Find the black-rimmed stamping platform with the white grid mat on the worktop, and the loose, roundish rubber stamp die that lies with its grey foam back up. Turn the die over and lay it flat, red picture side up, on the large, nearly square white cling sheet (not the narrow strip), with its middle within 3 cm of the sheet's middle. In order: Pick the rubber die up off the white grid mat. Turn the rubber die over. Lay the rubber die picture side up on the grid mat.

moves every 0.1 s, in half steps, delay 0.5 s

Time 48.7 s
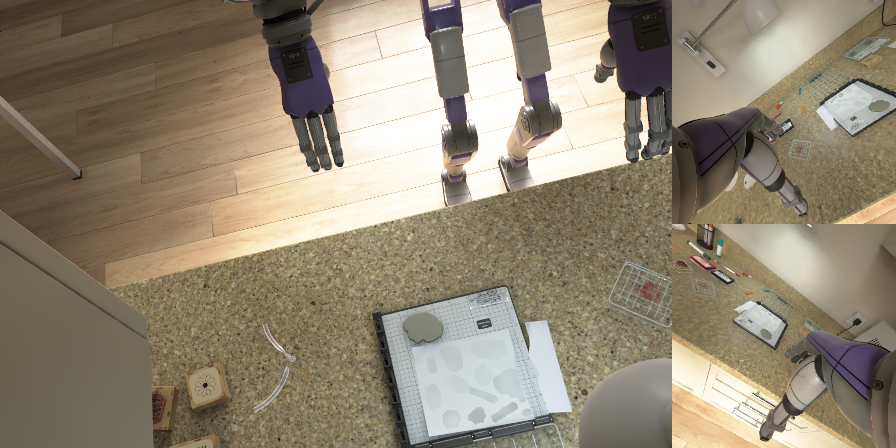C561 R459687386500600500518500402096t515488623i521606624m504606625r487607622e410660466 L551671369500600500482500598096t515512623i521394624m504394625r487393622e604651432

hold
Lm500502500
Li498500500m500519499r500511501
Li496500500m500544485r500542494
Li495500500m501556462r502564467
Lm502543456r503553447
Li498500500m502520467
Lm501505486r501503475
Lm501501493r500500492
Lm500500495r500499496
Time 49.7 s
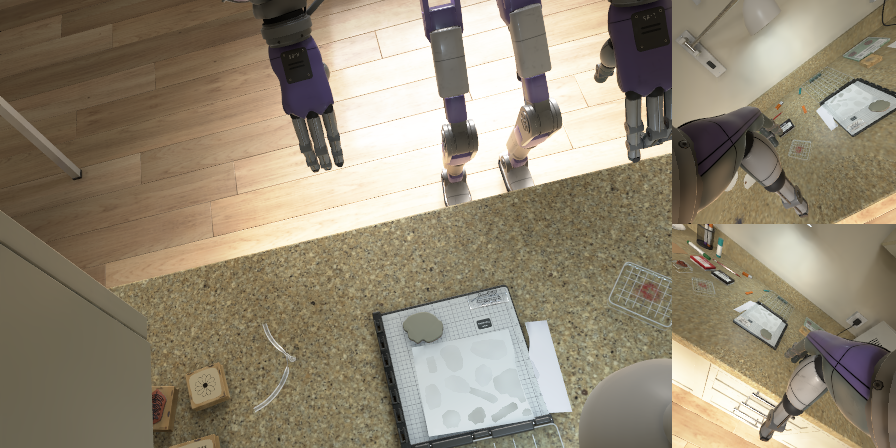C561 R459687386500600500518500402096t515488623i521606624m504606625r487607622e410660466 L551671369500600500482500598081t515512623i518394624m504437611r488435615e604651432

Rm500498500 Lr500500498
Ri498500500m500481499r500489501
Ri496500500m500456485r500458494
Ri495500500m502444462r502436467
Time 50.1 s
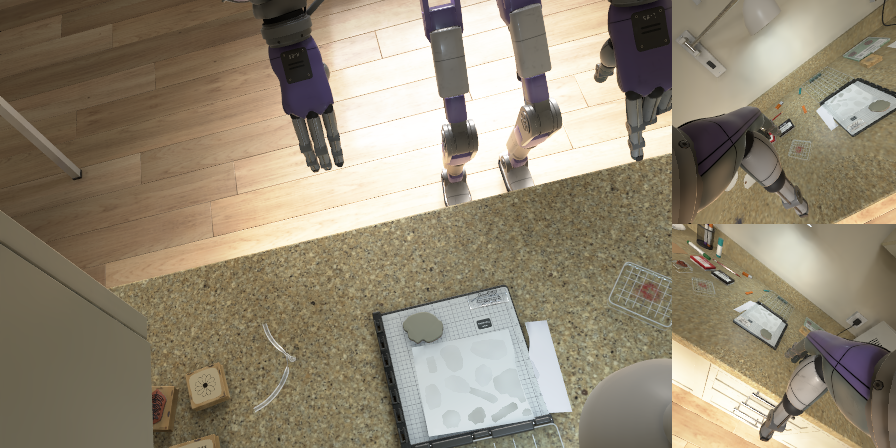C561 R459687386500600500518500402096t515488623i521606624m504606625r487607622e410660466 L551671369500600500482500598071t515512623i516395624m506457578r490460569e604651432

Ri496500500m502457456r503447447
Rm502480467r502475456
Rm501495486r501496477
Rm500499493r500499493
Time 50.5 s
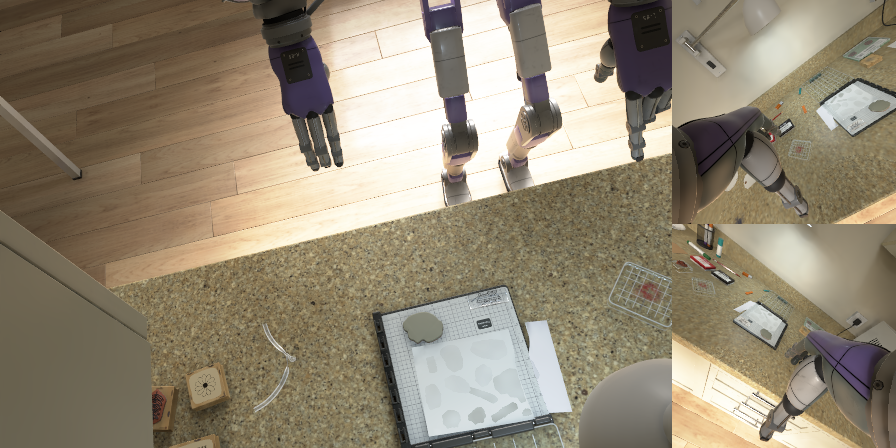C561 R459687386500600500518500402093t515488623i519606624m504586623r487592623e410660466 L551671369500600500482500598072t515512623i516395624m506457574r490460566e604651432

Rm500500495r500500495
hold
R497502499500502500500
R492504498501504497500
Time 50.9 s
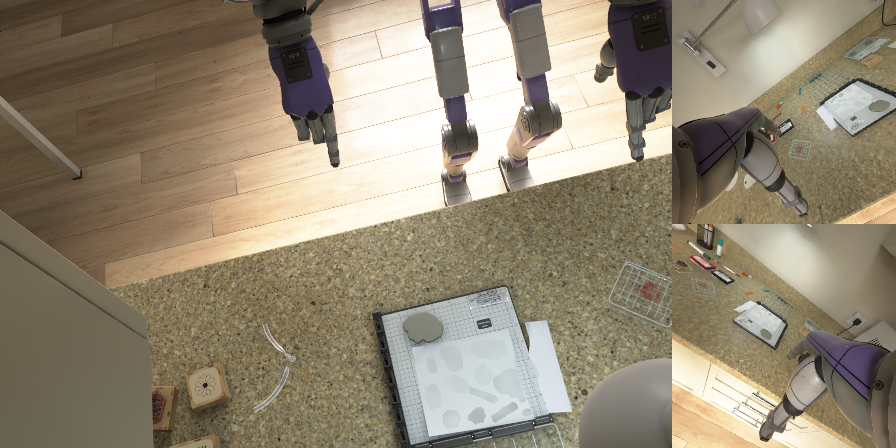C561 R459687386500600500518500402072t515488623i516605624m506544580r490540573e410660466 L551671369500600500482500598072t515512623i516395624m506457574r490460566e604651432

R487504498501508495500
R484506496501510495500e500510500
R484510493501512495500e498514501
R484512493501514495500e497522499
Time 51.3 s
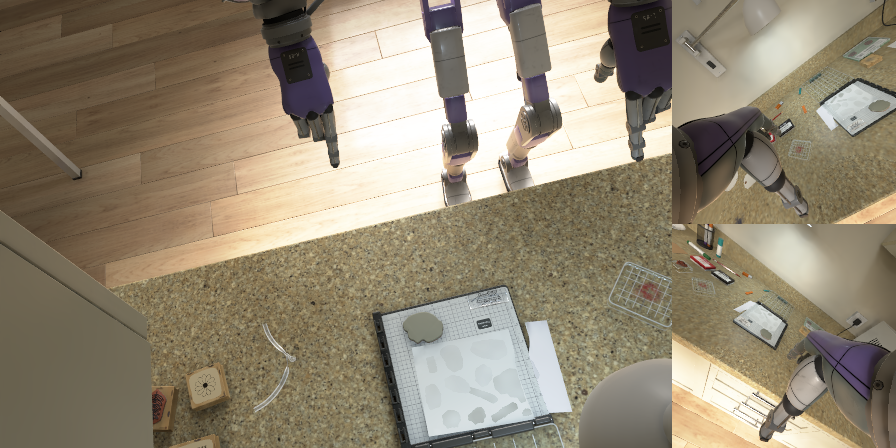C561 R459687386500600500518500402072t515488623i515605624m506543574r490540567e410661466 L551671369500600500482500598072t515512623i516395624m506457574r490460566e604651432

R485516490503516493500
R487516487504516491500e503530489 Le498500501
R492520486504516491500e504546479
R500518481503514493500e506534475
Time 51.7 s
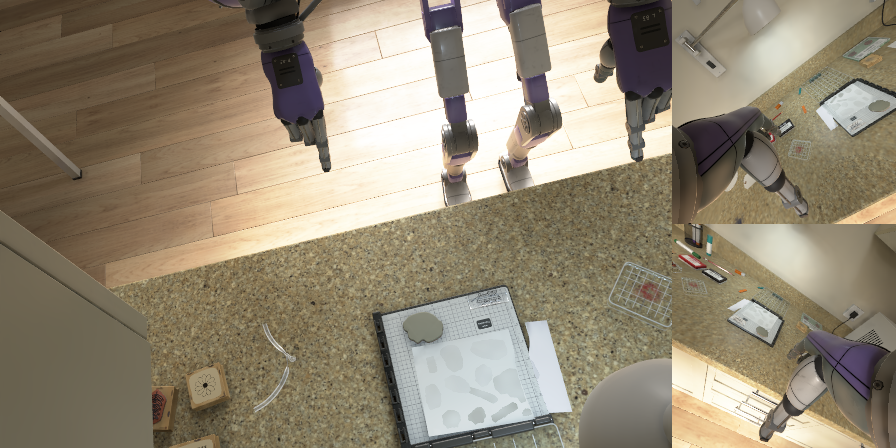C561 R456688385504600501511500401072t515488623i515605624m506543574r490540567e410665466 L551671369500600500482500598072t515512623i516395624m506457574r490460566e604651432

R507516480503514493500e510526471
R514510477503512493500e513524467
R520512474504510495500e518522459
R525506471502510499500e519516458
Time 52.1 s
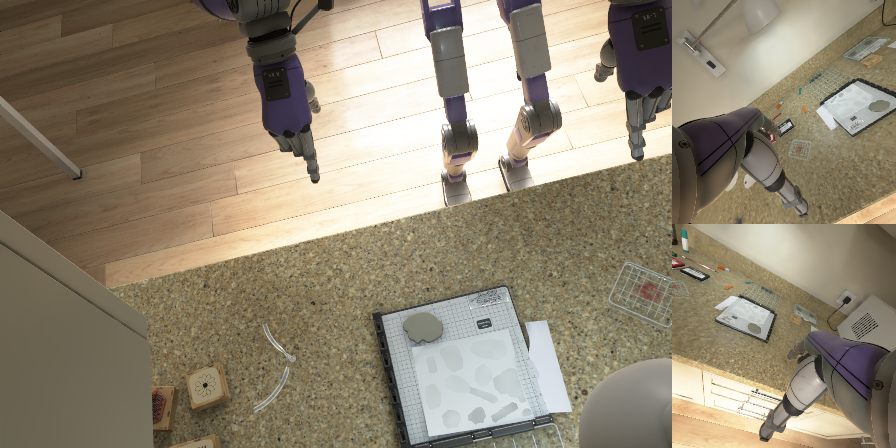C561 R453692382511599502499502400072t515488623i515605624m506543574r490540567e410671464 L551671369500600500482500598072t515512623i516395624m506457574r490460566e604651432

R528500472501508502500e521506457
R530494473499508503500e523500456
R533488473499508505500e523492456
R531484474499506505500e524484458
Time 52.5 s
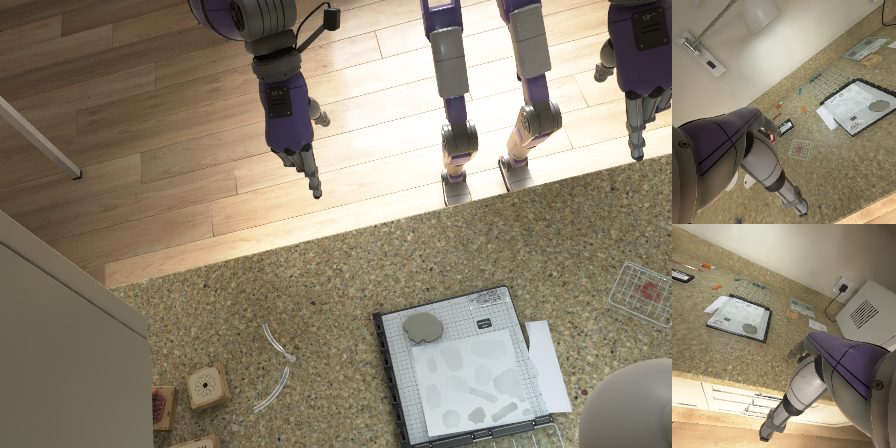C561 R455695378516599504490505401072t515488623i515605624m506543574r490540567e412676459 L551671369500600500482500598072t515512623i516395624m506457574r490460566e604652432

R528480476498506508500e521480464
R524478478496506509500e519478470
R520478483495506508500e516480476
R517478485495506508500e515478479
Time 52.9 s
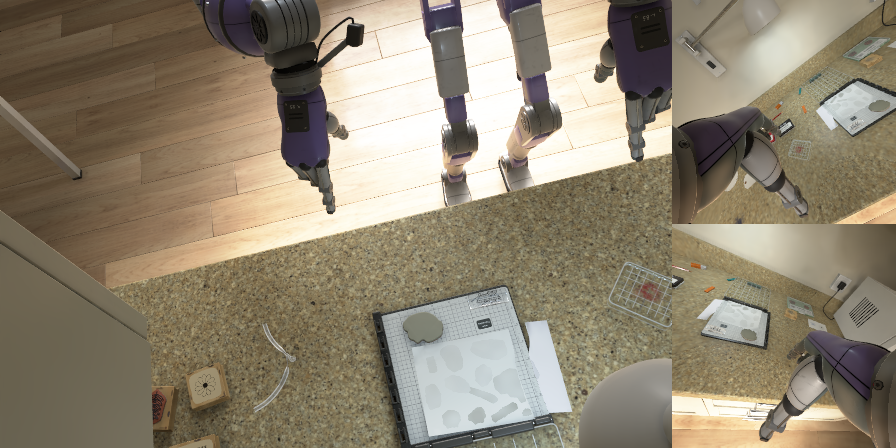C561 R462694371514599504483506402072t515488623i515605624m506543574r490540567e418677447 L551671369500600500482500598072t515512623i516395624m506457574r490460566e604652432

R512482488495504508500e513484483
R511484491497502507500e511486487
R506488494498502504500e508488490
R502492496
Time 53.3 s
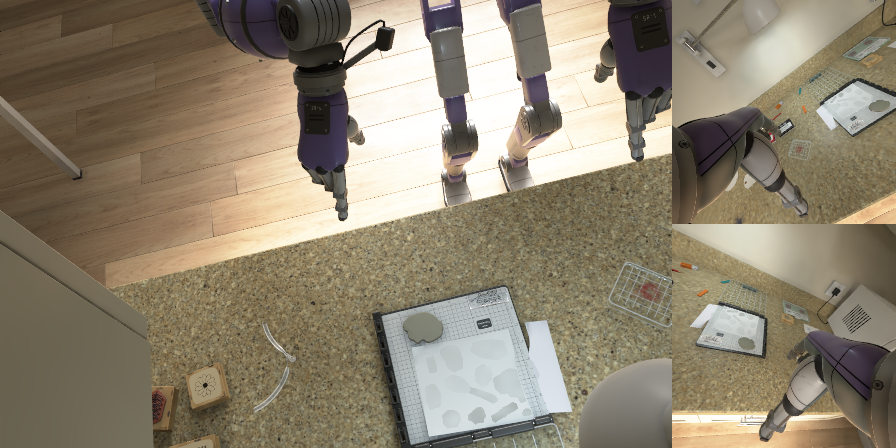C561 R467690366509600501479503402072t515488623i515605624m506543574r490540567e421674441 L551671369500600500482500598072t515512623i516395624m506457574r490460566e604652432

hold
hold
R509508483500508500500t500504501i500491502
R517518466500516500500t500509501i500486501
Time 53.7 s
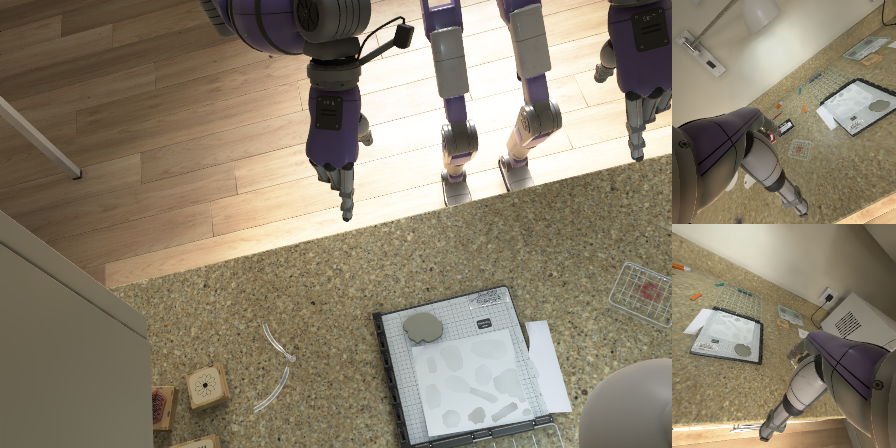C561 R470686364504600499476499403072t515488623i515605624m506543574r490540567e424670437 L551671369500600500482500598072t515512623i516395624m506457574r490460566e604652432

R527528451499522498500t500511501i500484497
R531534439499526498500t500512500i500488493
R532542437499530498500t500511495
R532546437499532498500t500512489i500496493
R531550439497532499500t501510495i500496499r500500499e560512460
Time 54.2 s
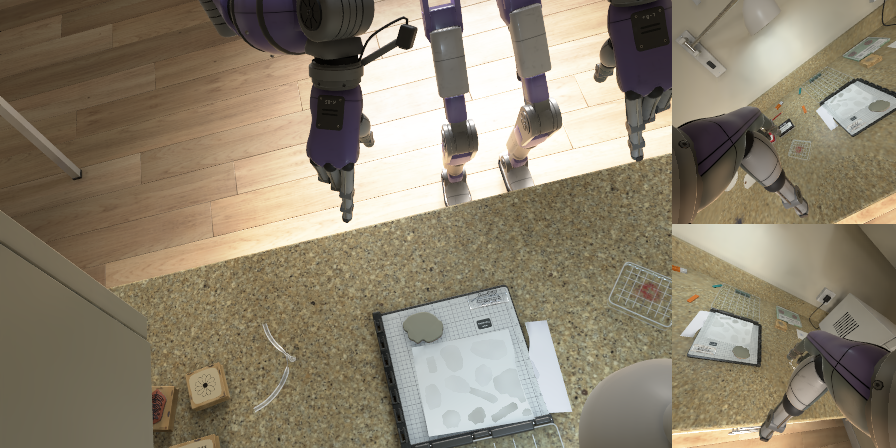C561 R471687361503600498472499404067t515490624i515601625m506543574r490540567e428669433 L550671369500600500482500598072t515512623i516395624m506457574r490460566e604652432

R530554445496532498500t501515502i501485494m500500498r500500497e563512460
R525554452496532498500t500498501i500499497m500500501r500501500e559514467
R521556457497530499500t499500495i499502499m500500501r500500501
R517550466497526499500t500506495i500498501m500500499r500500499
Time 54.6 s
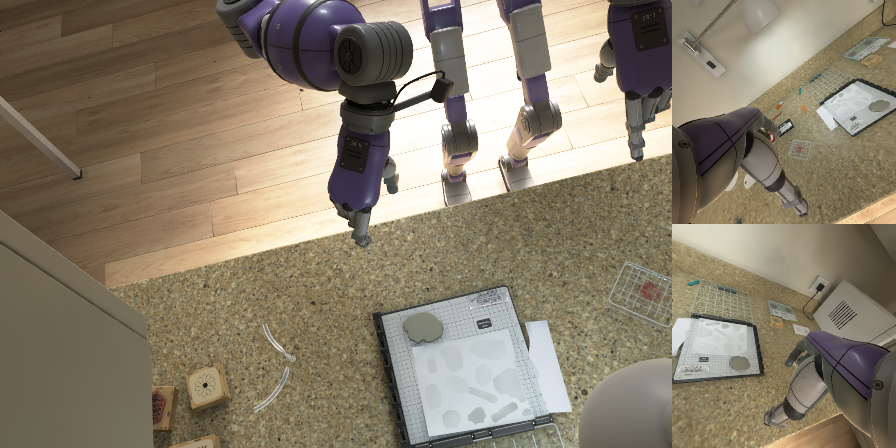C561 R477695348505600497452500412044t515505622i516585619m506543574r490540567e440672423 L551671369500600500482500598072t515512623i516395624m506457574r490460566e604652432

R514542473499520498500t499496497i499503499m500501500r500500501
R509532480499516498500t500499500i500499499m501500500r501500500
R504522488497512499500t500503499i501496498m500500498r500500499
R504512495t500497498i500503500m500500501r500500501
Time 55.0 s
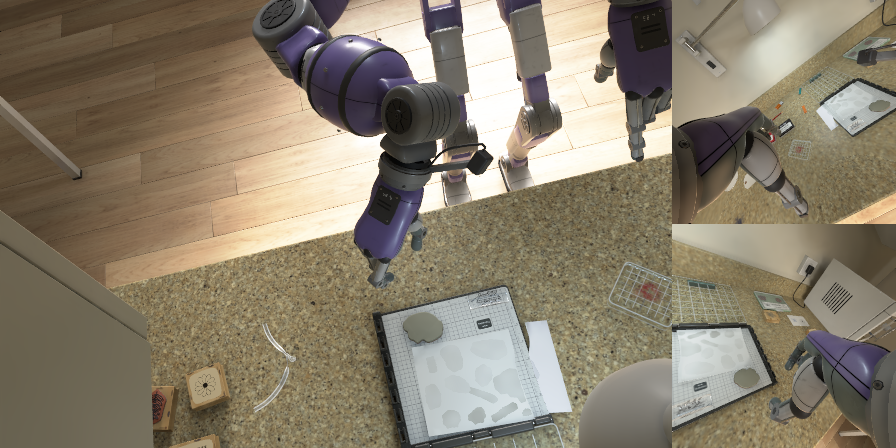C561 R483705338505600495435500424027t516517621i516574614m506543573r490540565e450674417 L551671369500600500482500598072t515512623i516395624m506457574r490460566e604652432

R502504499t500501499i500499499m499500500r499500500
Rt500495497i499506500m500500502r500500501
hold
R500502500
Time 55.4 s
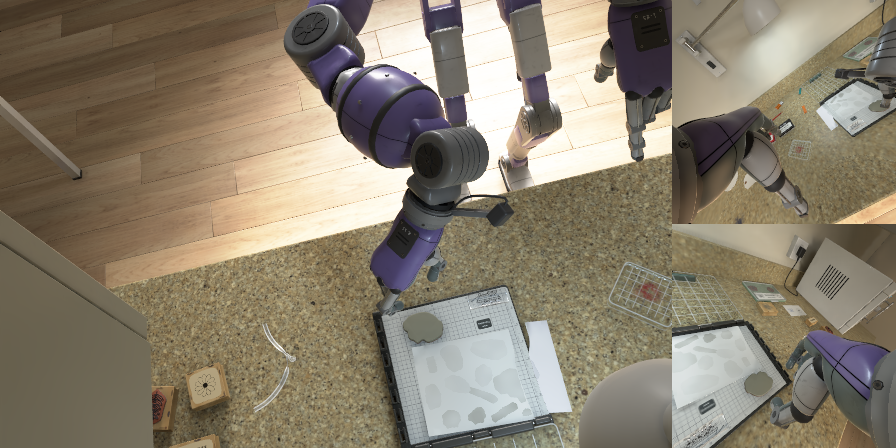C561 R486715331505600494423500437034t515513616i515579614m506544574r490540566e461678412 L551671369500600500482500598072t515512623i516395624m506457574r490460566e604652432

R500512493
R501524486i500501500
R502536480
R504544479
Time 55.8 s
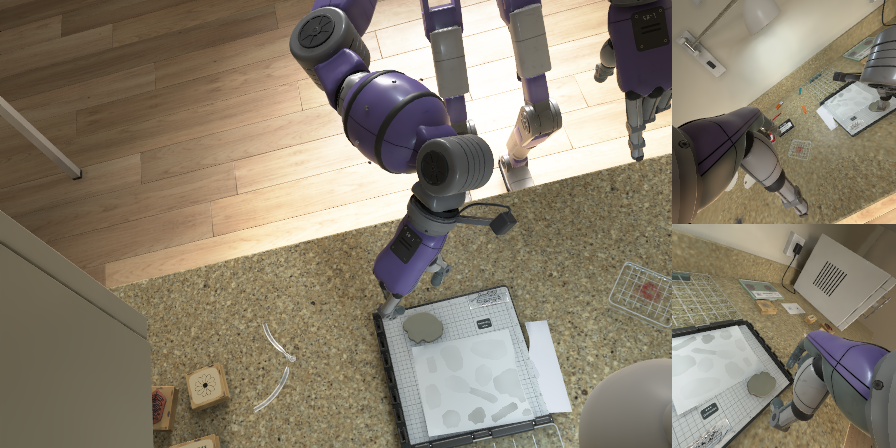C561 R486716331505600493422500438033t515513613i515580613m506544574r490540566e461678412 L551671369500600500482500598072t515512623i516395624m506457574r490460566e604652432

R503544482
R501540486
R499536491
R501528495
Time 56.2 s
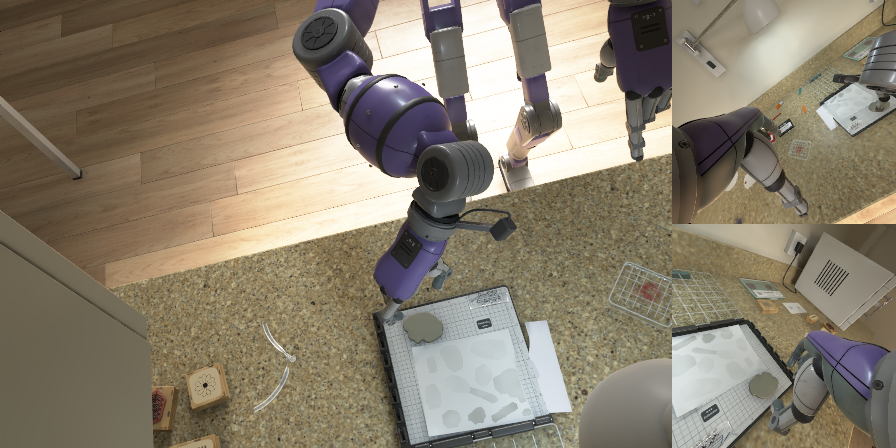C561 R486719329505600493422500438036t515512612i515582613m506544574r490540566e464680412 L551671369500600500482500598072t515512623i516395624m506457574r490460566e604652432

R501520497
R502512499
R500508500
Rt500499501
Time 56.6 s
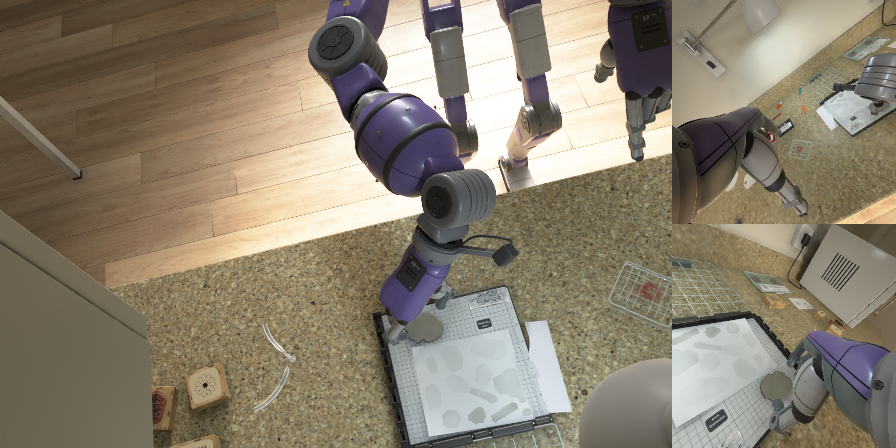C561 R486728325505600493422500438036t515512612i515582613m506544574r490540566e467683411 L551671369500600500482500598072t515512623i516395624m506457574r490460566e604652432

hold
hold
R500510500t501505495i501495494 L503500498502496503500t500495501i500505501
R500512500 L506498499504492507500t500489501i500511501
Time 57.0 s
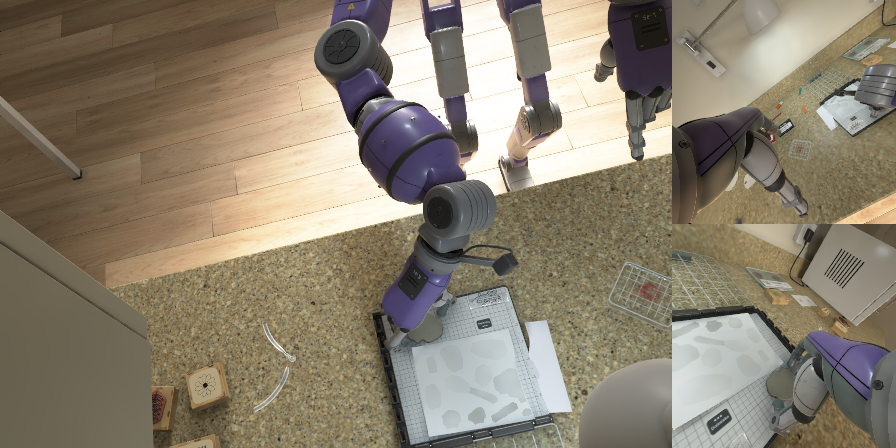C561 R487731324506600493422500437036t515512612i515583613m506544574r490540566e469685411 L551671369500600500482500598072t515512623i516395624m506457574r490460566e604652432

R497512499i501495495 L509498499504488511500t500489501i500511501
R497508499t501504498i501496499 L512498500506484515500t500487500i500512500
Rt500501500i500498500m500500499 L513498502508482516500t499487500i499513500
Rt499503501i500497500m500500497r500500497 L512498500508480516500t499487500i499513500
L509502499509480518500t500486500i500513500
Rt500504499i501495499m500500497r500500497 L507502500509482518500t500488500i500512500
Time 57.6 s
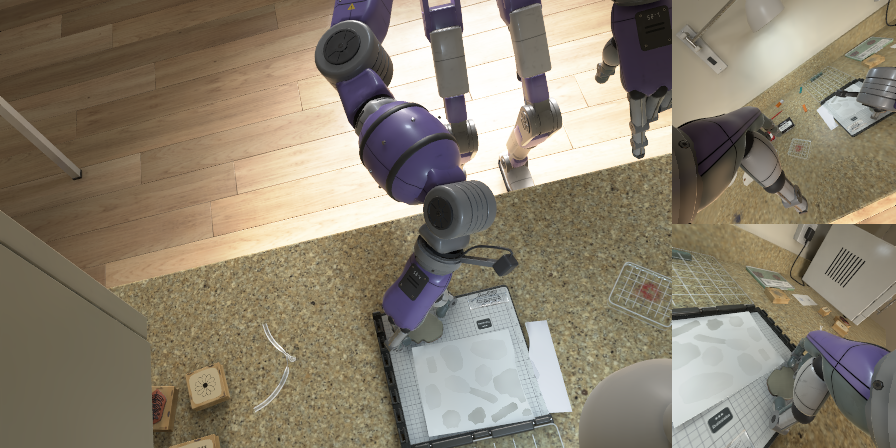C561 R487733324506600493422500437031t516515608i516578609m506544574r490540566e469685411 L551671369497600501479498598064t515507624i516400625m506457574r490460566e604652432

Rt500505499m500500497r500500497 L507502500508482516500t500490500i500512500
L506504499508482516500t500491500i500505500
R500500500m500500497r500500497 L504506500508482516500t500493500i500504500
R500494500 L504506500508482516500t501498500i500503500
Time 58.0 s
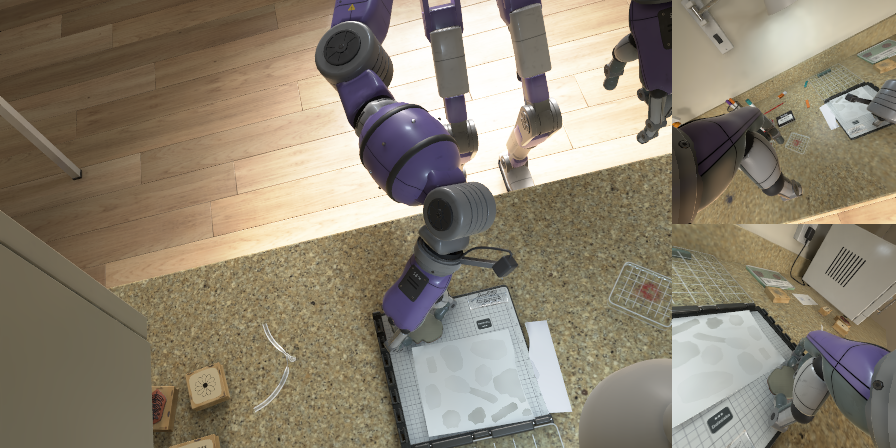C561 R487733324506600493422500437029t516517607i516577608m506544573r490540564e469685411 L553670369483598506465489593037t514490624i515418625m506457574r490460566e606653433

R500486500i500495499m500500497r500501498 L503506501509480518500i500501500e507506500
R500474500 L503508501509480518500t501496499i501505499m500500499r500500499
R502464503499496498500m500500497r500501498 L502510499508482516500t500498500i500502500m500500501r500500499
R504458507495490496500e466482506 L500512500508482516500t500497500i500503500m500499500
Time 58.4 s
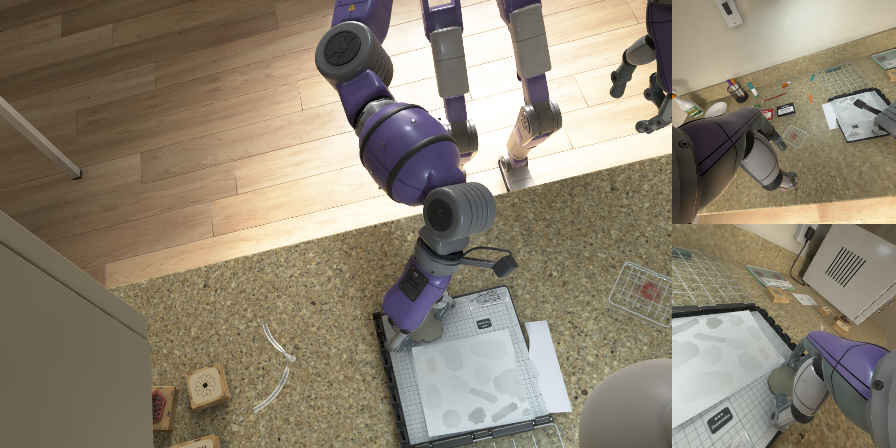C561 R487733324506600493422500437028t516518606i516577608m506544570r490540561e469685411 L554670370471595508456479587020t514479624i515429625m506457574r490460566e607655432

R509454511490482492500 L497512499508482516500t500495499i500505499m500500498r500500498
R512454516487474489500 L496512500508482516500t500499500i500501500m500499500r500500501
R517456520486470488500 L496516500509480518500t499501500i499499500m500500501
R521456523483470487500 L493516500509480518500i499497501
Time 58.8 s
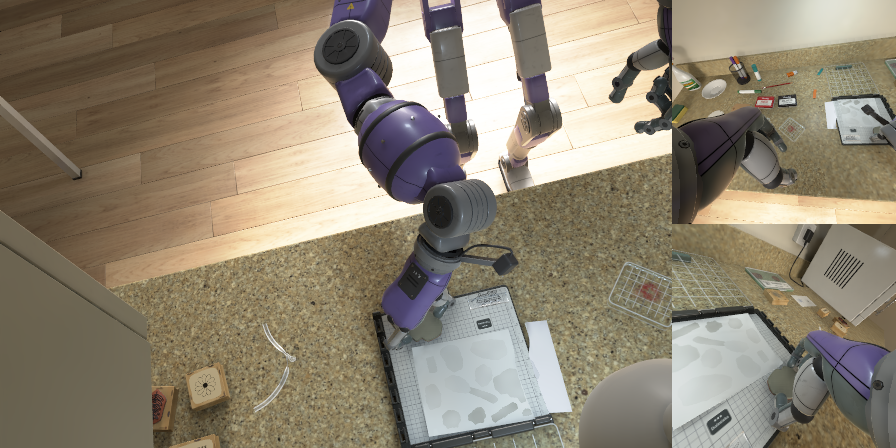C561 R487729324506600493422500437027t516518607i516577608m506544566r490541559e467683411 L554672370455589508446466577015t515474624i516432625m506457573r490460566e609658433

R525460527484472489500 L493516500508482516500
R528464532486472488500 L493516500508482516500t500501500
R532466534486472488500 L493518500508482516500
R537470539486470488500e457498526 L490520499508482516500
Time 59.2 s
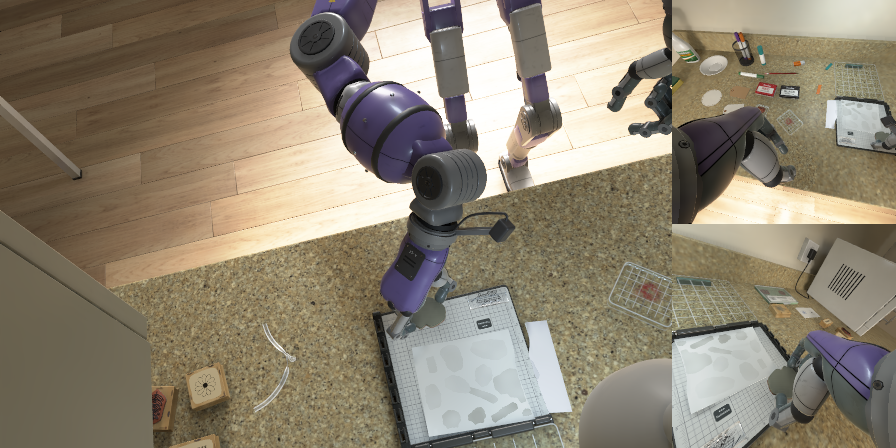C561 R489719327513598486433498426027t516518607i516577608m506544565r490541557e455681415 L553675369443582506441454567010t516471624i516435625m506456573r490460565e610662433

R542474543486470488500 L488522500509480518500
R544474546486472488500 L486522499507480519500
R549476550486470488500 L485524498506482518500
R552482553486470488500 L486524499508482516500e507518503
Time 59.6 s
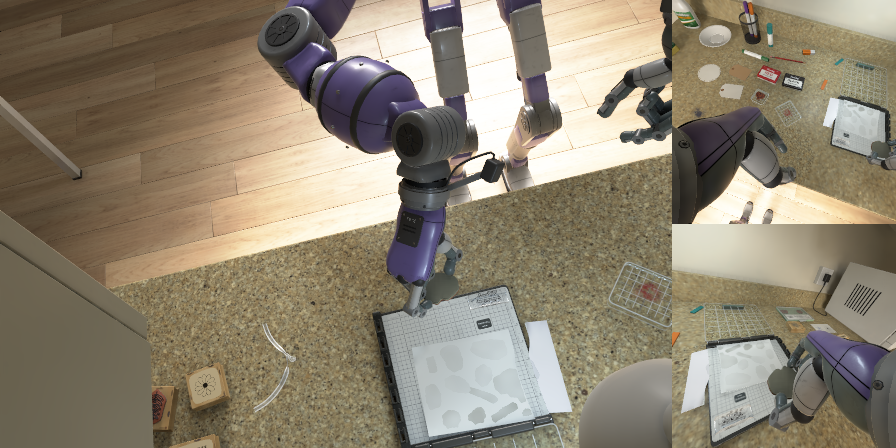C561 R495711332524595479448494415027t516518607i516577608m506544564r490541557e446682419 L552677369434575503439444556014t515473624i515433626m506456574r490460566e611665432

R557484557485472486500 L485524498508482516500e504520502
R562486561486472488500 L485524498508484516500
R561490559487472489500 L486522499505486513500
R558492554489476490500 L487518501504488511500
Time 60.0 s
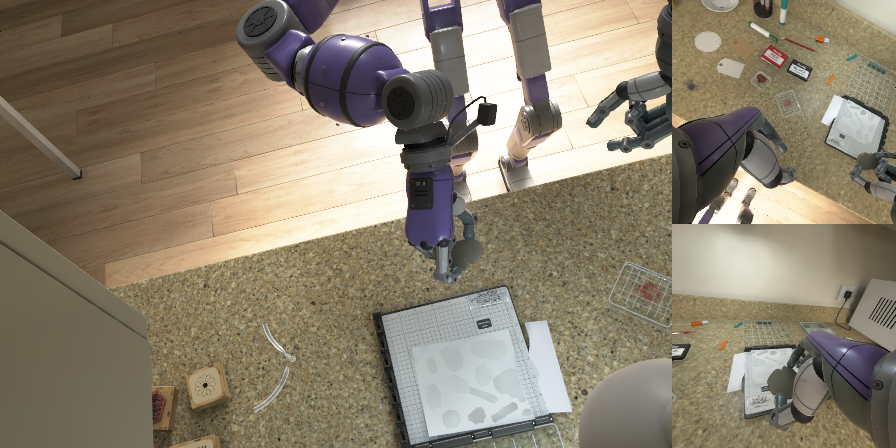C561 R505704341537589475467487406027t516518607i516577608m506544564r490541557e438682425 L549682369424565496440433543014t515473624i515433626m506456574r490460566e611671433

R544494543490482492500 L490512499505492509500
R537498534493486492500e499506503 L495508499503494505500
R521500520497492495500e498498501 L496506500
R506500506499496498500e498498501
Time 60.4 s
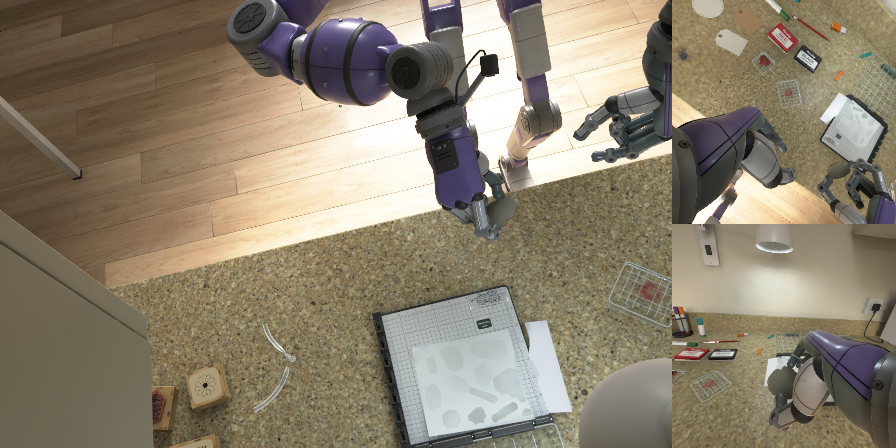C561 R518700354550582474487478403027t516518607i516577608m506544564r490541557e434685429 L545687368417555489444423532014t515473624i515433626m506456574r490460566e612676433

hold
hold
L491506496
L479512496
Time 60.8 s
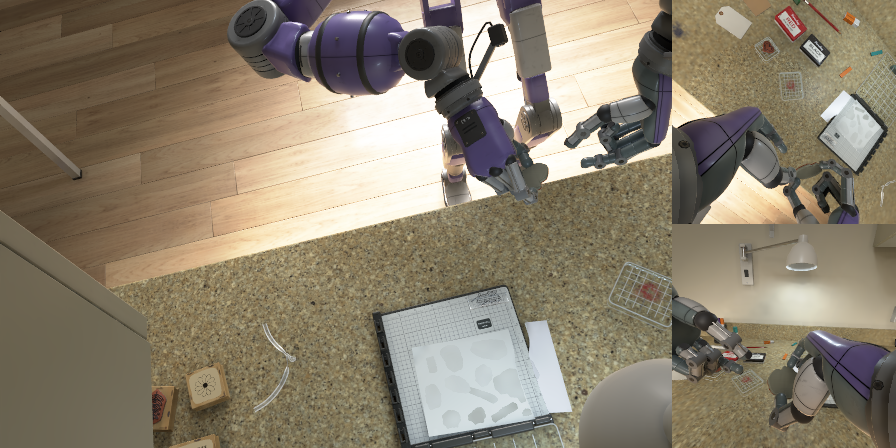C561 R529699364559577476499471404028t516518607i516577608m506544564r490541557e433687430 L543689368415550484447419525014t515473624i515433626m506456574r490460566e612680433

R500500500 L471516494
L470518492
L474516495
L477514497
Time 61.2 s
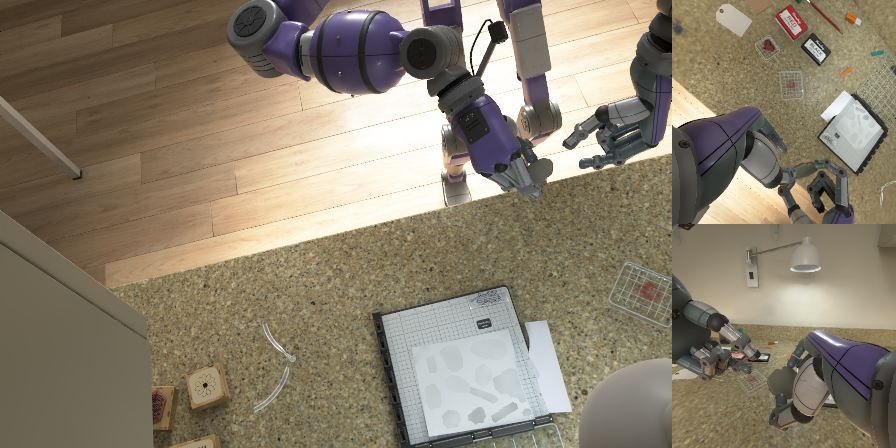C561 R529699365560577477501470404028t516518607i516577608m506544564r490541557e433687430 L542690368415550484447419525014t515473624i515433626m506456574r490460566e611680433

L482510497
L489506497
L495504499
hold
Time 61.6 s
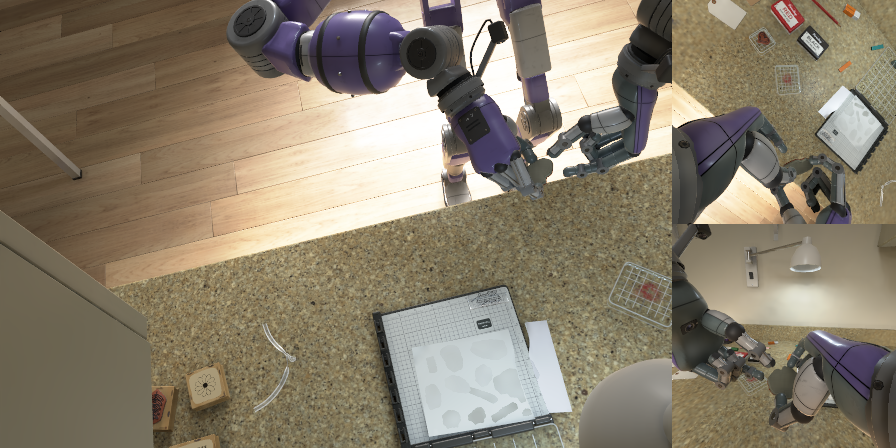C561 R529699365560577477501470404028t516518607i516577608m506544564r490541557e433687430 L536694367415550484447419525014t515473624i515433626m506456574r490460566e607682432

L500500500
Lt500498501i500504500
Lt500496500i500506500
Lt500495500
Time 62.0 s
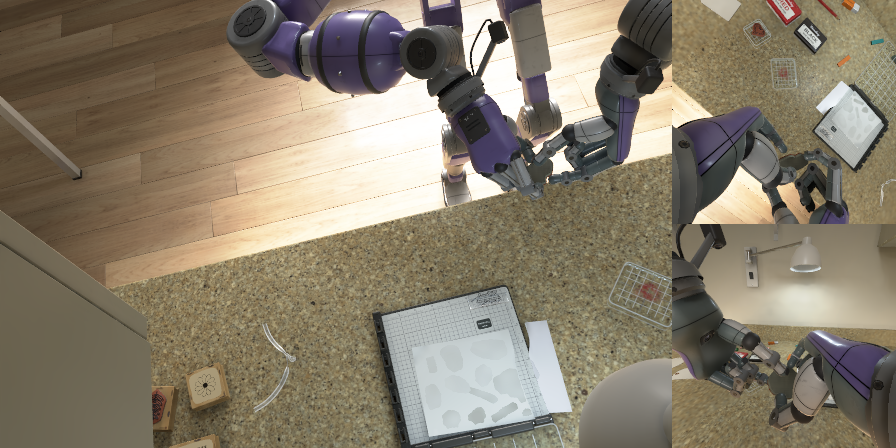C561 R529699365560577477501470404028t516518607i516577608m506544564r490541557e433687430 L533695366415550484447419525014t515473624i515433626m506456574r490460566e605682431

Lt500495500i501506500
Lt500496500i501506500
Lt500496500i501506500
Lt500495500i500506500
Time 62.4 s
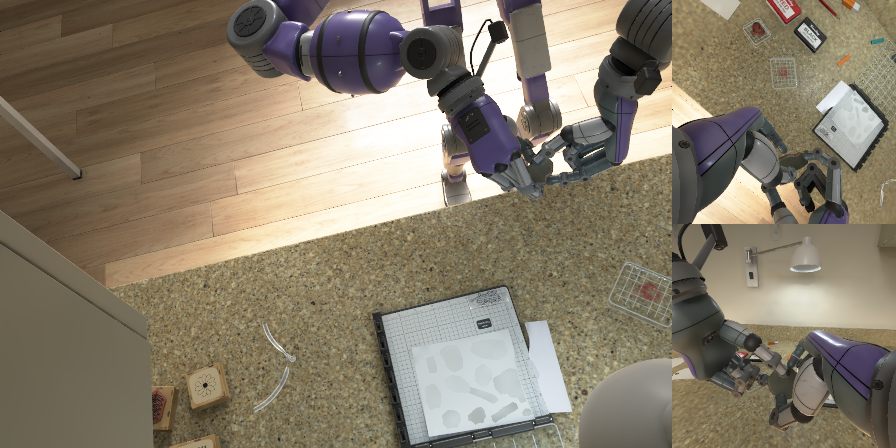C561 R529699365560577477501470404028t516518607i516577608m506544564r490541557e433687430 L532696366415550484447419525011t515472625i515435626m506456574r490460566e605682431

Li500506500
Lt500495500i501506499
Lt500498500i501503499
Lt500494498i501507498m500500499r500500499
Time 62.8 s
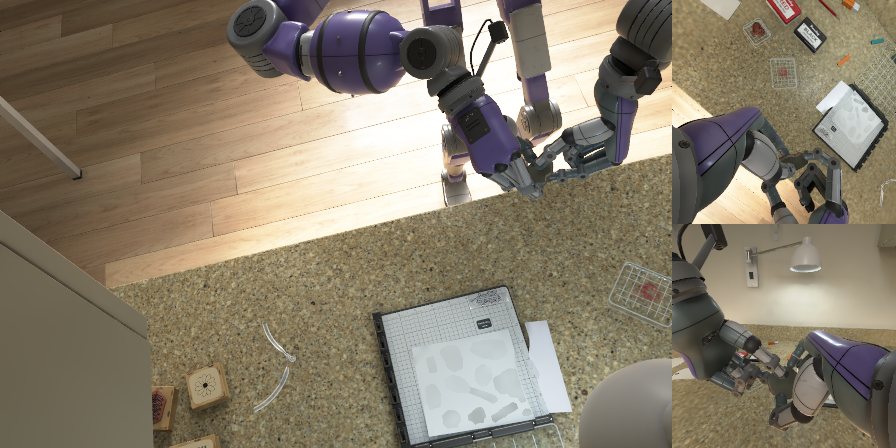C561 R529699365560577477501470404028t516518607i516577608m506544564r490541557e433687430 L533695366415550484447419525002t515467624i516442626m506456574r490460566e605682431

Lt501489496i502512496m500500497r500500497
Lt502485494i503516493
Lm500500497r500500497
Lt501485495i502516494m500500497r500500497
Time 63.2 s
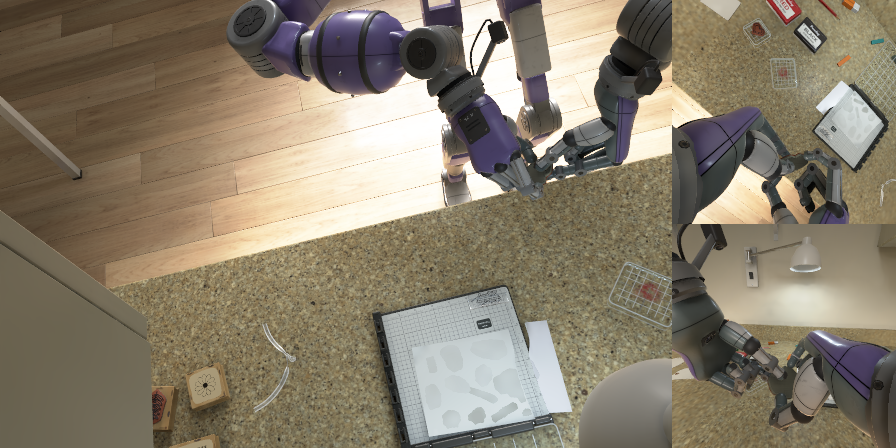C561 R529699365560577477501470404028t516518607i516577608m506544564r490541557e433687430 L533695366415550484447419525000t515464625i516446626m506456574r490460566e605682431

Lm500500497
Lm500500497r500500497
hold
Lt502486495m500500497r500499497
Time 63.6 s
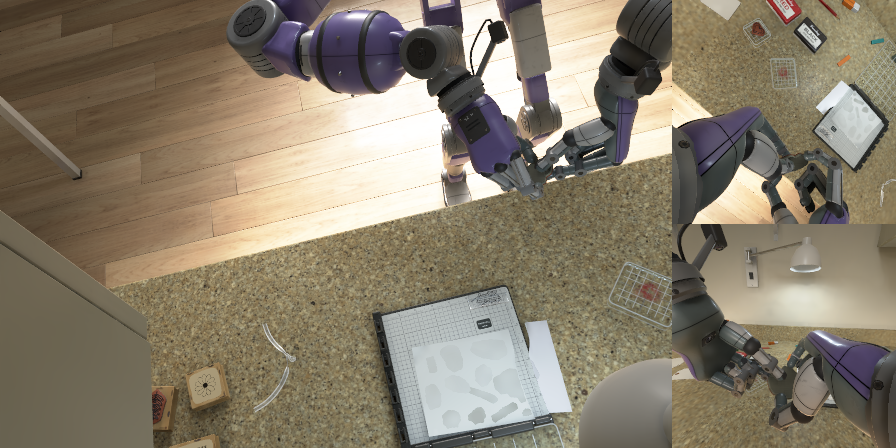C561 R529699365560577477500470404027t516518607i516577608m506544564r490541557e433687430 L533696366415550484447419525000t515462624i518447626m506456571r490460564e605682431

Rt501504500m500501500r500501500
Rt502502502i500498504
Rt501495512i498510514m500500503r500500501 Lm500500497r500499498
Rt498483516i497522516m500500506r500499504
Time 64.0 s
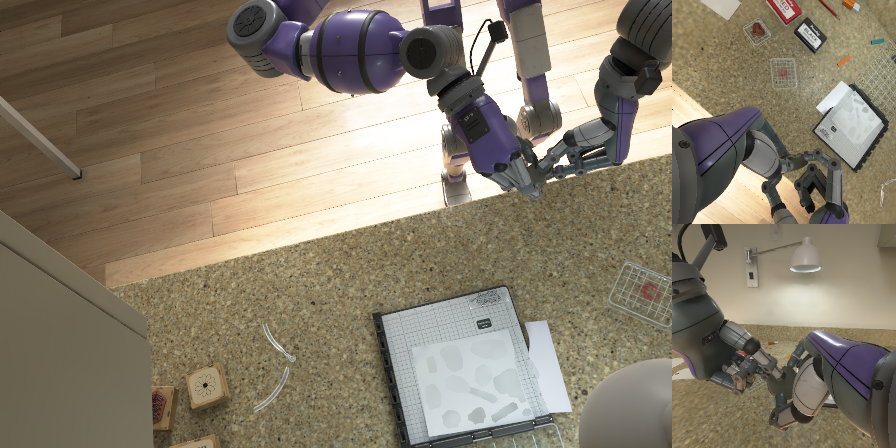C561 R529699365560577477501470404028t516518607i516577608m506544564r490541557e433687430 L533696366415550484447419525000t515462624i516447626m506456568r490460560e605682431

Rt498473514i499526511m500498508r500498506
Rt497476505i501515503m500500507r500498507 Lt505486495m500499499r500499499
Rt501487500r500499505
Rt500495499i501502499r500500503
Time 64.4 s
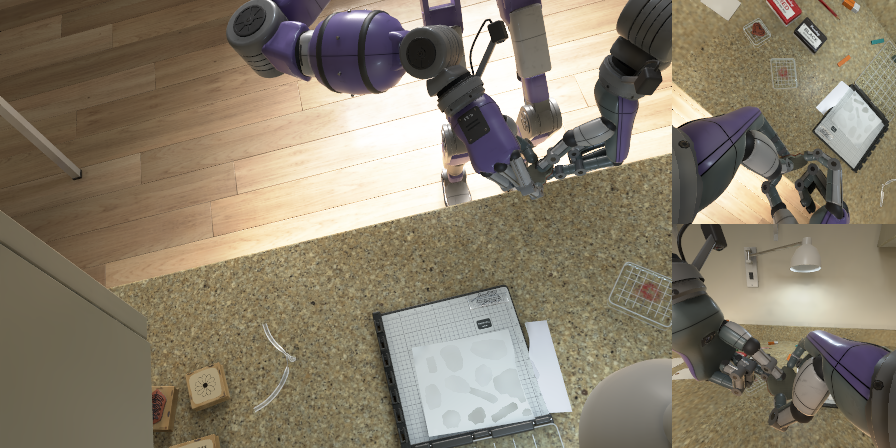C561 R529699365560577477501470404029t517517610i515578613m506544565r490542558e433687430 L533696366415550484447419525000t514462624i516447626m506456565r490458558e605682431

Rt500498499m500500501
hold
Rt500499500
hold
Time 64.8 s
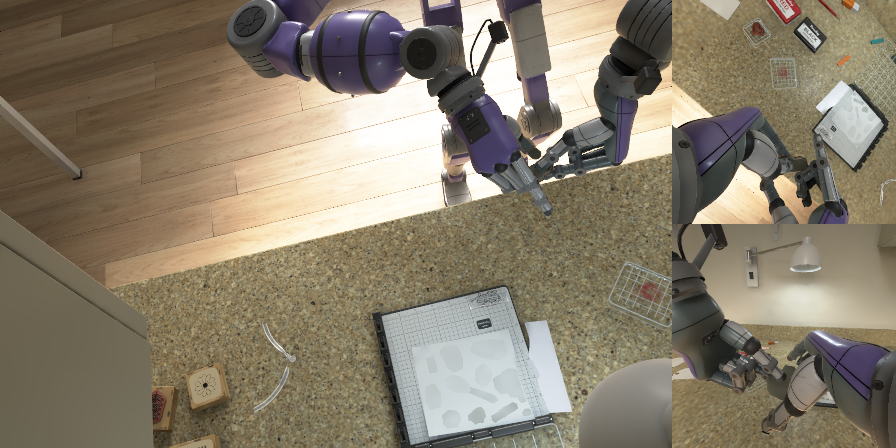C561 R529699365560577477501470404067t515490623i515601625m506544574r490540565e433687430 L532695366415550484447419525000t514462624i516447626m506455563r490457556e605682431

hold
R496496500499500498500 L500500500493504500500
R489488504500500496500t500501500i501500500 L500500500483510499500
R481482507500498493500t500506501i500494500 L500500500466520494500
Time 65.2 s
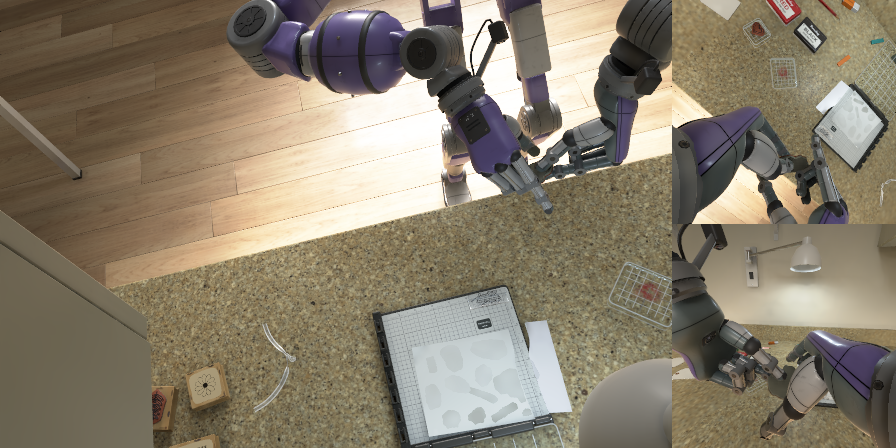C561 R529699365560577477501470404069t515488623i515601625m506544574r490540566e433687430 L532695366415550484447419525000t515462624i516447626m506455563r490457556e605682431

R474480511500496488500t500511501i500490500 L501500502449530489500e540518520
R468482512500496488500t500515501 L500500500432540487500
R466484513500496488500t500514500i500490499 L500500500419548485500
R469490511500496488500t500511500i500495500 L501500502414550484500e554544544
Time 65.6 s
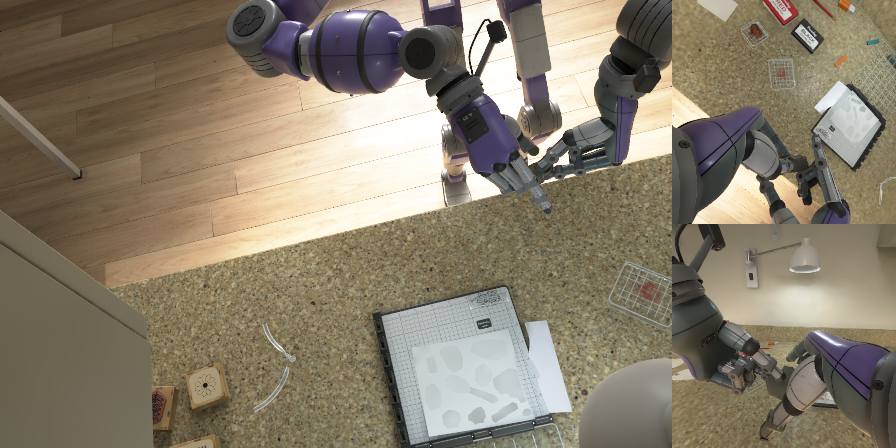C561 R529698365561576476500470405070t515488623i515601625m506544574r490540566e433687431 L532695366415550484448420530000t515462624i516447626m506455563r490457556e606683431

R473492509501496490500i500494500 L501500502408554483500
R479494508500498493500t500505500i500496500m500500499 L500500500408554483500
R485500506501498495500t500501500i500499500m500500499 L500502500409554484500e539514535
R490500503i500499500m500499500 L502502499428542489500
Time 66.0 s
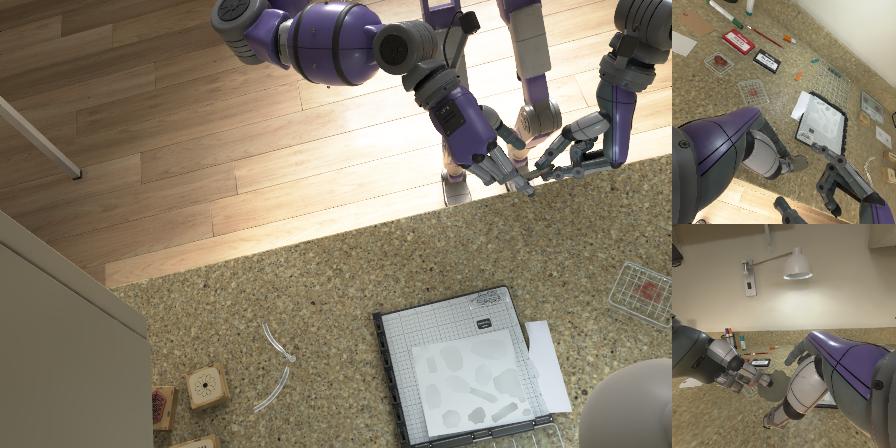C561 R523694367567571478500470405051t515501624i515591625m506544574r490540566e427685436 L532695366415550484455446572000t515462624i516447626m506455563r490457556e613687435

Rm500500501 L505500497460522496500
R500500500 L502498499480512498500
L500500500482512497500
L500500500482510497500
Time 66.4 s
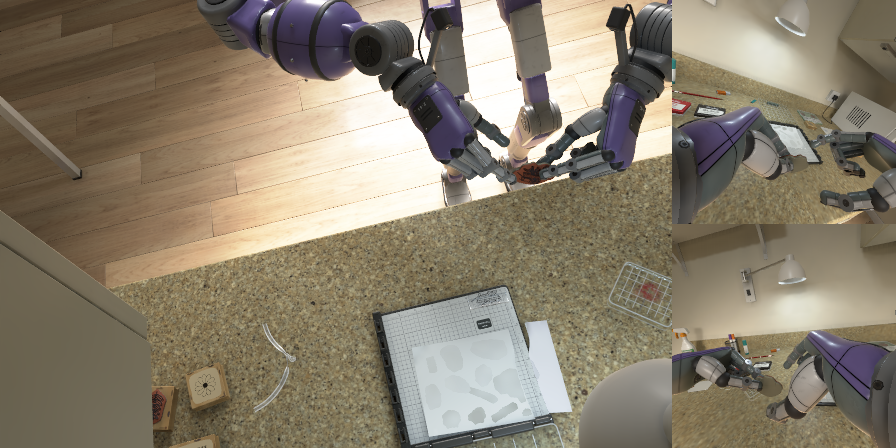C561 R517692370572566480500470404039t515510624i515583625m506544574r490540566e420682444 L532696366415551485495521598000t515462624i516447626m506455563r490457556e626696446

L492500502483512499500e506434487
L496500500483512499500e505390481
L509498492482506497500e496396481
L508500498484508496500
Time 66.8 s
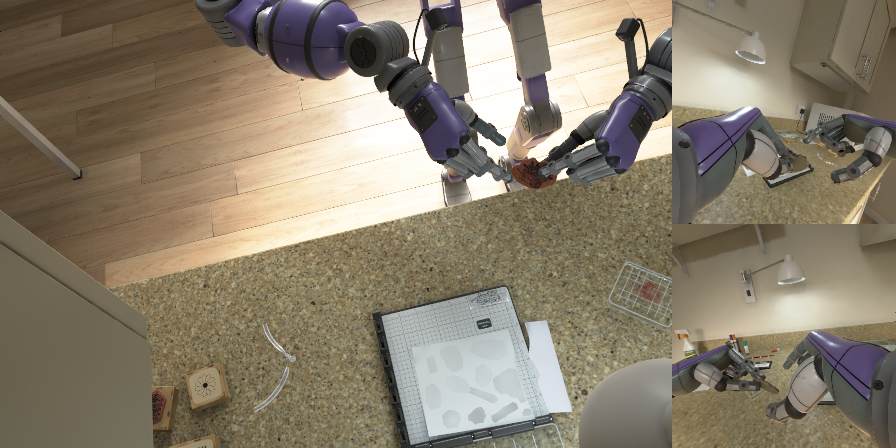C561 R517692370573566480501471404039t515509624i515583625m506543575r490540566e420682444 L532695366415550485508542591000t515462624i516447626m506455563r490457556e628693447

L503500501484510496500
L500500500463522492500
L499500498433540486500
L498500501417550482500
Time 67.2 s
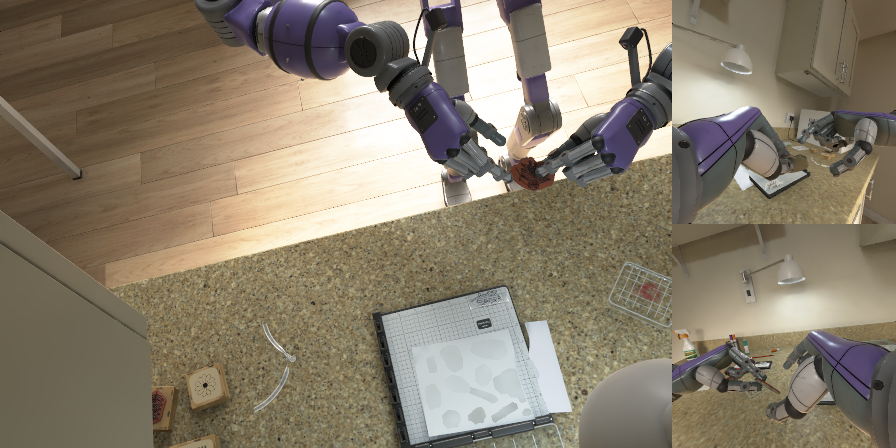C561 R517692370573566480501471404039t515509624i515583625m506544575r490540566e420682444 L532695366415550484517555582000t515462624i516447626m506455563r490457556e630674444

L498502504415552483500e437504461
L499504503429544486500
L498500501440536489500
L497500499455528492500
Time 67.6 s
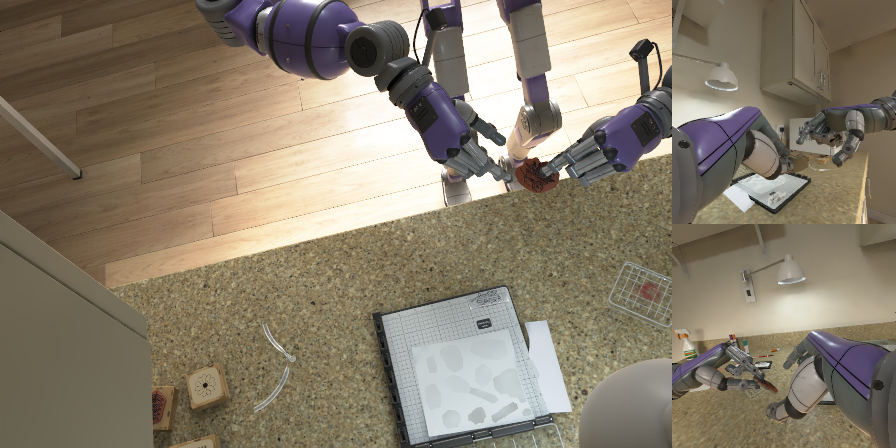C561 R517692370573566480501471404039t515509624i515583625m506544575r490540566e420682444 L533695365415550483533575557000t515462624i516447626m506455563r490457556e624667440

L497500499468520493500
L498500501482512497500
L500498500493504500500
hold
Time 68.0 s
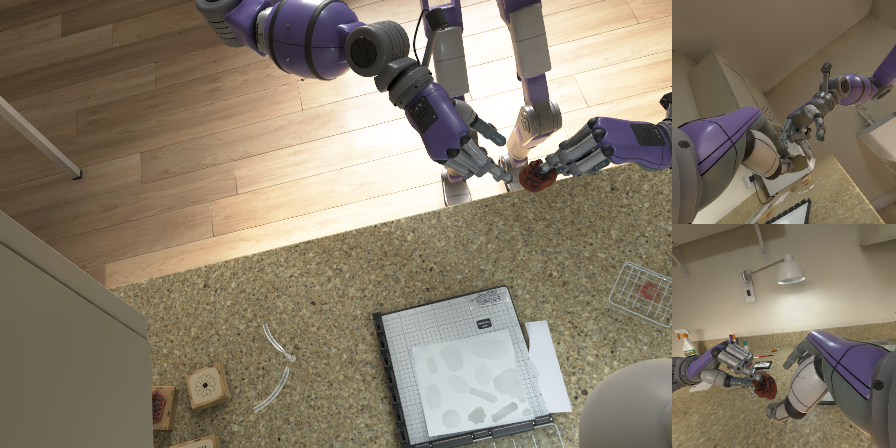C561 R517692370573566480501471404039t515509624i515583625m506544575r490540566e420682444 L533696366415550484551586495000t515462624i516447626m506455563r490457556e612669433

hold
R502500499
R511504496499500498500
R524508490499498494500
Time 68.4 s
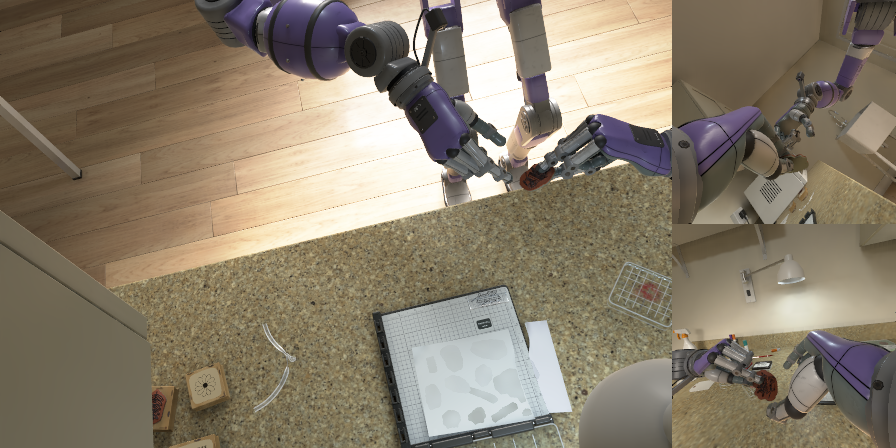C561 R517692370573566480501471404039t515509624i515583625m506544575r490540566e420682444 L533696366415550485552582477000t515462624i516447626m506455563r490457556e607670431

R534512487499498491500 Lt505486495
R534516487501498490500
R531518489501498490500i500501500
R524518490500498493500
R516514492500498496500
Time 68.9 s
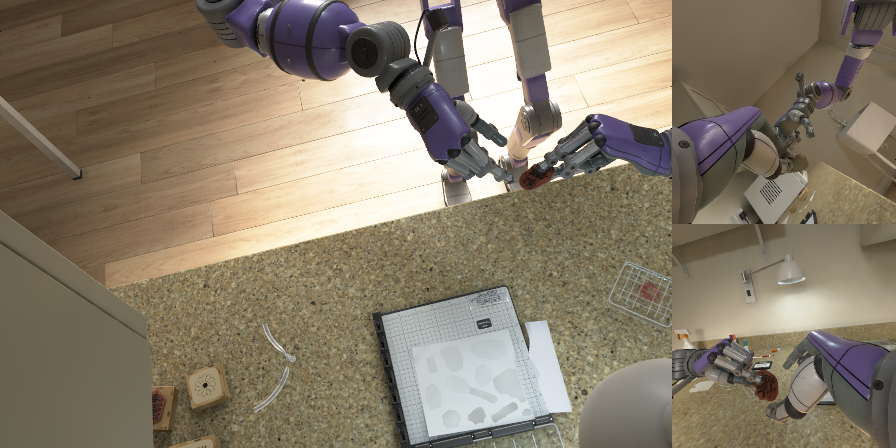C561 R519693369574565480501470405039t515509624i515583625m506544575r490540566e422684442 L533695366415550484552582477000t515462624i516447626m506455563r490457556e607670431

R510510497500498496500
R504506500
hold
hold
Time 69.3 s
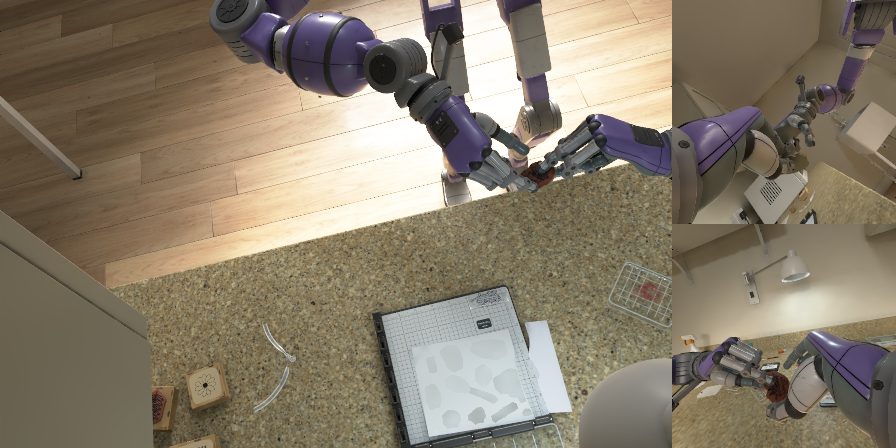C561 R525695367578560482500471404039t515509624i515583625m506544575r490540566e425688439 L533695366415550484552582477000t516462624i516447626m506455563r490457556e607670431

Rt500503500i500497500
Rt500505500i500495500 Lt502486495
Ri500495500
Rt500504500i500495500
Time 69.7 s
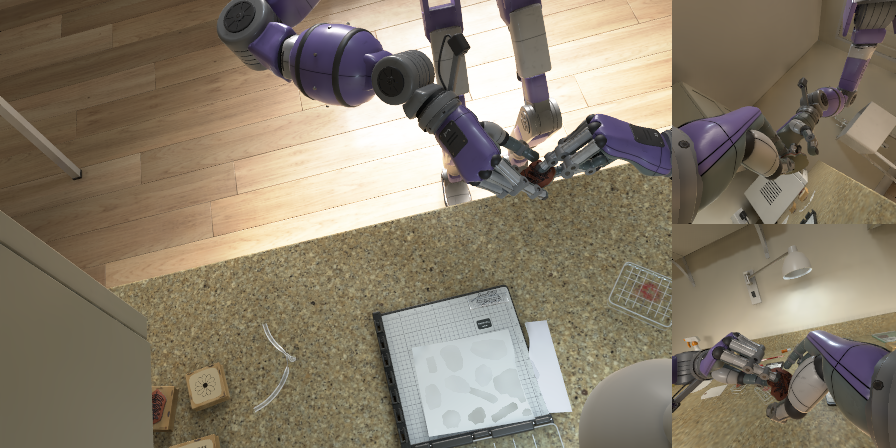C561 R528698366580558483501471404040t515509624i515584625m506544575r490540566e427690438 L533695366415550484552582477000t517462624i516447626m506455563r490457556e607670431

Rt500503500i500495500
Rt500503500i500495500
Rt500504500i500501500
Rt500501500i500498500m500500499
Rt500505499i501494499m500500497r500500498
Ri501492499r500500497
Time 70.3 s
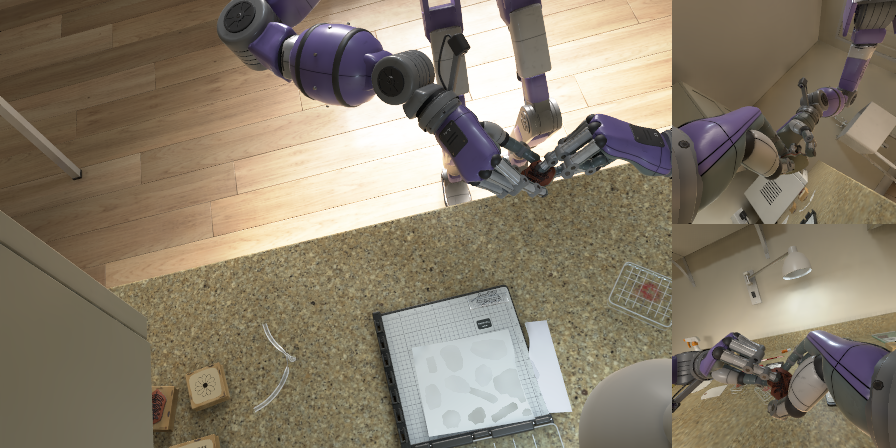C561 R528698366580558483501470404033t515514624i515579625m506544575r490540566e427690438 L533695366415550484552582477000t516462624i516447626m506455563r490457556e607670431

Rm500500497
Rt500505500m500500497r500500497
R500500500m500500497r500500497
Rm500500497
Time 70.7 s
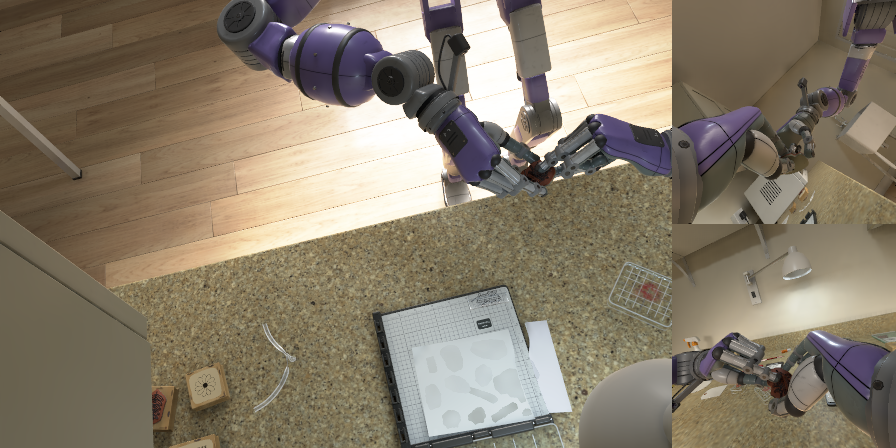C561 R528698366580558483501470404030t515516624i515578625m506544574r490540566e427690438 L533695366415550484552582477000t516462624i516447626m506455563r490457556e607670431

hold
Rm500500497r500501498 Lt501489496i502512495
Lt500496499i500504499
Lt500501500i500499500
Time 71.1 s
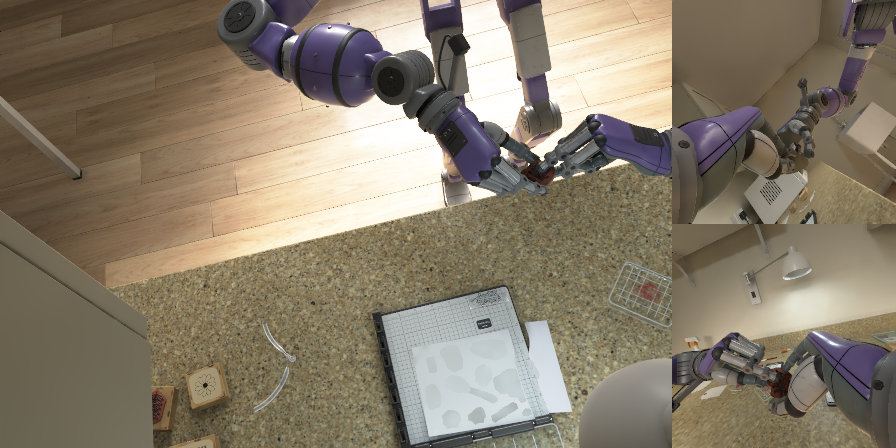C561 R528698366580558483501470404029t515516624i515577625m506544570r490540562e427690438 L533695366415550484552582477000t516462624i516447626m506455563r490457556e607670431

Lt500501500i500499500
Lt500502500i500499500
Lt500502500i499496500
Lt500504499i499490500m500500502r500501502
Lt500511499i498480499m500501506r500501505
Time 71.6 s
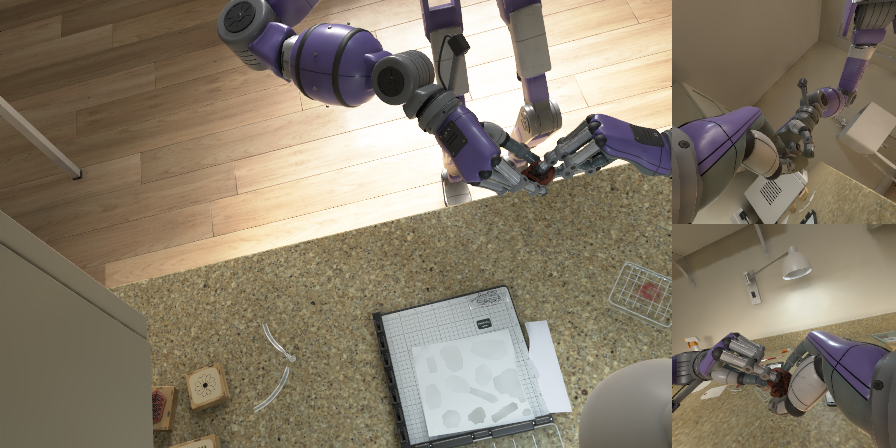C561 R528698366580558483501470404029t515516624i515577625m506544566r490541559e427690438 L533695366415550484552582477000t516463624i516446626m506455563r490457556e607670431

Lt500512499i499481497m500502507r500501505
Lt499507500i499489499m500501504r500501505
Li500499500m500500502r500501505
Lt499499501m500500505r500501505
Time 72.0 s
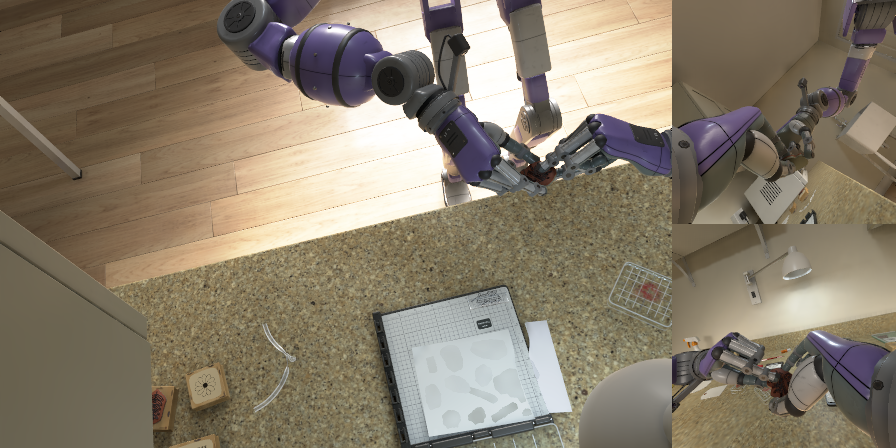C561 R528698366580558483501470404029t515516624i515576625m506544566r490541559e427690438 L533695366415550484552582477002t516467625i516445627m506455563r490457556e607670431

Lm500500502
Lt500499500m500500502
Lm500499502
Rt502505500i500495500r500501500 Lm500500502
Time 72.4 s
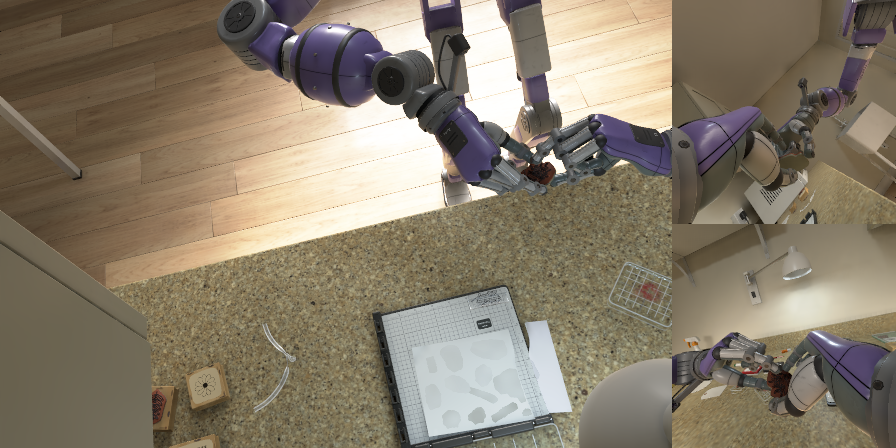C561 R528698366580558483501470404029t515516624i515576625m506544566r490541559e427690438 L533695366415550484552582477019t515477624i515428625m506457569r490459563e607670431

Lm500500502
L508496502
R499500498 L518490503
R490506492 L529482506
R480510482 L539476507
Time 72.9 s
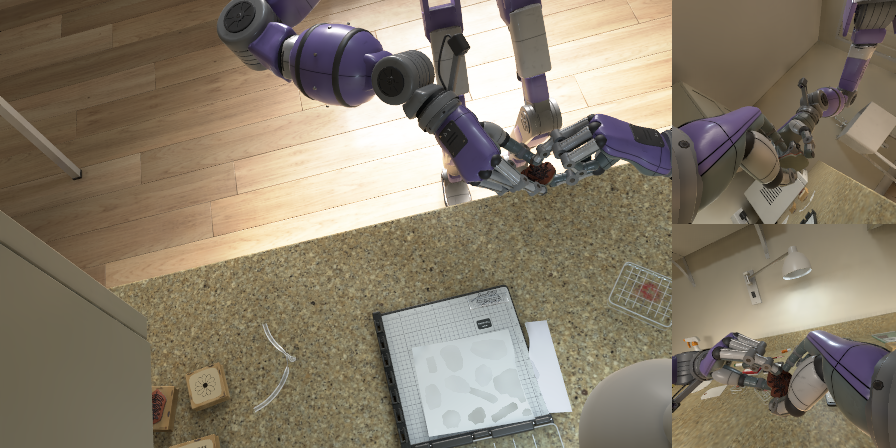C561 R528698366580558483501470404029t515516624i515576625m506544566r490541559e427690438 L533695366415550484552582477017t515476624i515430625m506457572r490459566e607670431

R471514466504506502500 L547472509
R467514452508512505500t499505499e504486491 L551470511
R465516433513518506500 L556468511
R464516419515522510500 L555470509e525474518
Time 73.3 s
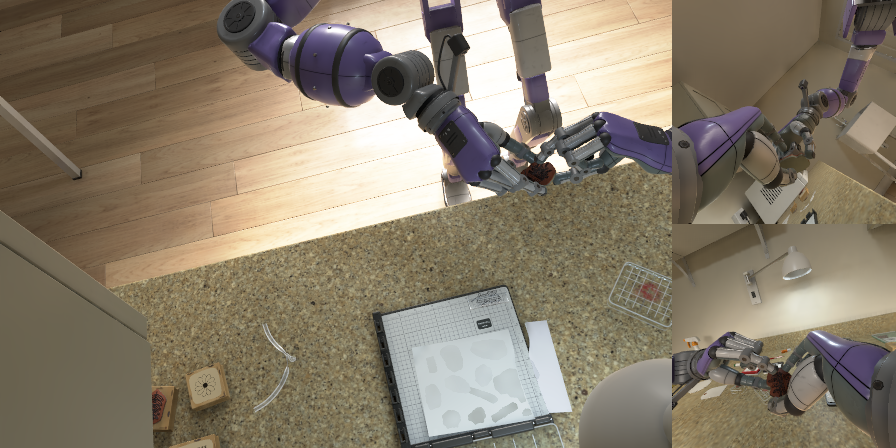C561 R528698366580558483501470405029t516516625i515576626m506544566r490542559e427690438 L535694366415550484552582477017t515475624i515430625m506457574r490459566e609669432

R463516415515524510500 L552470509e522476517
R466514416515524510500 L547470509
R467516413513522511500 L542474508
R471520412513522511500 L535480507
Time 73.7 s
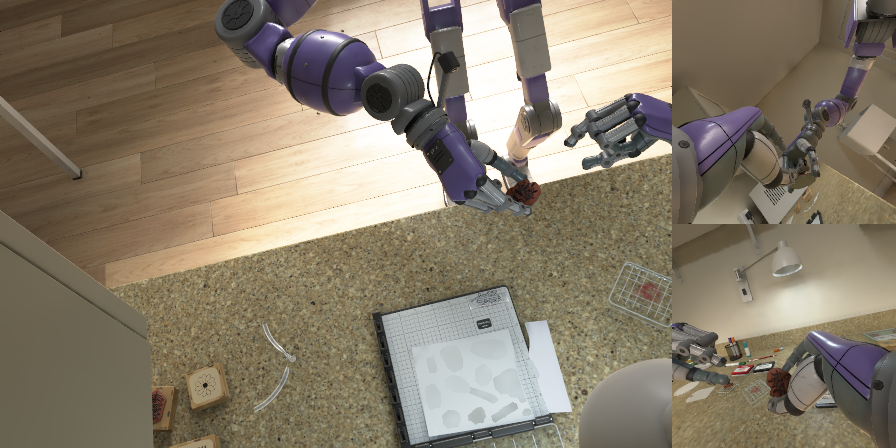C561 R521701357577560480495474403029t516516625i515576626m506544566r490542559e427688436 L546688369415550484552582477017t515475624i515430625m506457574r490459566e617665436

R469524409515524510500 L526484505
R471526412515524510500 L516490504
R474530413513526511500 L510496501
R478536420513526511500e583484455
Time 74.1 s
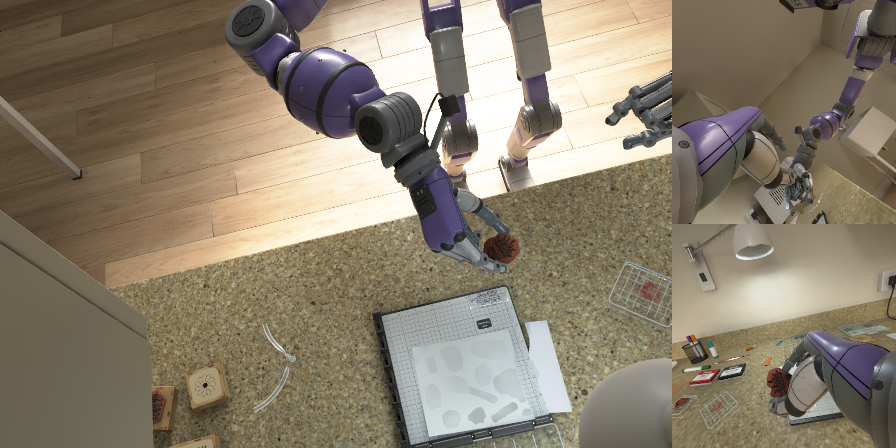C561 R513704340570567476482484403029t515516624i515576626m506544566r490542559e433687430 L556682370415550484553582477017t515475624i515430625m506457574r490459566e621661438

R483540436513522511500
R488538456511518510500
R492538475506512506500
R495534484
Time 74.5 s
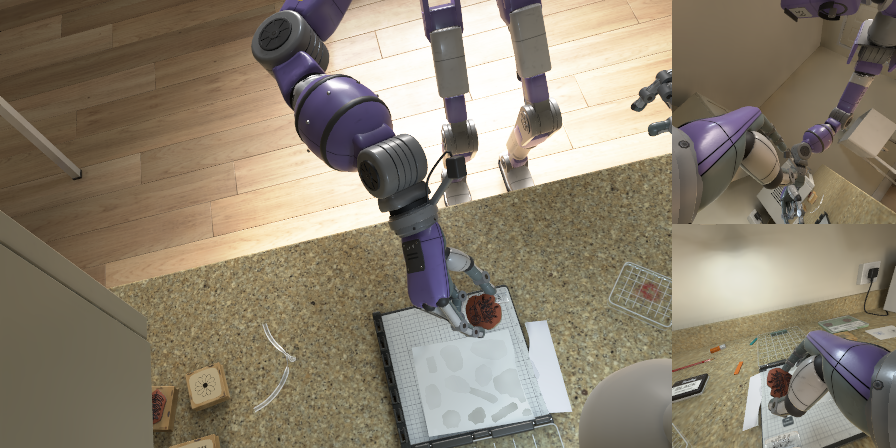C561 R506710320561575473467493406029t515516624i515576626m506544566r490542559e446686421 L562678372415550484552582477017t515475624i515430625m506457574r490459566e624660440

R498522492
hold
hold
hold
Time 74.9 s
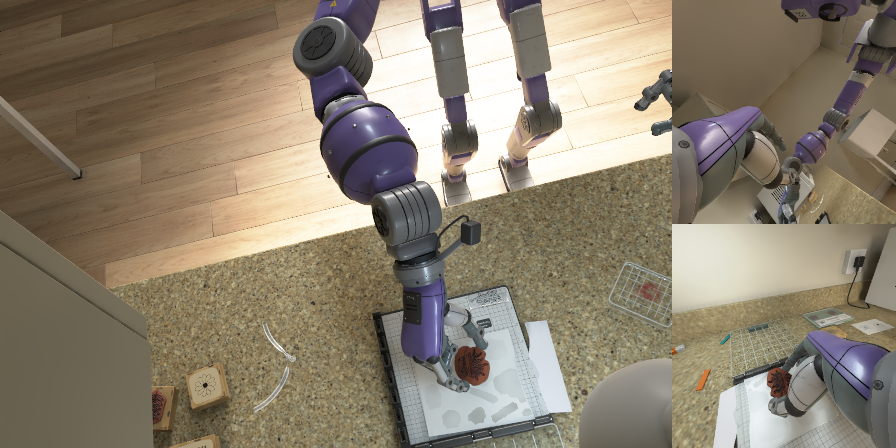C561 R502719306551582473452501412029t515516624i515576626m506544566r490542559e465684412 L562678372415550484552582477017t515475624i515430625m506457574r490459566e624660440

R500510500
R500516500
R500518500
R500516500
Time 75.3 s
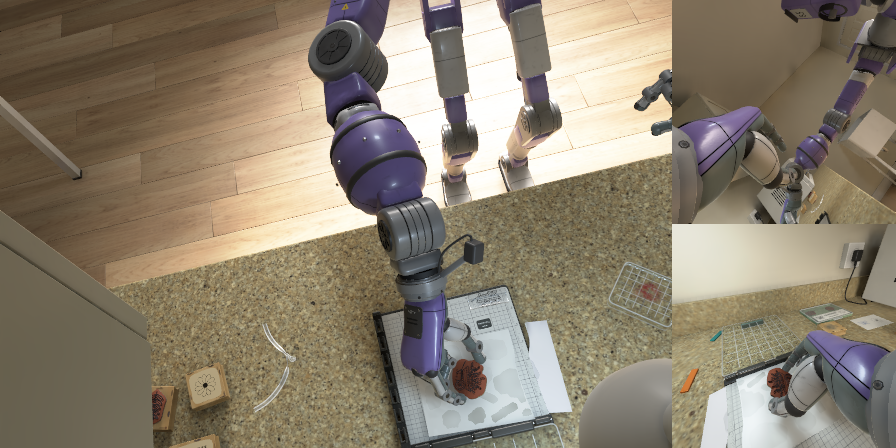C561 R501723304550582472451500413029t515516624i515576626m506544566r490542559e467685412 L562678371415550484552582477017t515475624i515430625m506457574r490459566e624660440

R500514500
R500510500t500504500i500496500
R500506500t500501500i500499500
Rt500499500i500501500
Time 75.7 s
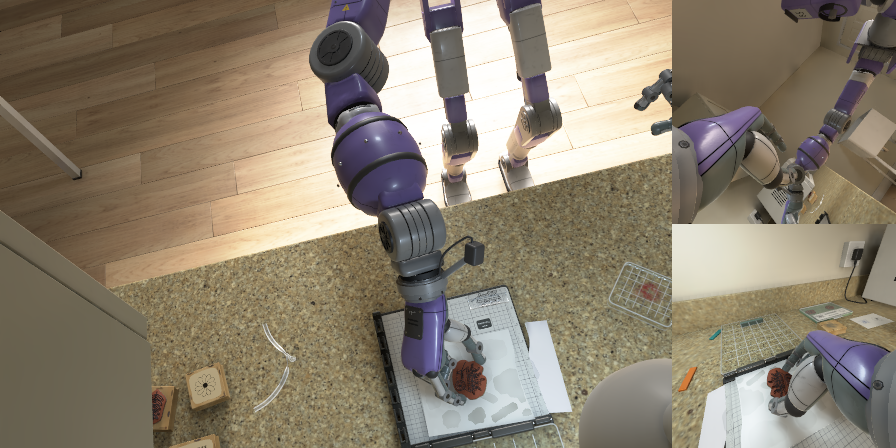C561 R501725304550582472451500413029t515516624i515576626m506544566r490542559e467686412 L562678372415550484552582477017t515475624i515430625m506457574r490459566e624660440

Rt500499500i500501500
Rt500498500i500502500
Rt500497500i500502500
Rt500494500i500506500m500500501r500500501
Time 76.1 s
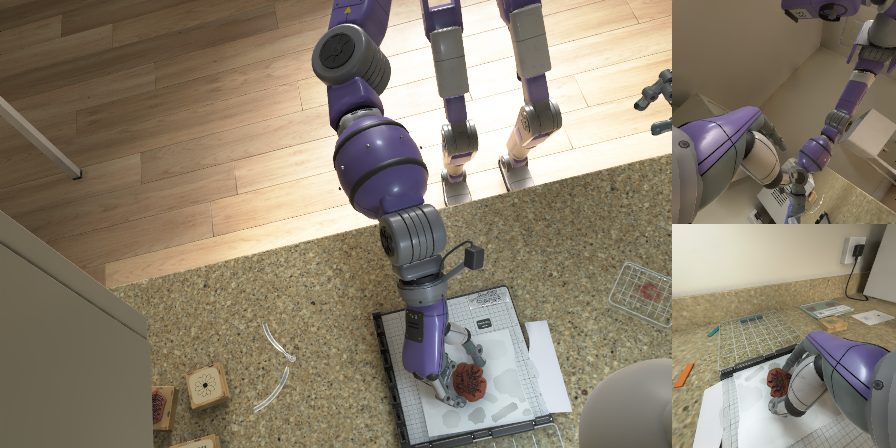C561 R501728304550582472451500413029t515516624i515576626m506544566r490542559e467687412 L562678372415550484552582477017t515475624i515430625m506457574r490459566e624660440

Rt500495500i500506500m500500504r500499504
Rm500500506r500499505
Rm500500506r500499505
Rm500500504r500499503
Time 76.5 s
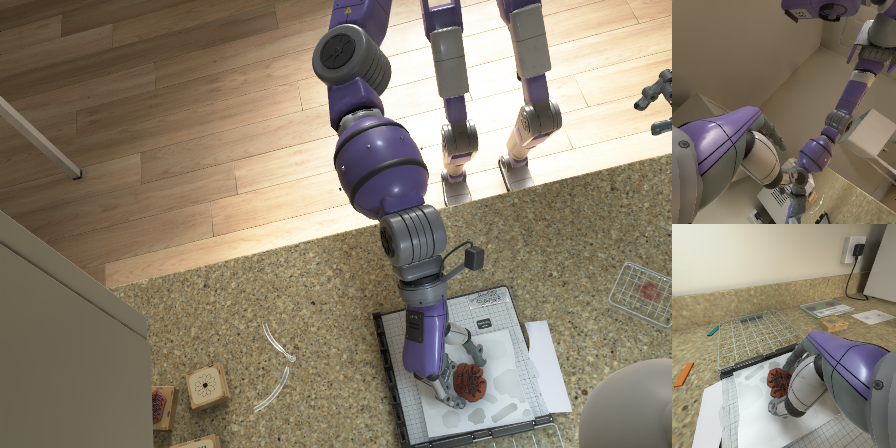C561 R501728304550582472451500413032t515514624i515578626m506544566r490542559e468687412 L562678372415550484552582477017t515475624i515430625m506457574r490459566e624660440

Rr500499502
R500498500m500500501
Rm500500501
R500496500
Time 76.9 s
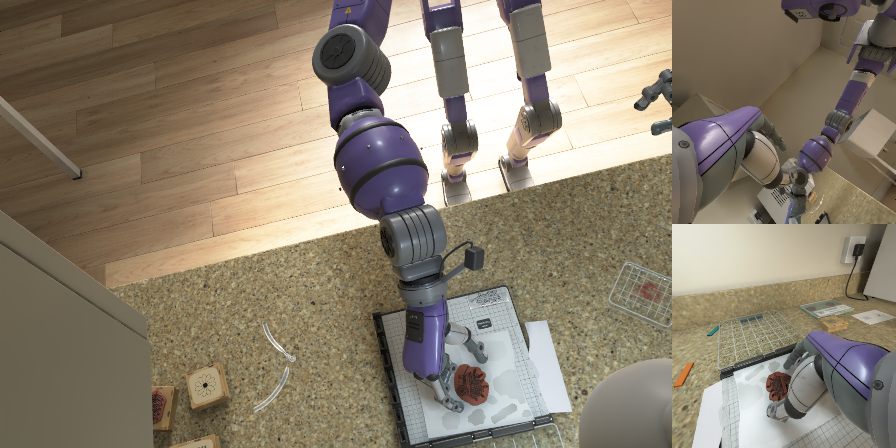C561 R501728304550582472451500413039t515509624i515584626m506544570r490541562e467687412 L562678372415550484552582477017t515475624i515430625m506457574r490459566e624660440

R500490500
R501480502
R500468507
R500456512
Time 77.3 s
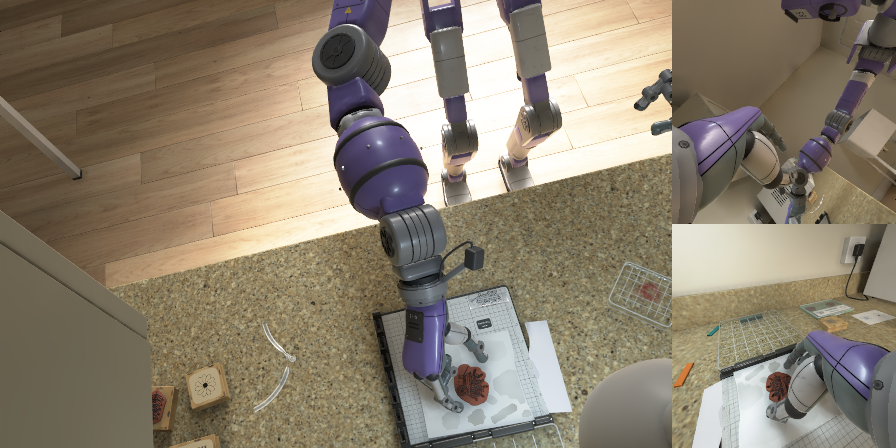C561 R501727304550582472451500413040t515509624i515584626m506543574r490540566e467687412 L562678372415550484552582477017t515475624i515430625m506457574r490459566e624660440

R500446523
R501442532e452478513
R498450536
R499458533
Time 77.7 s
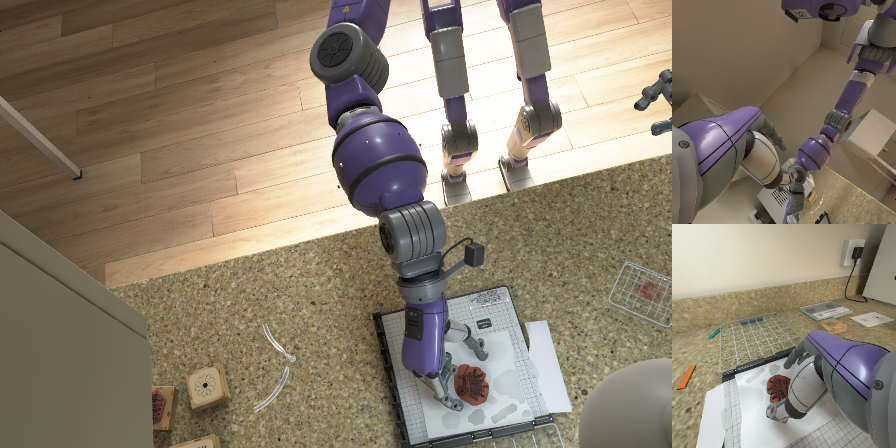C561 R501723305550582472451500413040t515509624i515584626m506543574r490540566e466686412 L562678372415550484552582477017t515475624i515430625m506457574r490459566e624660440

R500470528
R501478521
R500488512
hold
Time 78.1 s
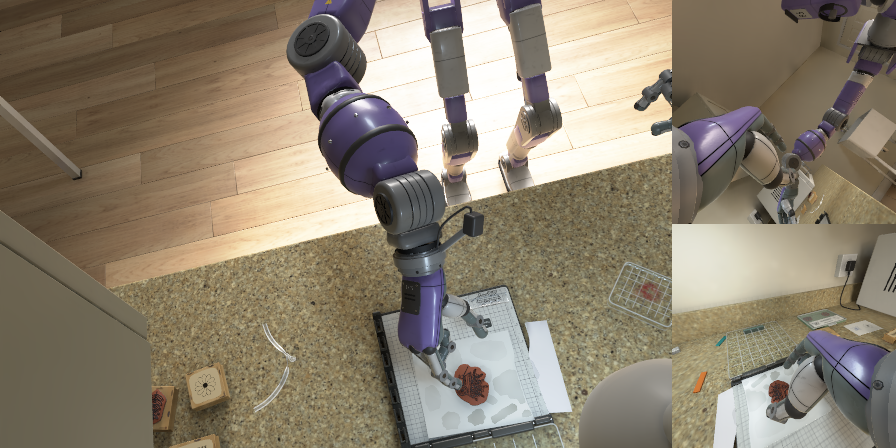C561 R501713310550582471451500413040t515509624i515584626m506543574r490540566e459683414 L562678372415550484552582477017t515475624i515430625m506457574r490459566e624660440

hold
hold
hold
hold
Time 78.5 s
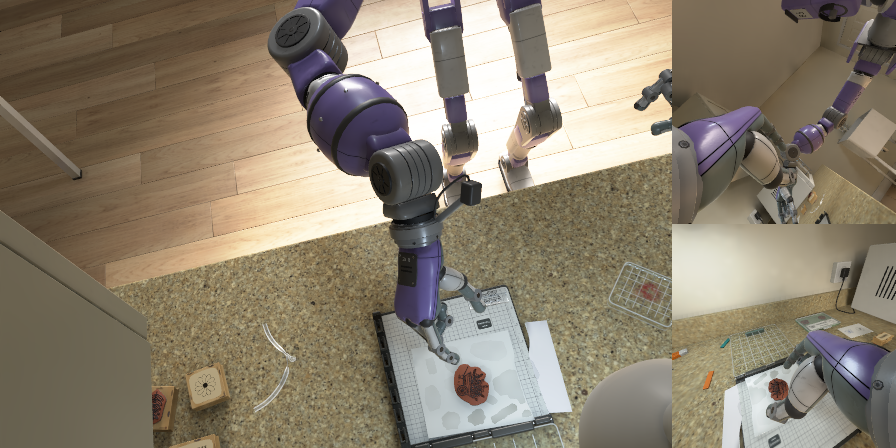C561 R501707316550582472451500413040t515509624i515584626m506543574r490540566e452680416 L562678372415550484552582477017t515475624i515430625m506457574r490459566e624660440

hold
hold
hold
hold
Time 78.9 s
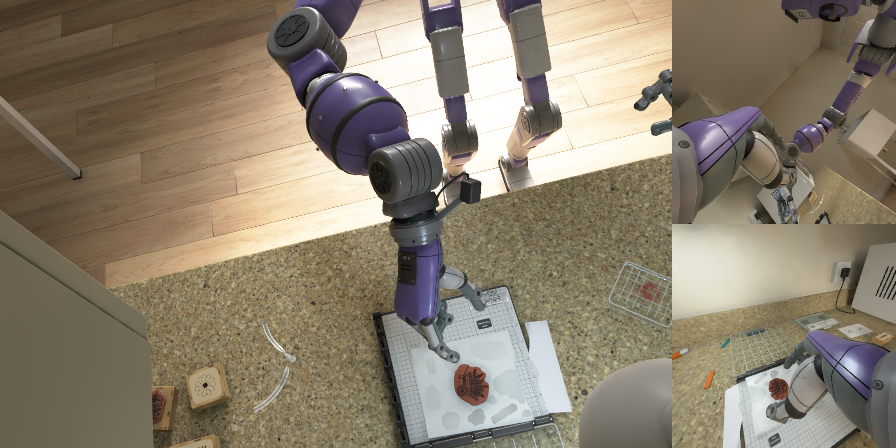C561 R501707316550582472451500413040t515509624i515584626m506543574r490540566e452680416 L562678372415550484552582477017t515475624i515430625m506457574r490459566e624660440

hold
hold
hold
hold
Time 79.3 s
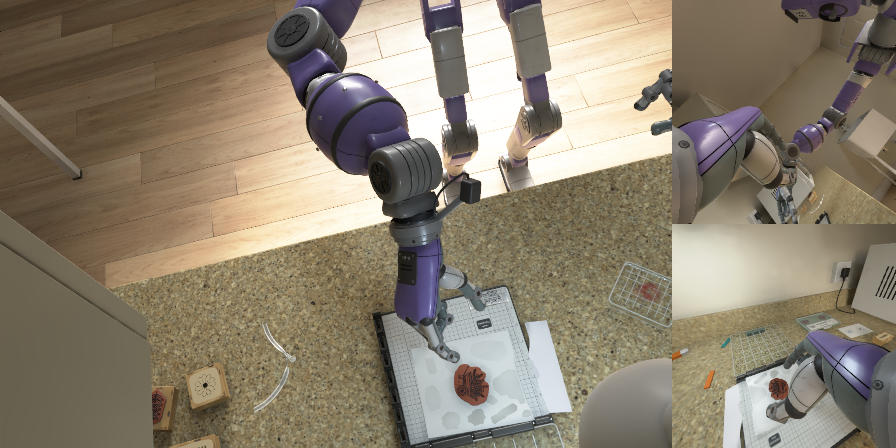C561 R501707316550582472451500413040t515509624i515584626m506543574r490540566e452680416 L562678372415550484552582477017t515475624i515430625m506457574r490459566e624660440

done
